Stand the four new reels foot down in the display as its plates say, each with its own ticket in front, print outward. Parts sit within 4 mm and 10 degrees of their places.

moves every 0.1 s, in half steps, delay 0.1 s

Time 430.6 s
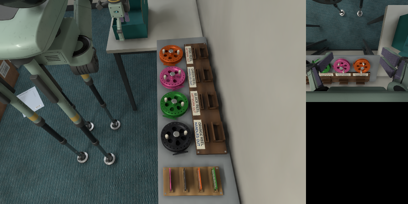C557 R454645439500600500502500600120e401628497

hold
B500498500
B500492500
B499484500
B498476500
B498471500
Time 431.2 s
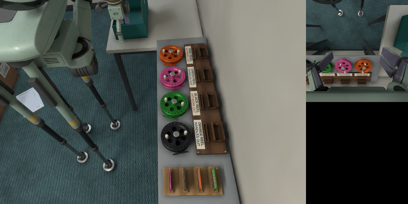C557 R454645433500600500502500600120e401628491

B498466500
B498464500
B498463500
B498464501
B499466501
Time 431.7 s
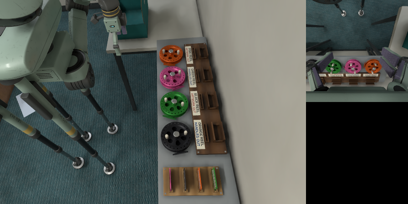C557 R452645413500600500502500600120e399628471

B499470500
B499477500
B499483500
B499491500
hold
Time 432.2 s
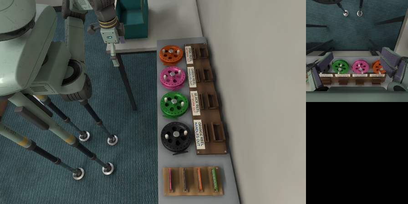C557 R452645401500600500502500600120e399628459

hold
hold
hold
hold
hold
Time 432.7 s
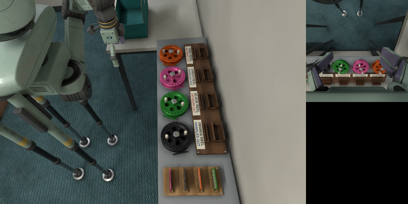C557 R452645401500600500502500600120e399628459

R514508486498492500460e522500500
R531518468498484502460e551500500
R545528456499478504460e568498497
R556532444496472503460e582500493
R562536435494466503460e589498485
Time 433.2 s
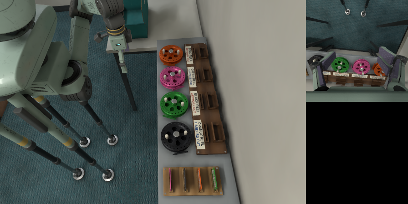C557 R461650392498600498485502599102e413627458

R563538429495464505460e579486477
R558534422494464503460e582488470
R553530414494464503460e581488464
R547526405494462503460e585492460
R539522402494462503460e588502457
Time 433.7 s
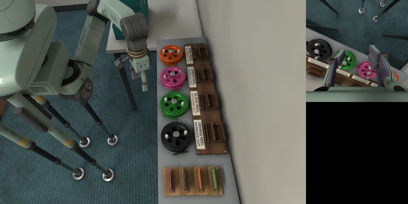C557 R477659370494600493452504588056e437624449

R530518400494464503464e597518452
R526516398492464503500e591518447
R526516396492462503500e590522441
R525514395494462503500e590528432
R525516395494464503500e575516429
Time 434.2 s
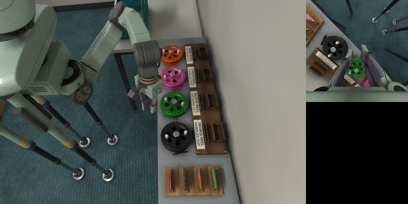C557 R484664342494599487425504566020e462629433

R527514394492462503500e565516426
R526512396492462503500e564524423
R526514396492464503500e558524422
R526516398494464503500e544510422
R526514398494462503500e541516418
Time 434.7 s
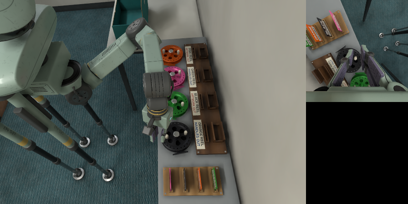C557 R491668313496598480407503536020e479633411

R524514401492464503500e534516421
R525518405492466503500
R521518419494470503500
R518520434496474503500
R511530458496482501500
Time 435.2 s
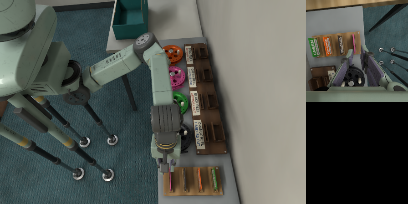C557 R497673290498597476400500506020e485634392

R505536481496490501500
R503522495
R502506500498498498500
hold
R500498500500500500500
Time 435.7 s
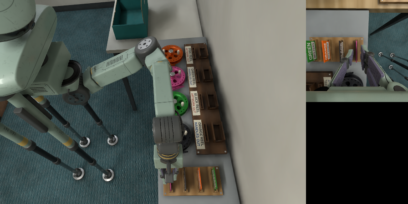C557 R498678287500597474400500501020e486636391

R500500500
R500504500
R502518502
R505532503
R502536502
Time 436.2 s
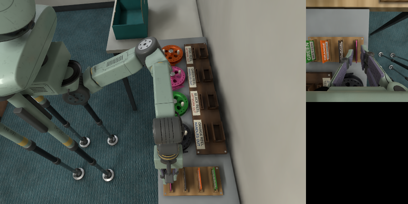C557 R498682287500597474400500501020e486638392

R500530500
R500518500
hold
hold
R500500500500500500480
hold
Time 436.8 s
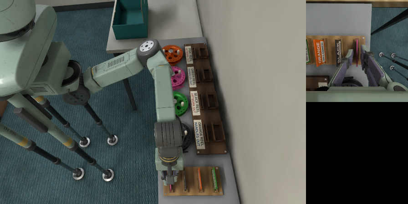C557 R498686287500597474400500501020e487639392

hold
hold
hold
hold
hold
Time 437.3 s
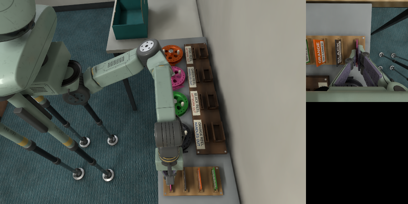C557 R498686287500597474400500501003e487639392

hold
hold
hold
R500478500
R500456502
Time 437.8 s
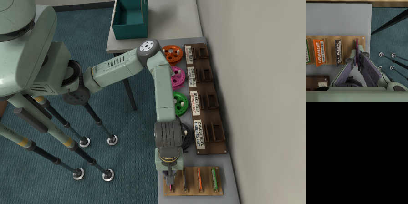C557 R498686288499597474400500501002e486639392

R503442518
R508442537
R519458566
R523484589
R525498603
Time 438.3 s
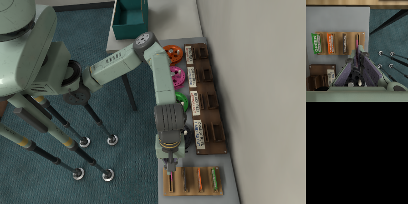C557 R501673298500597474400500501002e482635403

R525500605
R525502603
R527502603
R527502603
R527502603
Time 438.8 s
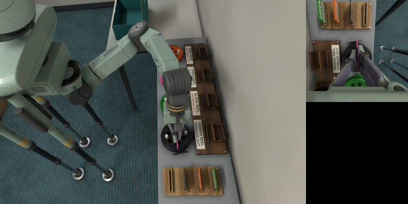C557 R508673327500596474400500501002e474640425

R525502601
R525502601
R527502603
R527502601
R527502601
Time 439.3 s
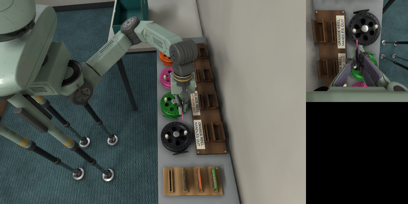C557 R515673356500596474400500501002e463646441

R525502601
R525502601e463500532
R527502601e458484529
R527500601e465490524
R525500601e471500521
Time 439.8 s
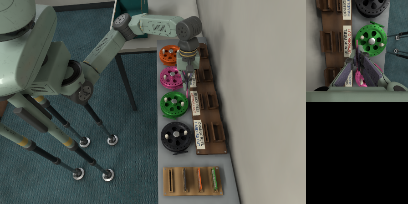C557 R522674384499596474400500501002e453647449

R525502603e470480515
R527502605e475478510
R525500601
R525502603
R527502601e496490499
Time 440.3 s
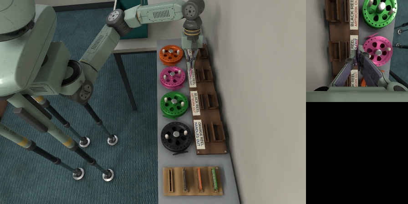C557 R529674413499596473400500501002e448645452

R527502601e499480494
R524500597e507484491
R523502593
R521510580
R519518566
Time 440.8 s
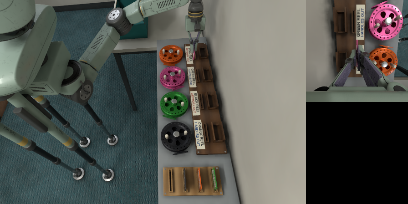C557 R536674440499596473400500501002e451642450

R512530537
R506536511
R502524502
R500506500
hold
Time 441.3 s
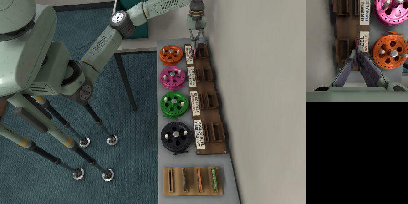C557 R538681447499597474400500501002e452645450

hold
R502504498
R501506496
R502512498
R500516500
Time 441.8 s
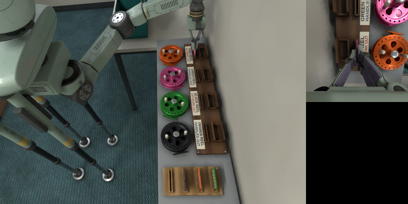C557 R538682446499597474400500501002e452646450

R500518500
R500516500
R500510500
hold
hold
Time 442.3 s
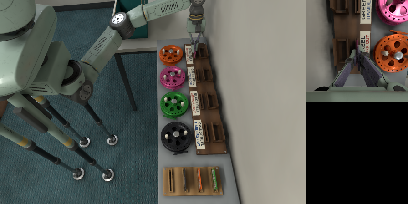C557 R538685446500597474400500501002e451648451

R500502500500500500510
hold
hold
hold
hold
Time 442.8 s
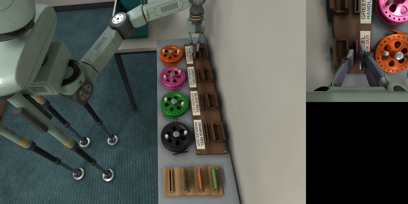C557 R538686446500597474400500501016e451648451

hold
R500488500
R500464500
R497450484500500500504
R493448457
R488458429
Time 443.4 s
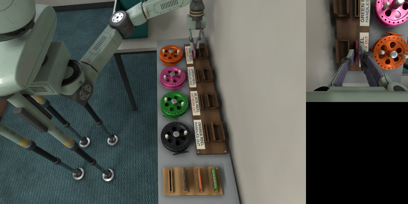C557 R537678444500597474400500501019e451643450

R485476407
R482490393
R480498394
R480500392
R482500389
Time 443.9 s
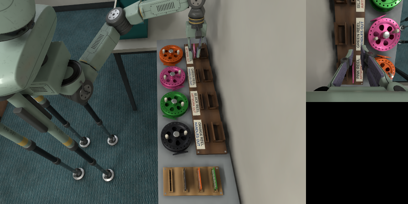C557 R533673417500597475400500501020e449641450

R482498391
R482498391e514484484
R482500389
R482500391
R482498391
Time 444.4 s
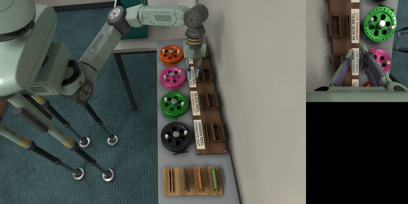C557 R528673387500597475400500501020e454637446

R482498393
R482500391
R482500391
R482498393e542498457
R480498394e549512453
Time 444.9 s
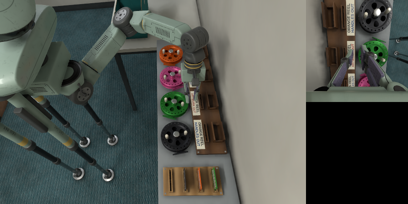C557 R523672357500597475400500501020e464634435

R482500391
R482500391
R480498394e544502434
R482498391e547516429
R483500395e541506426
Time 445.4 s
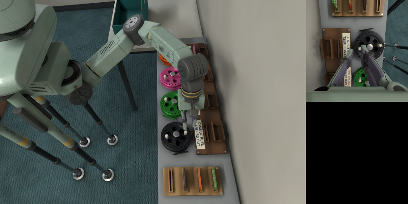C557 R518672327499597475400500501020e477635417

R482500391
R482500393
R481500398
R482504406
R486508417
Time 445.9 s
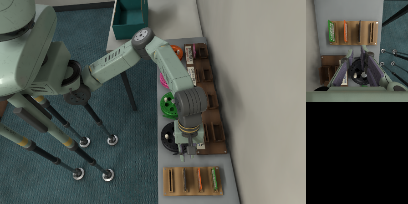C557 R513672298499597475400499501020e484633395

R490518441
R495530468
R498528490
R500514498
hold
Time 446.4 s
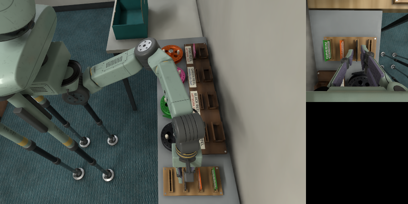C557 R511678287500597474400500501020e486635388

hold
hold
R500518500
R500536500
R502538500
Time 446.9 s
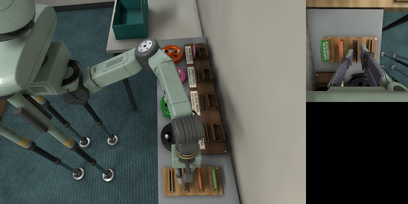C557 R511682287499597474400500501020e486637389

R502530502
R500516502
hold
R500500500
R500500500500500500480
hold
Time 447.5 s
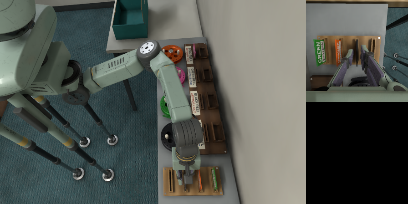C557 R511686287500597474400500501020e487639389

hold
hold
hold
hold
hold
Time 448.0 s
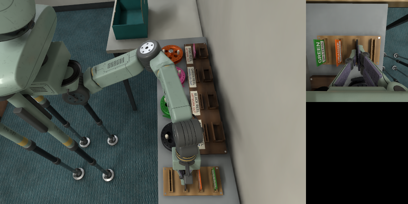C557 R511686287500597474400500501002e487639389

hold
hold
hold
R500480500
R501460504
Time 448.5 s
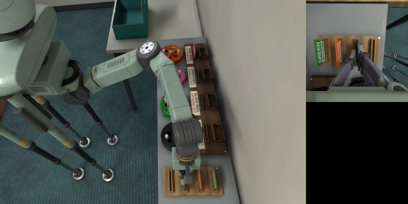C557 R512685287500597474400500501002e487638389

R507454527
R517460556
R525478579
R530494594
R530502598
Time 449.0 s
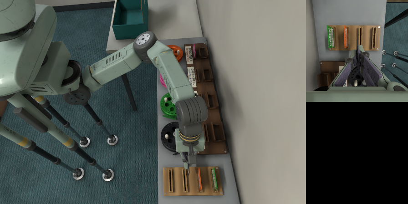C557 R516677304500596474400500501002e483636402

R533502600
R530504598
R530504598
R533502602
R533502600
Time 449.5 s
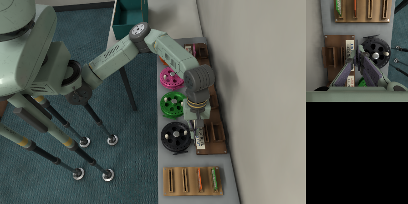C557 R525677332500596474400500501002e477640421

R530504598
R530502598
R530502598
R529502592
R525504579
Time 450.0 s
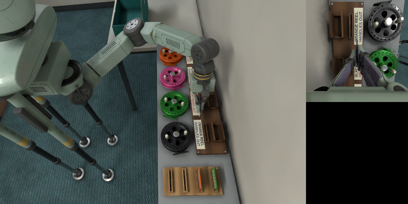C557 R533678359499596473400500501002e469644433

R521506567
R516512548
R511518533
R505514515
hold
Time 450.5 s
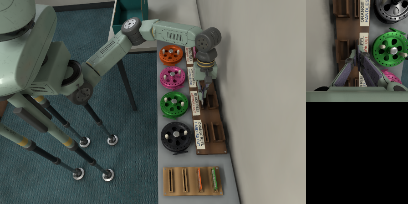C557 R537681371499596474400500501002e467646437

hold
R500502498
R500506500
R500512500
R500516500
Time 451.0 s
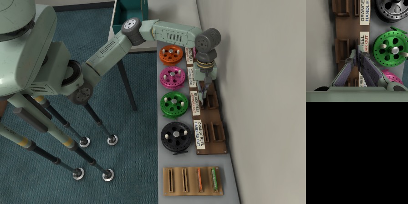C557 R537682371500597474400500501002e467647438

R500518500
R500518500
hold
R500504500
hold
hold
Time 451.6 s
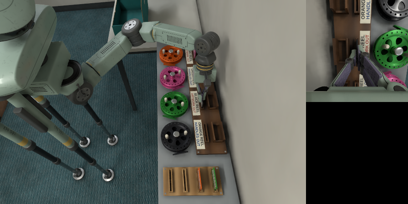C557 R537685371500597474400500501002e466649438

R502504500500500500510
hold
hold
hold
hold
hold
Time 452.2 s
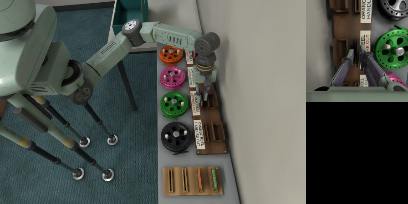C557 R537686371500597474400500501016e467649438

R500488500
R498466500
R498450486500500500504
R493446461
R489456435
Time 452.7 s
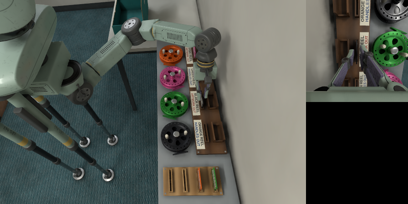C557 R537678368500596474400500501019e468644435

R487474411
R485490399
R483498395
R483498397
R482498393
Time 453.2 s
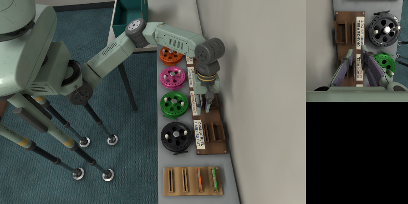C557 R533673343500597474400500501020e476639421

R485498395
R485498397
R483498399
R483500397
R485500399
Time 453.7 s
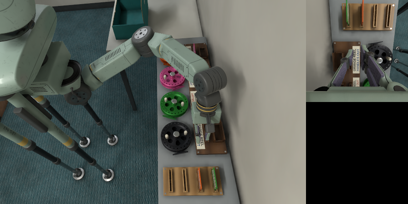C557 R528672314499597474400500501020e483636402

R484500401
R485502409
R487508421
R491518447
R495530472
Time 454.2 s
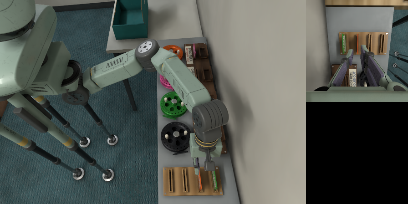C557 R525674289499597474400500501020e487636383

R498530490
hold
hold
hold
hold
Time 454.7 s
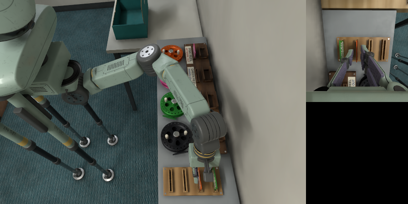C557 R524678287500597474400500501020e487638383

hold
hold
hold
hold
hold
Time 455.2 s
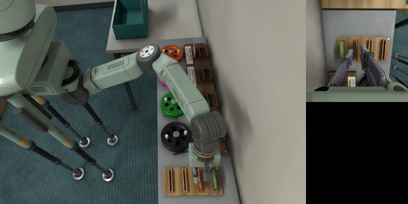C557 R524678287500597474400500501020e487638383

hold
hold
hold
hold
hold
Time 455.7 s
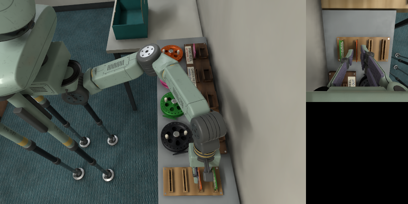C557 R524678287500597474400500501020e487638383

hold
hold
R500518500
R502536500
R502540500
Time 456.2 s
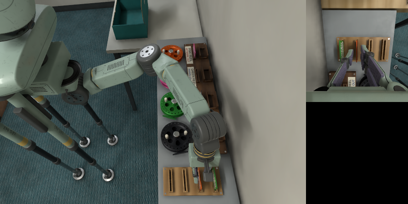C557 R524681287500597474400500501020e488640384

R500532500
hold
R500506500
R500500500
R500500500500500500480
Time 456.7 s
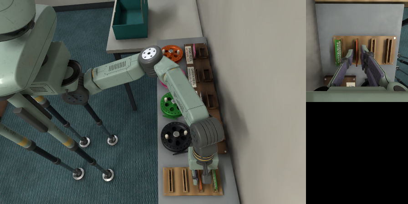C557 R524686287500597474400500501020e488642385

hold
hold
hold
hold
hold
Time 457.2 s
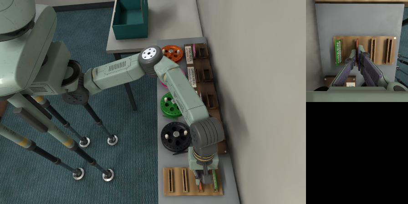C557 R524686287500597474400500501003e488642385

hold
hold
hold
hold
hold
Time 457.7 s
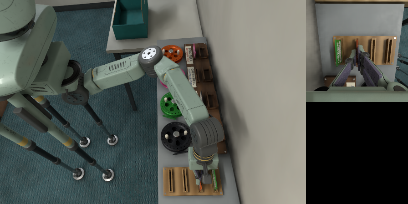C557 R524686287500597474400500501002e488642385

hold
hold
hold
hold
hold
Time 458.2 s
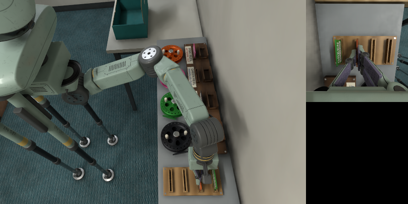C557 R524686287500597474400500501002e488642385

hold
hold
hold
hold
R500480500
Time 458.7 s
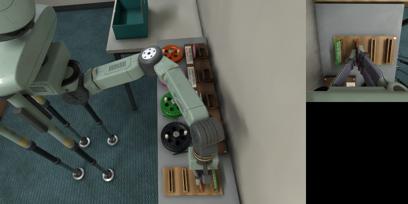C557 R524686287500597474400500501002e488642385

R501462504
R506456523
R514462546
R520478572
R524494587
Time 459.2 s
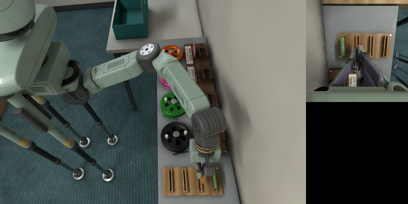C557 R526677294500597474400500501002e486638391

R528504595
R525504593
R523504591
R522504586
R520506572
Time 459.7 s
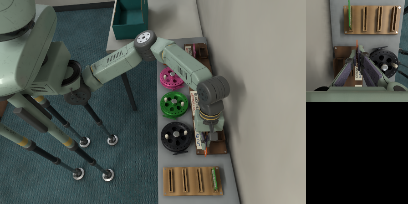C557 R533678320500596474400500501002e482640409

R518508560
R514514546
R508518527
R504512512
R501504504
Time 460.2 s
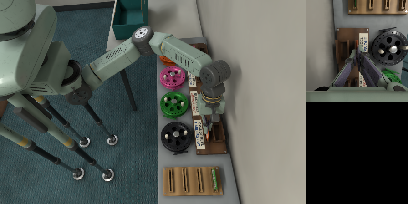C557 R537681332500597474400500501002e480643416

hold
hold
R500502500
R500506500
R500512500
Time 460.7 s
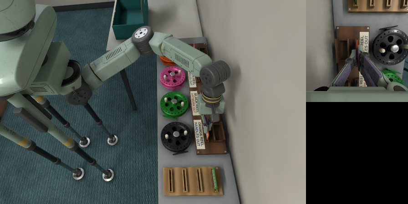C557 R537682333500597474400500501002e480643416

R500516500
R500518500
R500516500
R500510500
hold
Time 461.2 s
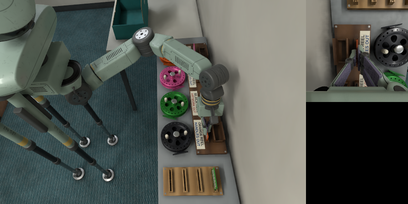C557 R537685333500597474400500501002e480645417

hold
R500504500500500500510
hold
hold
hold
hold
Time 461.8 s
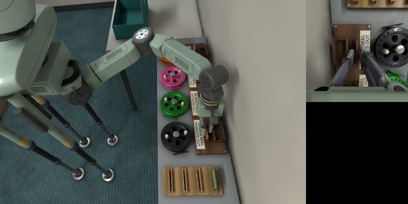C557 R537686333500597474400500501016e480645417

hold
R502488500
R500468500
R500452488500500500504
R501448467
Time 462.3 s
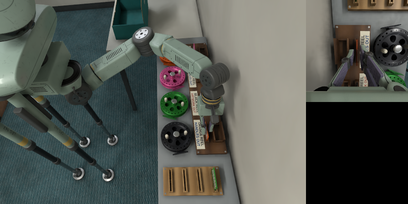C557 R537681333500597474400500501016e480642415

R500456441
R500472417
R501486405
R502494398
R500498401
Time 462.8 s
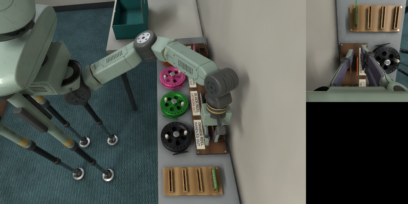C557 R537673312499597474400500501020e485637395

R501500405
R500502415
R500508427
R501518447
R502530473
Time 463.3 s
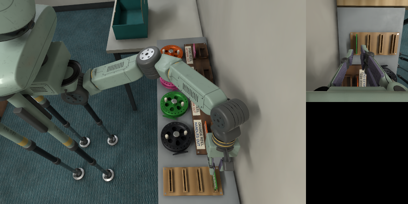C557 R537674289499597474400500501020e487638376

R501530492
hold
hold
R500498500
hold
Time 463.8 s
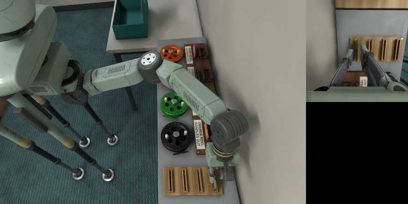C557 R537678287500597474400500501020e488640376

R500510500
R500528500
R502538500
R500536500
R498524500
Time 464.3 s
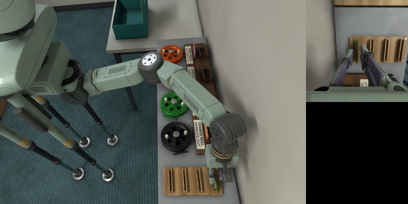C557 R537684287500597474400500501020e489643377

R500510500
hold
R500500500500500500480
hold
hold
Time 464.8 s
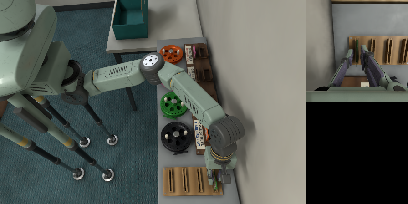C557 R537686287500597474400500501018e489644378

hold
hold
hold
hold
hold
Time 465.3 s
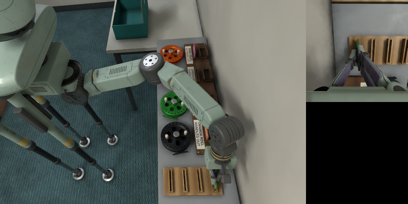C557 R537686287500597474400500501002e489644378

hold
hold
R500480500
R499460504
R490452528
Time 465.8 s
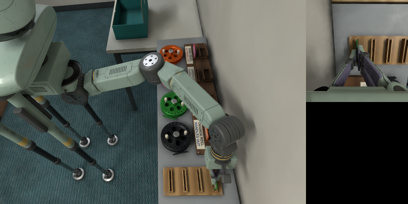C557 R537683287500597474400500501002e489642377

R483460558
R479478582
R475494597
R477500605
R483502606
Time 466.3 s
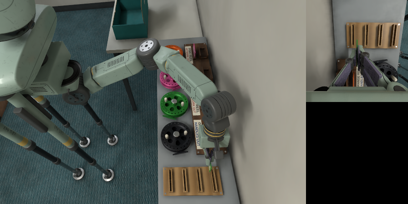C557 R532677307501596474400501501002e485639400

R491502607
R497502606
R501502605
R501504607502500502500
R501502605
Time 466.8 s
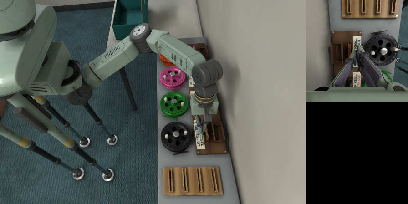C557 R530677336500596474400501501002e476641423

R501502605
R501502605
R501502605e455506556
R501502605
R503502605
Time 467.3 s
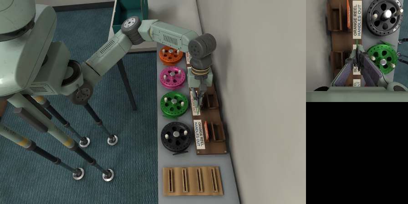C557 R530677365500597474400500501002e464644439

R507502606
R511502606
R516502599
R521502592
R522502582
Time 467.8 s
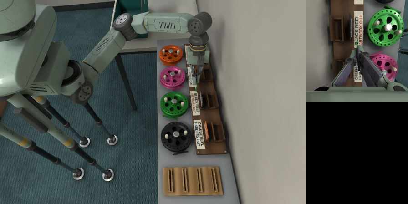C557 R533678394500596474400500501002e456647447

R519506568
R514512550
R509518533
R505514515
hold
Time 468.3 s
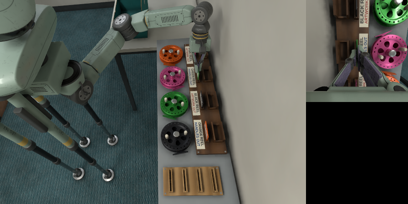C557 R537681409500597474400500501002e455649449

hold
hold
R502502500
R502506500
R500512500
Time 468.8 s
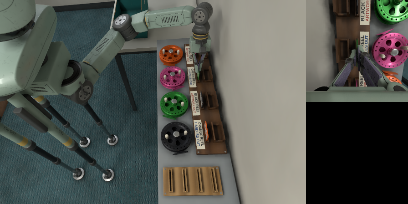C557 R538682409500597474400500501002e455649449

R500516500
R500518500
R500516498
R500510498
hold
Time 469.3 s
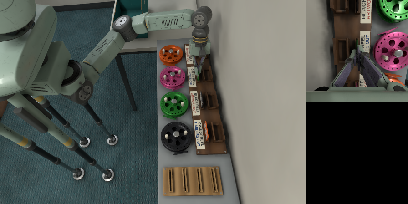C557 R537685409500597474400500501002e454651449

R500504500
hold
R500504500500500500510
hold
hold
hold
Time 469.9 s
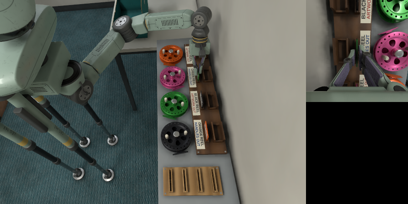C557 R537686409500596474400500501016e454651450

R500496500
R500480500
R498462498500498500516
R482450499500492500500
R464450502500484500500
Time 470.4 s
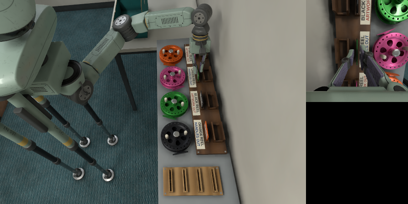C557 R537680408500597474400500500021e453648449

R438464504498478500500
R418482505496476501500
R412494504496476501500
R417502503496476501500
R428510504496480501500
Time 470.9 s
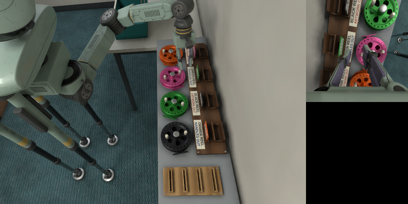C557 R517673409507596473402501478032e433646460

R442516504498484500500
R466526502498488502500
R486532500498494502500
R496522501
R500508500
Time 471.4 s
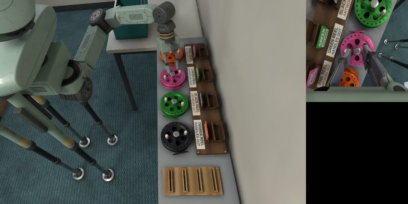C557 R507679410510596473406500467032e424650464

hold
R500500500
R500504500
R500518500
R500536500
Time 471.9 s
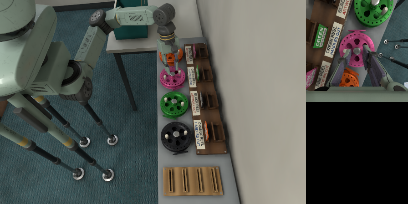C557 R507681410510596472406500467032e424651464

R500540500
R500532500
R500516500
hold
hold
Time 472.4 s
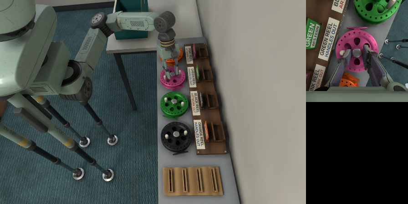C557 R507688410509596472405500467032e423655465

R500500500500500500468
hold
hold
hold
hold
hold
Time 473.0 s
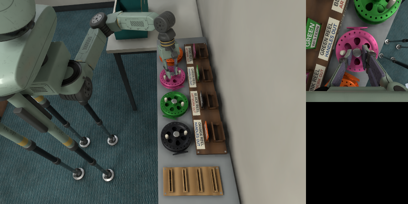C557 R507688410510596472405500467026e423655465

hold
hold
hold
hold
R500476500
R500454500502502498500
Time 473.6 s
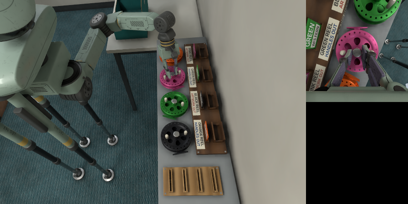C557 R507688410509596472405500467026e423654465

R497452496511510492500
R497460494520520487500
R501464494524524484500e501462492
R505466493523524482500e501466492
R507470493523524482500e501470492
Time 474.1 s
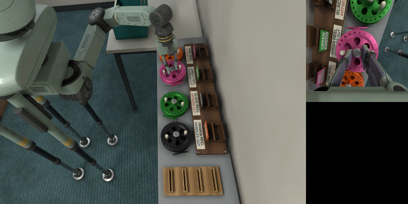C557 R507676409517598485402514483026e424644463

R509472494523524482500
R511472494524524484500
R513472494524524484500
R513476494523524482500
R513476496523524482500
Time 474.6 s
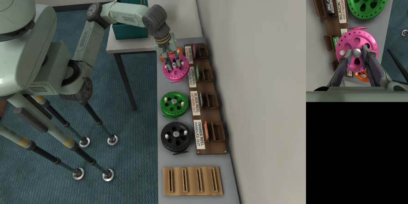C557 R510669407531595502405531511026e424638460

R513476496523524482500
R515478495523524482500
R518480497524524484500
R518480497524524484500
R518482497523524482500
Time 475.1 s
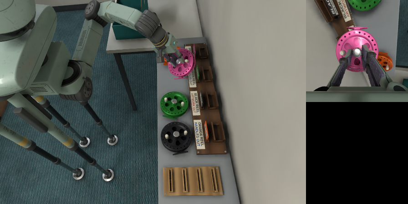C557 R514663406548587514417539540026e424635459

R518482497523524482500
R518484499521524482500
R518486499523524482500
R522486498523524482500
R522488498524524484500
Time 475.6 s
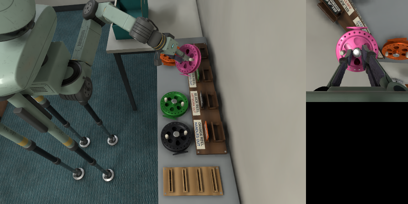C557 R520659405565573519437540566026e422635460

R525490502523524482500
R525492502523524482500
R525494502523524482500
R527496502525524482500
R527498504523524482500
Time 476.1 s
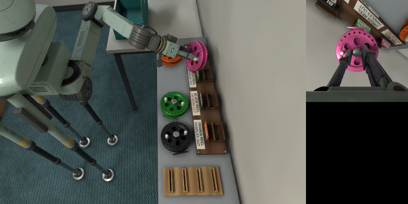C557 R527657406580557517461531587026e419640462

R529502503523524482500
R529504503523524482500
R529506503523524482500
R529510505523524482500
R529516505523524482500
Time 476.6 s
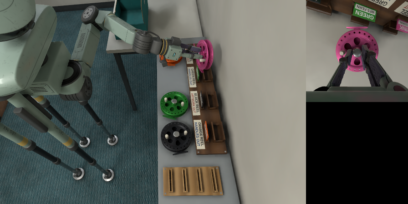C557 R535658407591540508486514598026e415648465

R525524506520520485500
R521534505516516487500
R512540502509510492500
R502540500
R498524500
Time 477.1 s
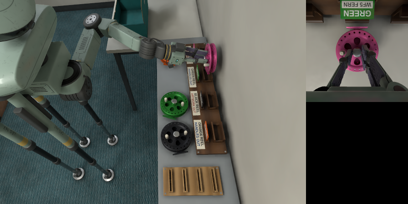C557 R541667408596529499502500600026e414659467

R500508500
hold
hold
R500508500502500498500
R500518500501502496500
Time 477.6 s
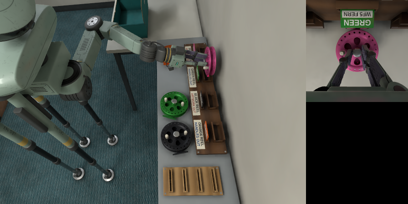C557 R541669408596529499501500600026e414661467

R500528500
R498532500500500498500
R498524500
R500518500
R500508500
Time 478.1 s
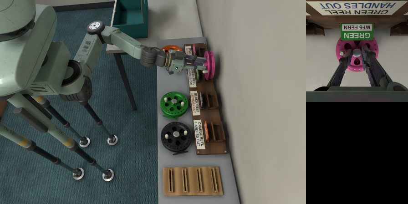C557 R541677408596527498502500600026e413668467

hold
R500502500
hold
R500504500500500500510
R500502500500500500507
R500502500
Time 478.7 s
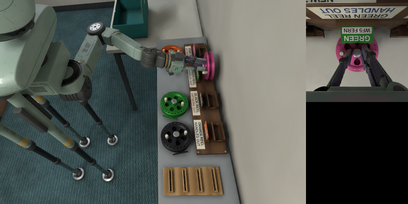C557 R541677408596527498502499600031e413669467

hold
R496500501
R480494501
R459488499498498502500
R452486492491490510500
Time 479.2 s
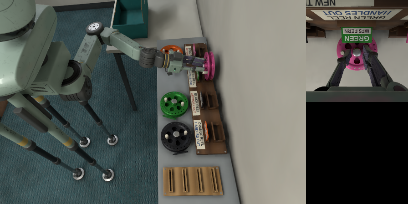C557 R536676408596527499501500600033e409668468

R457490485482482515500
R467494471479480518500
R473496462477478520500
R479496457477476520500
R481498457477478520500
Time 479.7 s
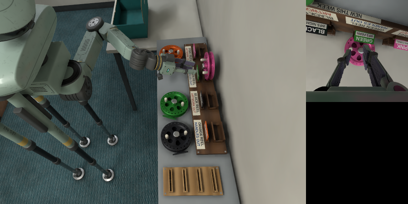C557 R527674399589544510481518596033e419659466

R484500454477478520500
R486500454479478520500
R486500454479478520500
R486500452477476520500
R486500452477476520500
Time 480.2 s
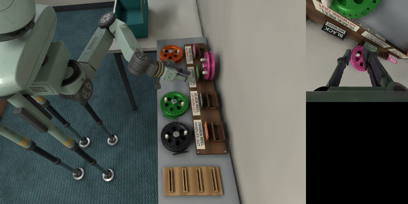C557 R522674387576562516456532584033e439651458

R486500452477478520500
R486500454479478520500
R488500453479478520500e548470460
R488500451477478520500e534458462
R486500450477478520500
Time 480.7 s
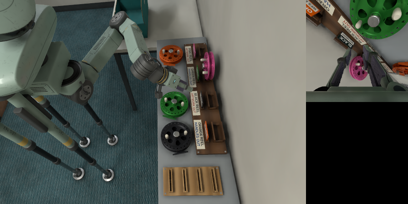C557 R519674373559579516433538564033e454643448

R486498452477478520500
R486500452477478520500
R486500452477478520500e521474470
R486500452477478520500e514466473
R486498452477478518500
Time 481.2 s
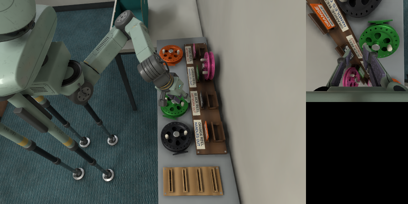C557 R514674360540591508415534540033e462637439

R486500452477478518500
R486500452477478520500
R486500452477478520500
R486500452477478520500
R486500452477478520500
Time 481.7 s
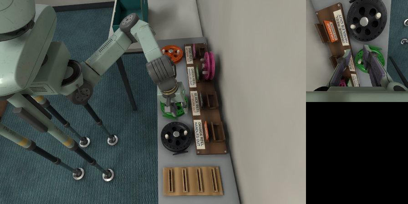C557 R511674346522597494404523513033e468639432

R486500452477478520500
R486502452477478518500
R486506452477478518500
R487512456479480518500
R493524469484484515500
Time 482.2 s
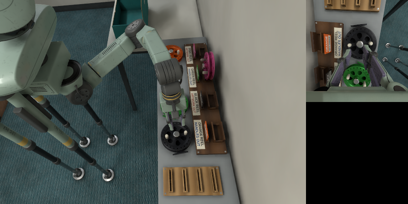C557 R507675333508597476401505489033e473644428

R497532484489490510500
R499522496493494505500
hold
hold
hold
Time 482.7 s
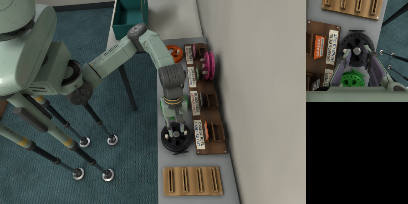C557 R506680331504596471401500483033e474648430

R500520500
R500538500500502500500
R500540500
R500532500
R498518500
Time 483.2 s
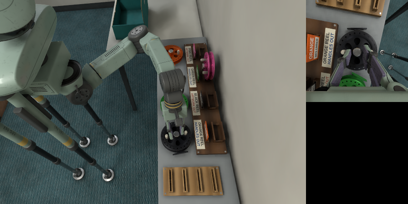C557 R506688331504596471401500484033e474652431

hold
hold
R502500500500500500467
hold
R500500500
hold
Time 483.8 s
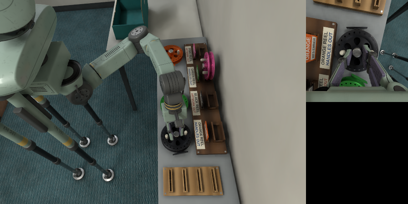C557 R506688331504596471401500484027e474653431

hold
hold
hold
hold
hold
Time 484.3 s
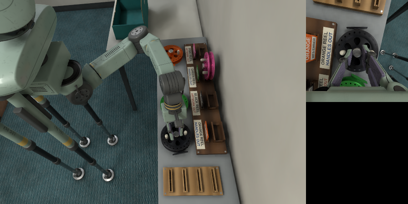C557 R506688331504596471401500484026e474653431

hold
R500476500500500500500
R500454500502502498500
R497452496509510492500
R497458494518518485500
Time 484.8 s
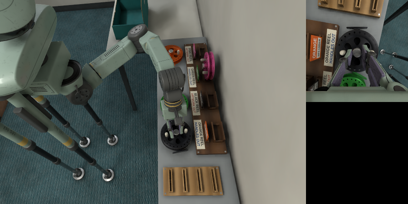C557 R506681331506596474401503488026e474648429

R501464494521520480500
R503466495521522480500
R506468497523522480500
R510472496521522480500
R512472496521522482500
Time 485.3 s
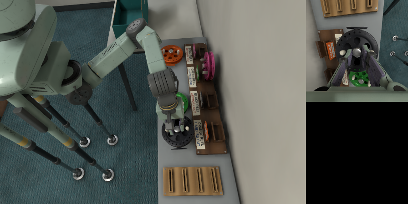C557 R507672330521597492403521511026e475635420

R512474496521522482500
R513474496523522480500
R514476498523522480500
R516476499521522480500
R516478499521522480500
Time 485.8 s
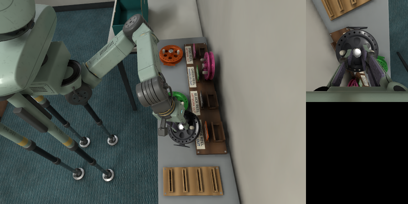C557 R511666329537593506413533537026e474626413

R516478499521522480500
R516478499521522480500e498486486
R518480501523522480500e510508486
R520482501523522480500e510510488
R520486501521522482500
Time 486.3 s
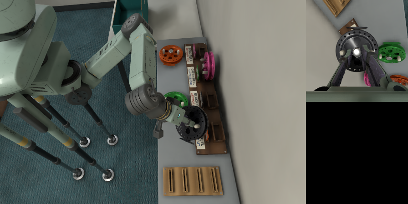C557 R517661329556582515430537561026e475624409

R518484501521522482500
R520486501521522480500e496494501
R523488502521522480500e509514503
R525490504521522480500e507514505
R525492502521522480500
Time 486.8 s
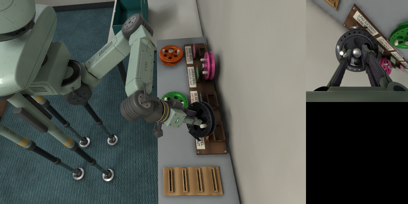C557 R523657329573567516452533581026e475624409

R525494502523522480500e496502511
R527496504521522482500e506522513
R529500503521522482500e505522517
R529502503521522480500e503524518
R527506504521522480500e504530522
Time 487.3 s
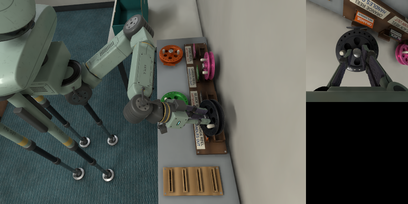C557 R531657330586550511476520595026e475628413

R529508505521522480500e498520525
R531510505521522480500e494518527
R529514505521522480500e500536526
R525526504518518485500e502536526
R519536503514514488500e499522518
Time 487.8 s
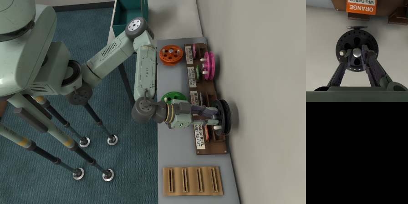C557 R539662331594533501498503600026e475636421

R511538502507508493500e499514508
R502536502502502498500e505518503
R500524500
hold
hold
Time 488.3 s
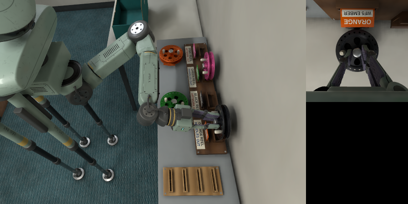C557 R540669332595530499501500600026e476640422

hold
hold
R498508502501500496500
R498520502501502494500
R500530500
R500532500
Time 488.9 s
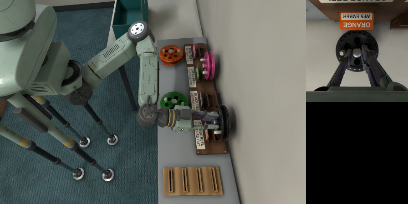C557 R540672332596527498502499600026e476642422

R498526498
R498518500
R500508500
hold
hold
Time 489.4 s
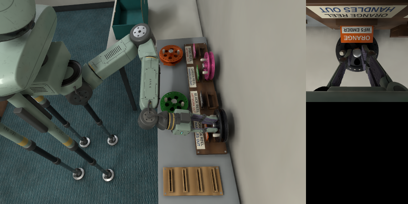C557 R540677332596527498502499600026e477643422

R500502500500500502510
R500502500500500502507
hold
hold
R488498500
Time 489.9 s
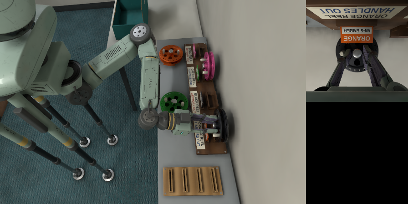C557 R540677332596528498502499600033e477643422

R468492501
R460486501494494503511
R466486502488484512500
R476486502483476517500
R484482501481474519500e513488467
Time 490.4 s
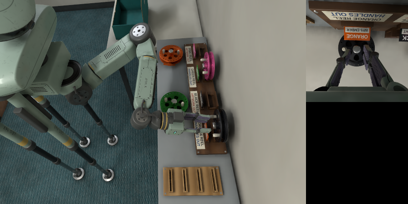C557 R532675332594533504494505600043e479643419

R490480500481474519500e507474468
R492476501481474519500e508484472
R496476501481474519500e510496476
R500476502481474519500e504480475
R502476502481474519500e498468478
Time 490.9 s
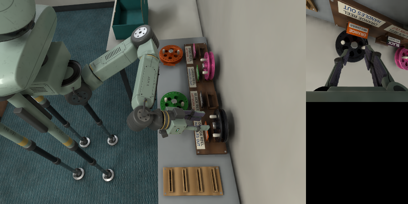C557 R530669332583552518468520593044e481638411

R504474499481474517500
R506474499481474519500e501482480
R506478501481476519500e493472483
R506476501481476517500e495478485
R506474499481476517500e503492481
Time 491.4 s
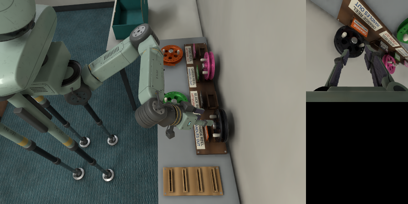C557 R531662333567570525442527577044e480631406

R508478499481476519500e509502478
R510478500481474519500e505496479
R512480500483474517500e495478483
R512480500483476517500e495476483
R514480500481476517500
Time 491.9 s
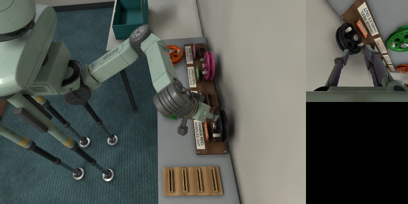C557 R534655332546585525421527555044e480628400

R518486499481476517500
R522494498481474519500
R524498498481474519500
R524500498481476517500
R524502498481476517500
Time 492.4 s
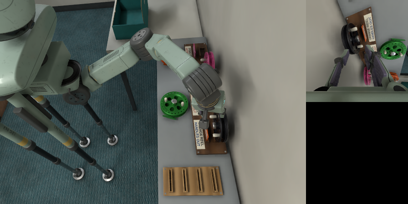C557 R539653332524596516406519529044e483630393

R524502500481474517500
R526500498481474517500
R524504498484478515500
R520512499488484512500
R514514500491490508500
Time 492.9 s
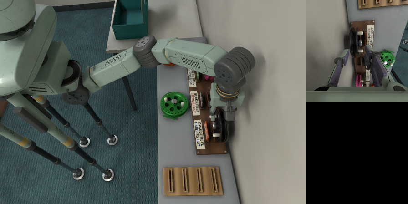C557 R546654332506600503400506504044e485633387

hold
hold
hold
R500520500
R502540500e501514520
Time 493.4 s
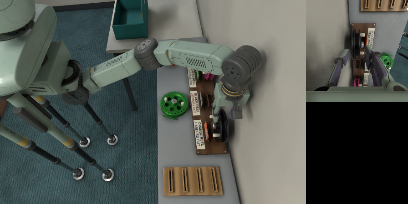C557 R547655332504600500400504501044e486635388

R502542502e499506520
R500532502e497498517
R498518500e498498511
Re499498504
R500500500
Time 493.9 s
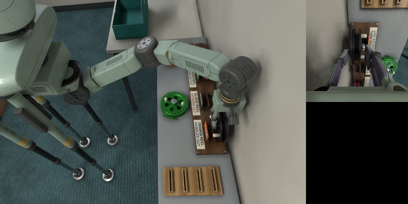C557 R547664332504600500400504501044e485635391

R500498500500500500460
R500500500500500500460
R500500500500500500460
R500500500500500500461
hold
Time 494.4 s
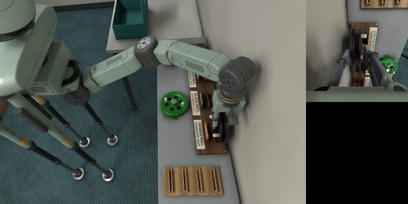C557 R547664332504600500400504501027e485635391

hold
hold
hold
hold
hold
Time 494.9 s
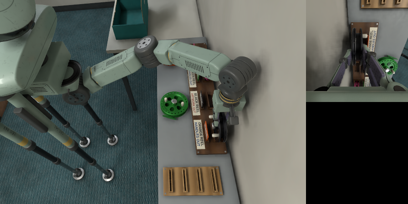C557 R547664332504600500400504501027e485635391

R500482500
R500462500
R498450500
R492448501500496500500
R478458516500482500500
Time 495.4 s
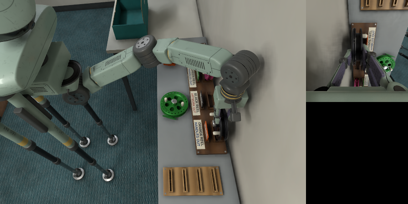C557 R547656332503600500400503501027e484630388

R462470531498470500500
R446484552498464500500
R438494565498462500500
R459498570498460500500
R486498565498456502500
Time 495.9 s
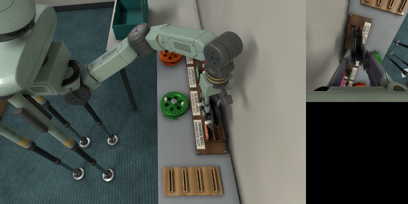C557 R534651344505600500404504471027e478628408

R500500538498436502500
R502500512498416500500
R500498500498406500500
R500498500496402501500
R500498500496402499500
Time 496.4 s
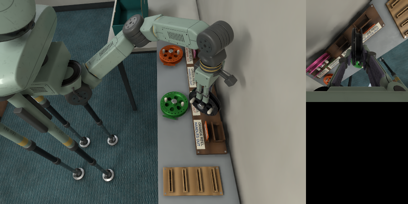C557 R534651351503600500447502415027e474624411

R500498500496400499500
R500498500496402501500
R500498502496402501500e492486499
R500498500496404499500
R498498500498402500500e500502500
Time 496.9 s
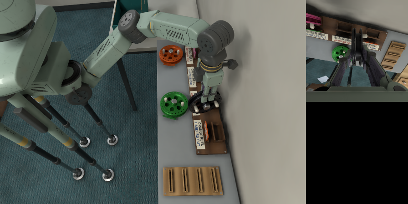C557 R534651351503600500538498407027e471619411

R498498500496402501500
R501500504496406501500e499500504
R501498530498428500500e497510519
R505498556498448500500e491510532
R532498570498458500500
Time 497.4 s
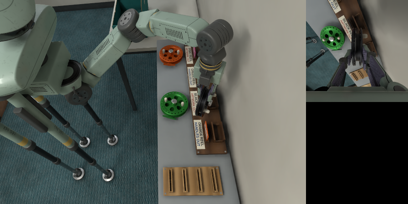C557 R534651355503600500593497463027e470621415

R557498566498462500500
R561510553500462500500
R547518537500466498500
R527520518500480498500
R511518504
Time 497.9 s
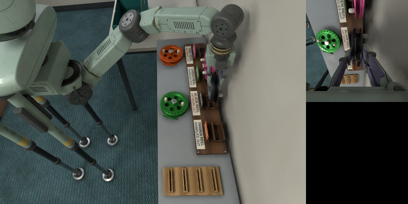C557 R547653370503600500600497497027e472623414

R504512499
R500502500502500500500
hold
R500498498500500500500
R500500500
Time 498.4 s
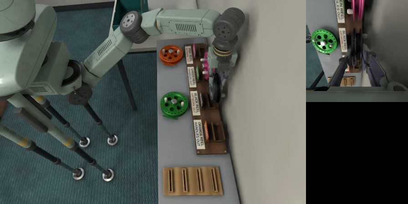C557 R548656370503600500600497498027e473624414

R498508498
R498518498
R500526498
R500532500
R498528500
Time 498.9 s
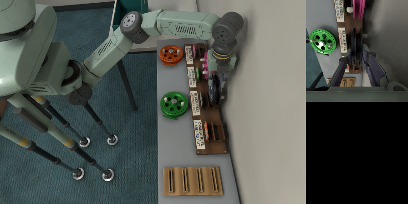C557 R547661369503600500600497498027e473626416

R498518500498498500500
R500508500
R500502500
hold
hold
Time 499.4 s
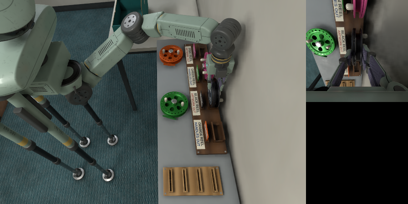C557 R547664369503600500600497499027e473627418

R500502500500500500517
hold
hold
hold
hold
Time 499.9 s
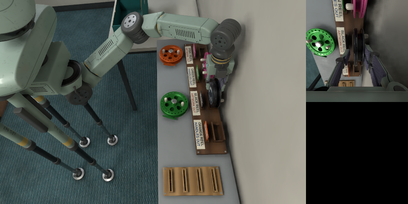C557 R547664369504600500600496499044e473627418

hold
R500490500
R498472500
R496452503
R493436507
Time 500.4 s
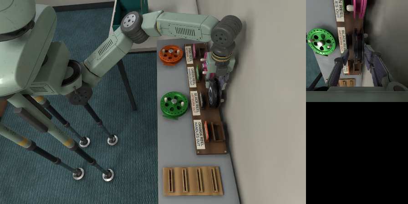C557 R547658370504600500600496499044e472625416

R484442527
R473466555
R471490582
R481502592
R497508590
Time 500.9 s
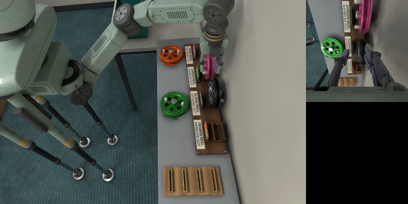C557 R541650386504600499600496499044e464621425

R510510586
R521510576
R527508563
R526510544
R520514533502500500500
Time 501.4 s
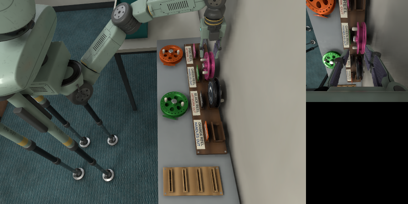C557 R546653405503600499600497499044e463624429

R511514520
R505508507
hold
hold
R500520500
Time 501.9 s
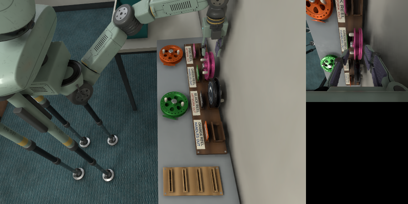C557 R548655407503600500600497499044e464625429

R500538500
R500542502
R502534500
R500518500
R500506500
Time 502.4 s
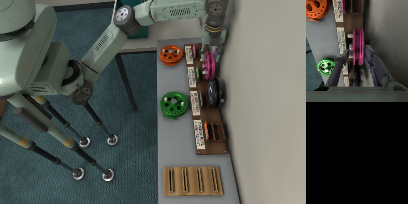C557 R548664408503600500600497499044e463629432

hold
R500500500500500500460
R500500500500500500460
R500498500500500500460
R500498500500500500460
hold
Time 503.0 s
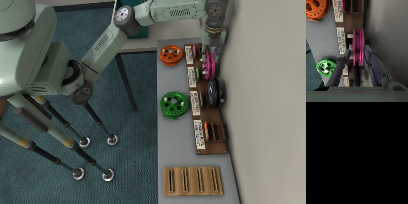C557 R548664408503600500600497499029e463629432

hold
hold
hold
hold
hold
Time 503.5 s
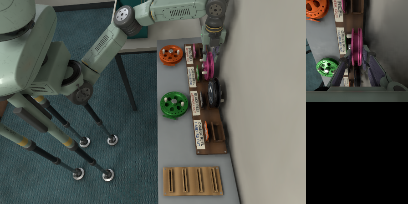C557 R548664408503600500600497499027e463629432

R500482500
R500464500
R498450498
R492448501500504500500
R478456514502518500500
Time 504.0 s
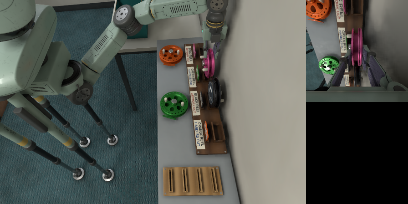C557 R548656408503600500600497499026e463625429

R462468531502532500500e470496529
R446484552500536500500e454504552
R438496567500538500500
R459500570502538502500
R486498563502542502500
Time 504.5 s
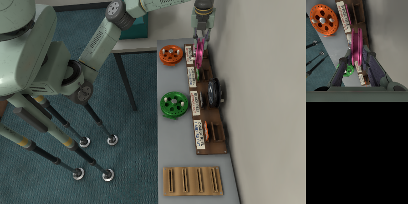C557 R535651420504600500595496468026e452625441

R500500536502564502500
R502500512504586499500
R500498500504596499500
R500498500504600501500
R500498500504598499500
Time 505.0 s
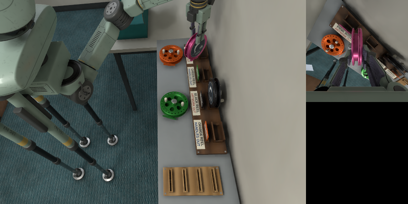C557 R535650427503600500550498414026e453628442

R500500500504598499500
R500500500504596499500
R500498498504598501500
R500498498504598501500e502500498
R500498500502598500500e496494499
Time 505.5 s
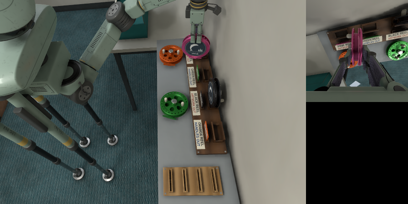C557 R535651427503600500460502408026e454630442

R500498502502598500500
R499498506504594499500
R501498528504572499500
R505498556502550502500
R531498568500540500500
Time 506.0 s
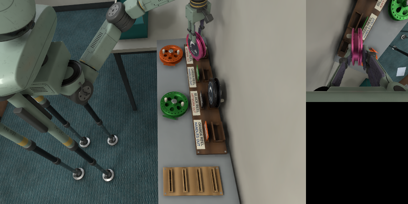C557 R535650431504600500406503466026e454631442

R559502563502538500500
R561510553504540499500
R544516535504536499500
R526518520504520497500
R515518506502506498500
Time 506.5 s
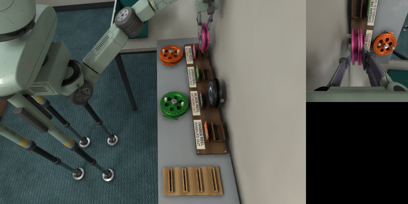C557 R547653445503600499400503500026e465631431

R506512501
hold
hold
hold
R498506498
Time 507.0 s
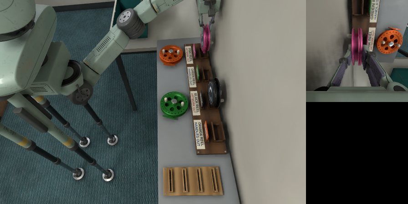C557 R549656446504600500400504501026e466632432

R496516499500502500500
R498526498
R500530500
R500528500
R500520500
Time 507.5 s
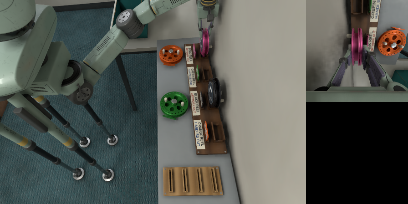C557 R548663445503600500400503502026e463636437

hold
hold
R500502498500500500518
hold
hold
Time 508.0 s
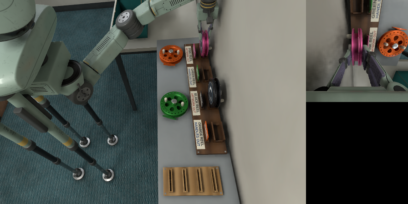C557 R548664445504600500400504502033e463637438

hold
hold
hold
R500496500
R498476500
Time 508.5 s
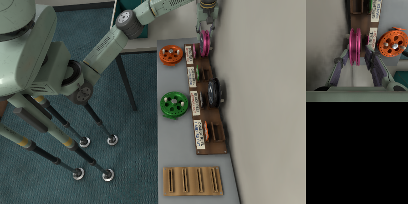C557 R548664445504600500400504502045e463637437

R494456501500500500488
R478442502496502501500
R458444503490506504500
R430476505487508504500
R406514505484510503500e409512588
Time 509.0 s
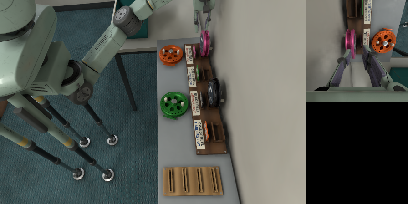C557 R539652446502600494400502505033e458632440

R404544510482510503500e397516586
R413558510481510505500e404516567
R421570511481510507500e416524554
R431572511483510505500e429534546
R439564510485508505500e436524533
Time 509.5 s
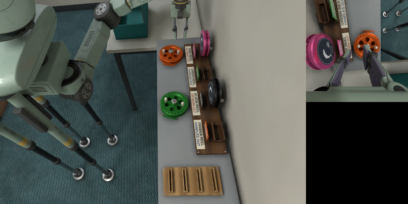C557 R516667448498598479401501515033e432638458

R446556507487508504500e445516523
R466548504490506504500
R488542502
R498526500
R500508500498500500500
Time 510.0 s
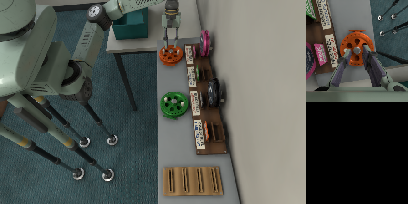C557 R508679449494596472402500518033e424643462

hold
R500500500
R500504498
R500520500
R500536500
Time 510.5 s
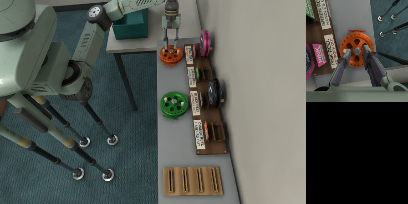C557 R508681449495596471402500518033e423644462

R500540500
R500532500
R500518500
hold
hold
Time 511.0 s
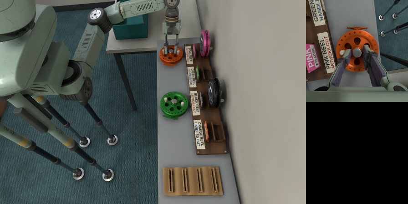C557 R508688449495596471402500518033e423648464

R500500500500500500468
hold
hold
hold
hold
hold
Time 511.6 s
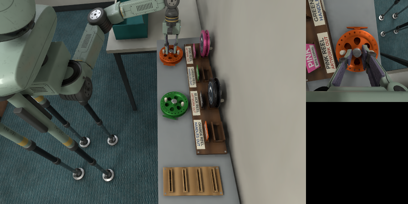C557 R508688449495596471402500518026e423648464

hold
hold
hold
hold
R500474500
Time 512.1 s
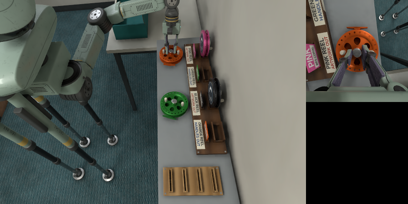C557 R508688449495596471402500519026e423648464

R500450498502502498500
R499434480510510488500
R502432461517516481500
R504446440518520477500
R507462422518522477500
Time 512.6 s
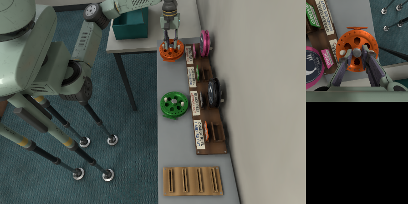C557 R508673441505598482405510530026e420639462

R508476416518520477500e487474494
R510482411518520475500e491474493
R510484411518522475500
R510486411518522475500
R510488411518520475500e526506496
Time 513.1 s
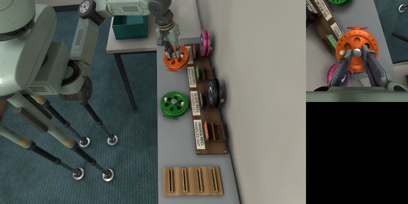C557 R511668417526597498417523551026e418632460

R510486413520520474500e534508494
R510488415520522476500e533496491
R508488416518522477500e545504489
R508488416518520475500e548504486
R510488415518520475500e545488478
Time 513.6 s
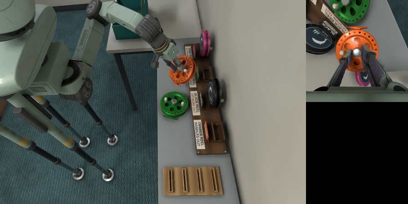C557 R514665393549587509436529571026e430633457

R510488415518520475500e559498474
R510490415520522474500e564500471
R510492415520522474500e571504464
R509490417518520477500e566496459
R511490419518520477500e560492456
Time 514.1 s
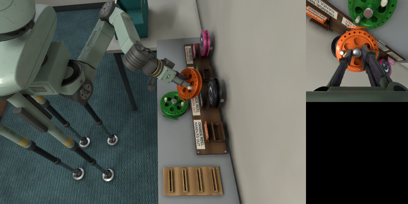C557 R517663370570571512458527587026e447632448

R515490420520520474500e565500451
R520492422520522474500e558496448
R526496423520522474500e556500448
R532496426520522474500e556510448
R541500430518520475500e549510451
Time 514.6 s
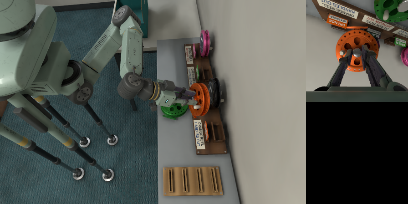C557 R523661348586550508482516597026e464632433

R551504439520520474500e544522460
R556506446520520476500e537528468
R557512452515518479500e528518471
R554518457514514484500e524510472
R534530474507508491500
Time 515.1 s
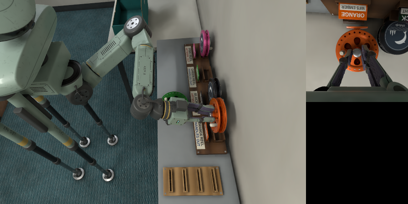C557 R538664333595531500500501600026e474637423

R515536491
R504524501
hold
hold
hold
hold
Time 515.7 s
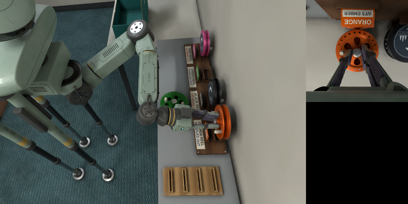C557 R540669332595530498501501600026e475639422

hold
R500498500502500498500
R500498502
hold
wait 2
R500508500500500498500
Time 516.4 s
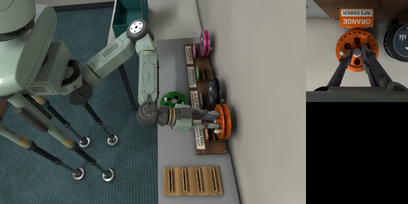C557 R540669332596529499501500600026e475639422

R500520500499502496500
R498528500
R498532500
R500526498
R500520500
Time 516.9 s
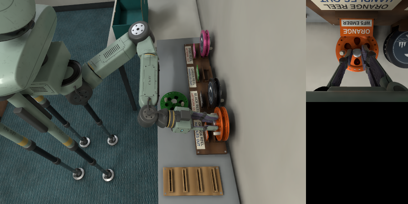C557 R540675332596528498502500600026e477642422

hold
hold
hold
R500502500500500500510
R500502500500500500507
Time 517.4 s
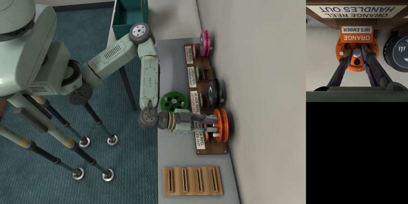C557 R540677332596527498502500600026e477643422

hold
hold
R496498501
R478494502
R460488503498498502500
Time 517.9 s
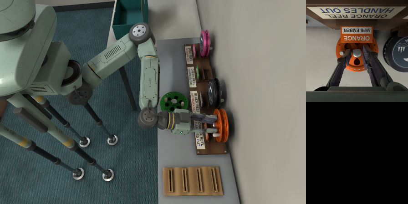C557 R538677332596527498502500600033e477642422

R458490505494492511500
R465492508487486520500
R472496515482482527500e504516501
R475496520480480528500e503520508
R478498524482480527500e501516506
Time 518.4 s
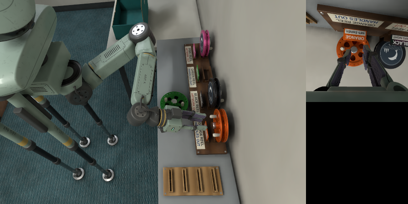C557 R528675335589545505488512599033e477644423

R478498526482482527500e491496510
R480498528482482527500e484480515
R482498527482480527500e488488514
R483500529482480527500e488496516
R484500529482482527500e481486519
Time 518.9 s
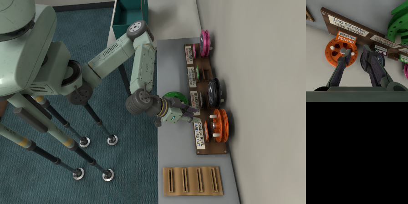C557 R523674343573568510467523591033e474642427

R483500529482482527500e481488519
R484500529482482527500e485502521
R486500529482482527500e479490522
R484500529482482527500e475484522
R483498529484482527500e483502521
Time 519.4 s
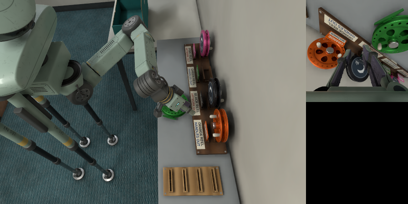C557 R518674351551586507445526579033e468639433

R484498529482482527500
R487502531482482527500e485510521
R485500531482482527500e474490525
R484500529482482525500e475494522
R484500529482480527500
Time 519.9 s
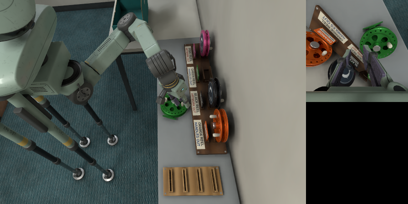C557 R514674359527596498426522564033e462641440

R486500529482482527500
R484502529482482527500e479506522
R484502527484482527500e471492523
R484502529484482527500e477502520
R486506529482482527500
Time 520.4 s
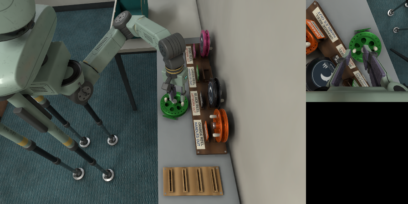C557 R509674367503599484412510546033e457643445

R488512524482482525500
R490522516487486520500
R495528507492492513500
R498520502495496507500
hold
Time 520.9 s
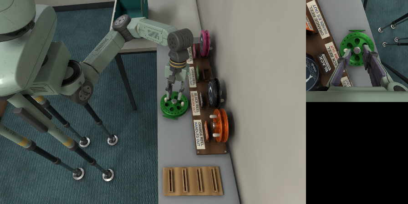C557 R507679371490596472407500535033e455650449

hold
R500500498
hold
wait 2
R500502500
hold
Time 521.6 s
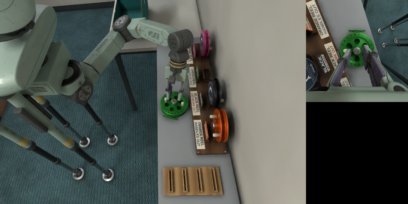C557 R507679371490596472407500536033e455650449

hold
hold
R500518500
R500538498
R500542500
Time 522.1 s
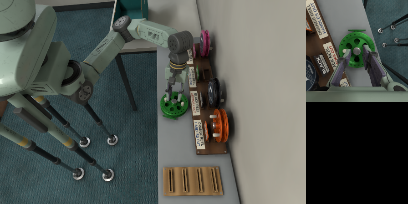C557 R507684370490596472407500536033e455653450

R500534500
R500518500
hold
hold
R500500500500500500467
hold
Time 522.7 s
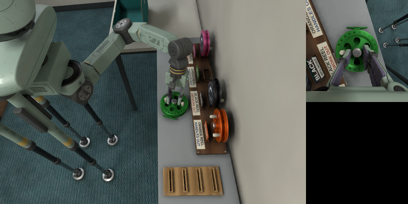C557 R507688370490596472407500536033e454655450

hold
hold
hold
hold
hold
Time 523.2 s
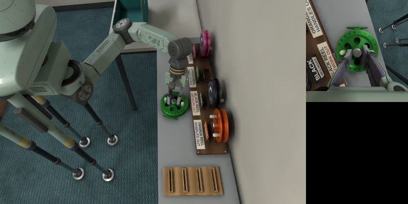C557 R507688370490596472407500536026e454655450

hold
hold
hold
R500476500
R500452500502502498500
R498446500510508486500
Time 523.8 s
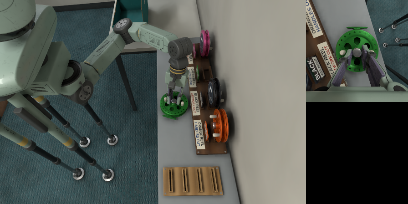C557 R507685370490596473407500536026e455652450

R496452501516516477500
R499458506518520475500
R502464514518520473500
R503468520518518473500
R504470522518518473500
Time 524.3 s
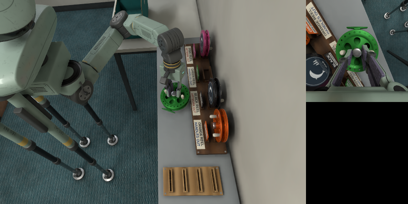C557 R507673372509599488415514551026e452642449

R506472525520518472500
R507476527518520473500
R507478529518520473500
R507480531518518473500
R509482531520518472500
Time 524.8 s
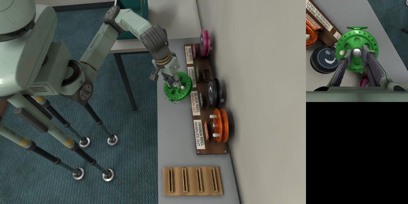C557 R509667380534594501431524569026e444639453

R509484529520518472500
R509484531518520473500
R511486533518520475500
R515486532518518473500
R517488530518518473500
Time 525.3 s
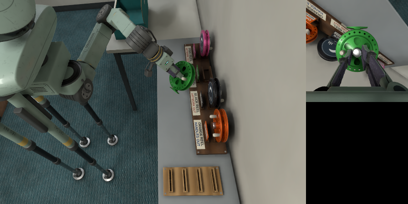C557 R512663389558581509452525584026e434642459

R519490529518518473500
R521492529520520472500
R523494529520520472500
R527496528518518473500
R528498524518518473500
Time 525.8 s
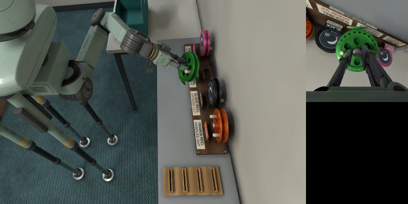C557 R518661397578561509474519595026e423652464

R530502523517518471500
R532504521517518471500
R536504520518520473500
R542506519516518475500
R546508521515516477500
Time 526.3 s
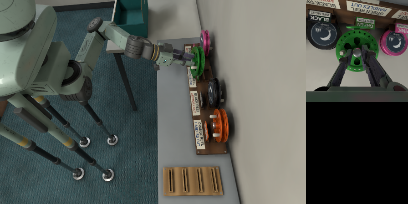C557 R528661403593538502495505600026e415667467

R556512521510510486500
R558516521
R543528513
R519534505
R504522501
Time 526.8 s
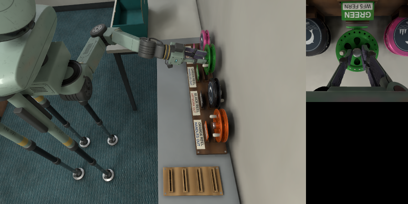C557 R541667407595530498502499600026e417674467

R500508500
hold
hold
R500508500499500496500
R500518500501500492500
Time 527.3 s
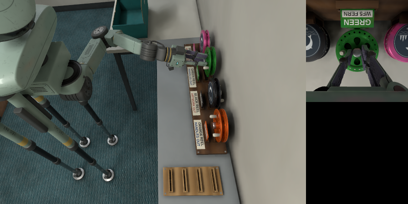C557 R541670407596529498502500600026e417676466

R500528500
R498532500
R498526500
R500518500
R500510500
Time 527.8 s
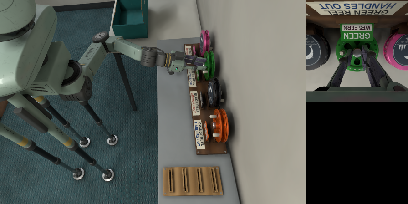C557 R541677408596527499502499600026e415683466

hold
hold
R500502500500500502510
R500502500500500502507
R500500500500500500500
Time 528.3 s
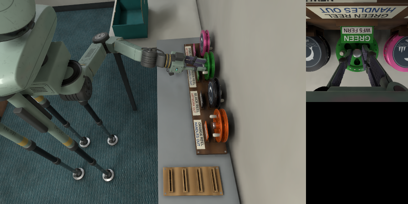C557 R541677408596527498502499600033e415683466

hold
R490498500
R474494500
R458482503499500506537
R450472502501500516500
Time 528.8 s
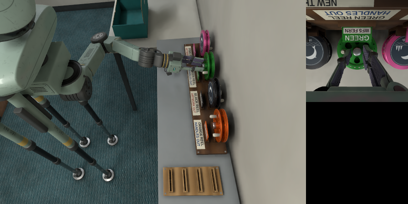C557 R535675408596528498502500600033e411681467

R447462501500500526500e472406513
R451454500499500533500
R456446501500500535500
R462442500502500534500
R465442500501502532500
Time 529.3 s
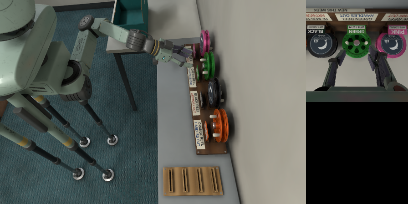C557 R522662408584554499501500600070e406653467

R469446497501502528500e508436487
R473452498500500524500
R478460500500500522500
R486474498501500516500
R494488499
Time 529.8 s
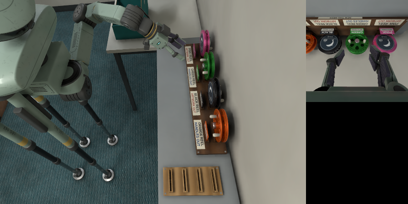C557 R515651408570571499502500600070e408639464

hold
hold
hold
hold
hold
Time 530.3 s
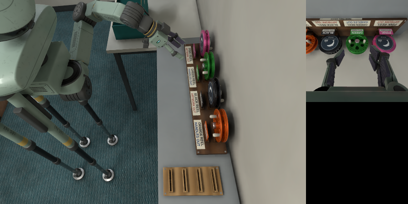C557 R515650408570571499502500600070e408638463

hold
hold
hold
hold
hold
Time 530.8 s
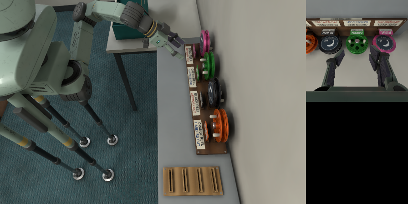C557 R515650408570571499502500600070e408638463

done
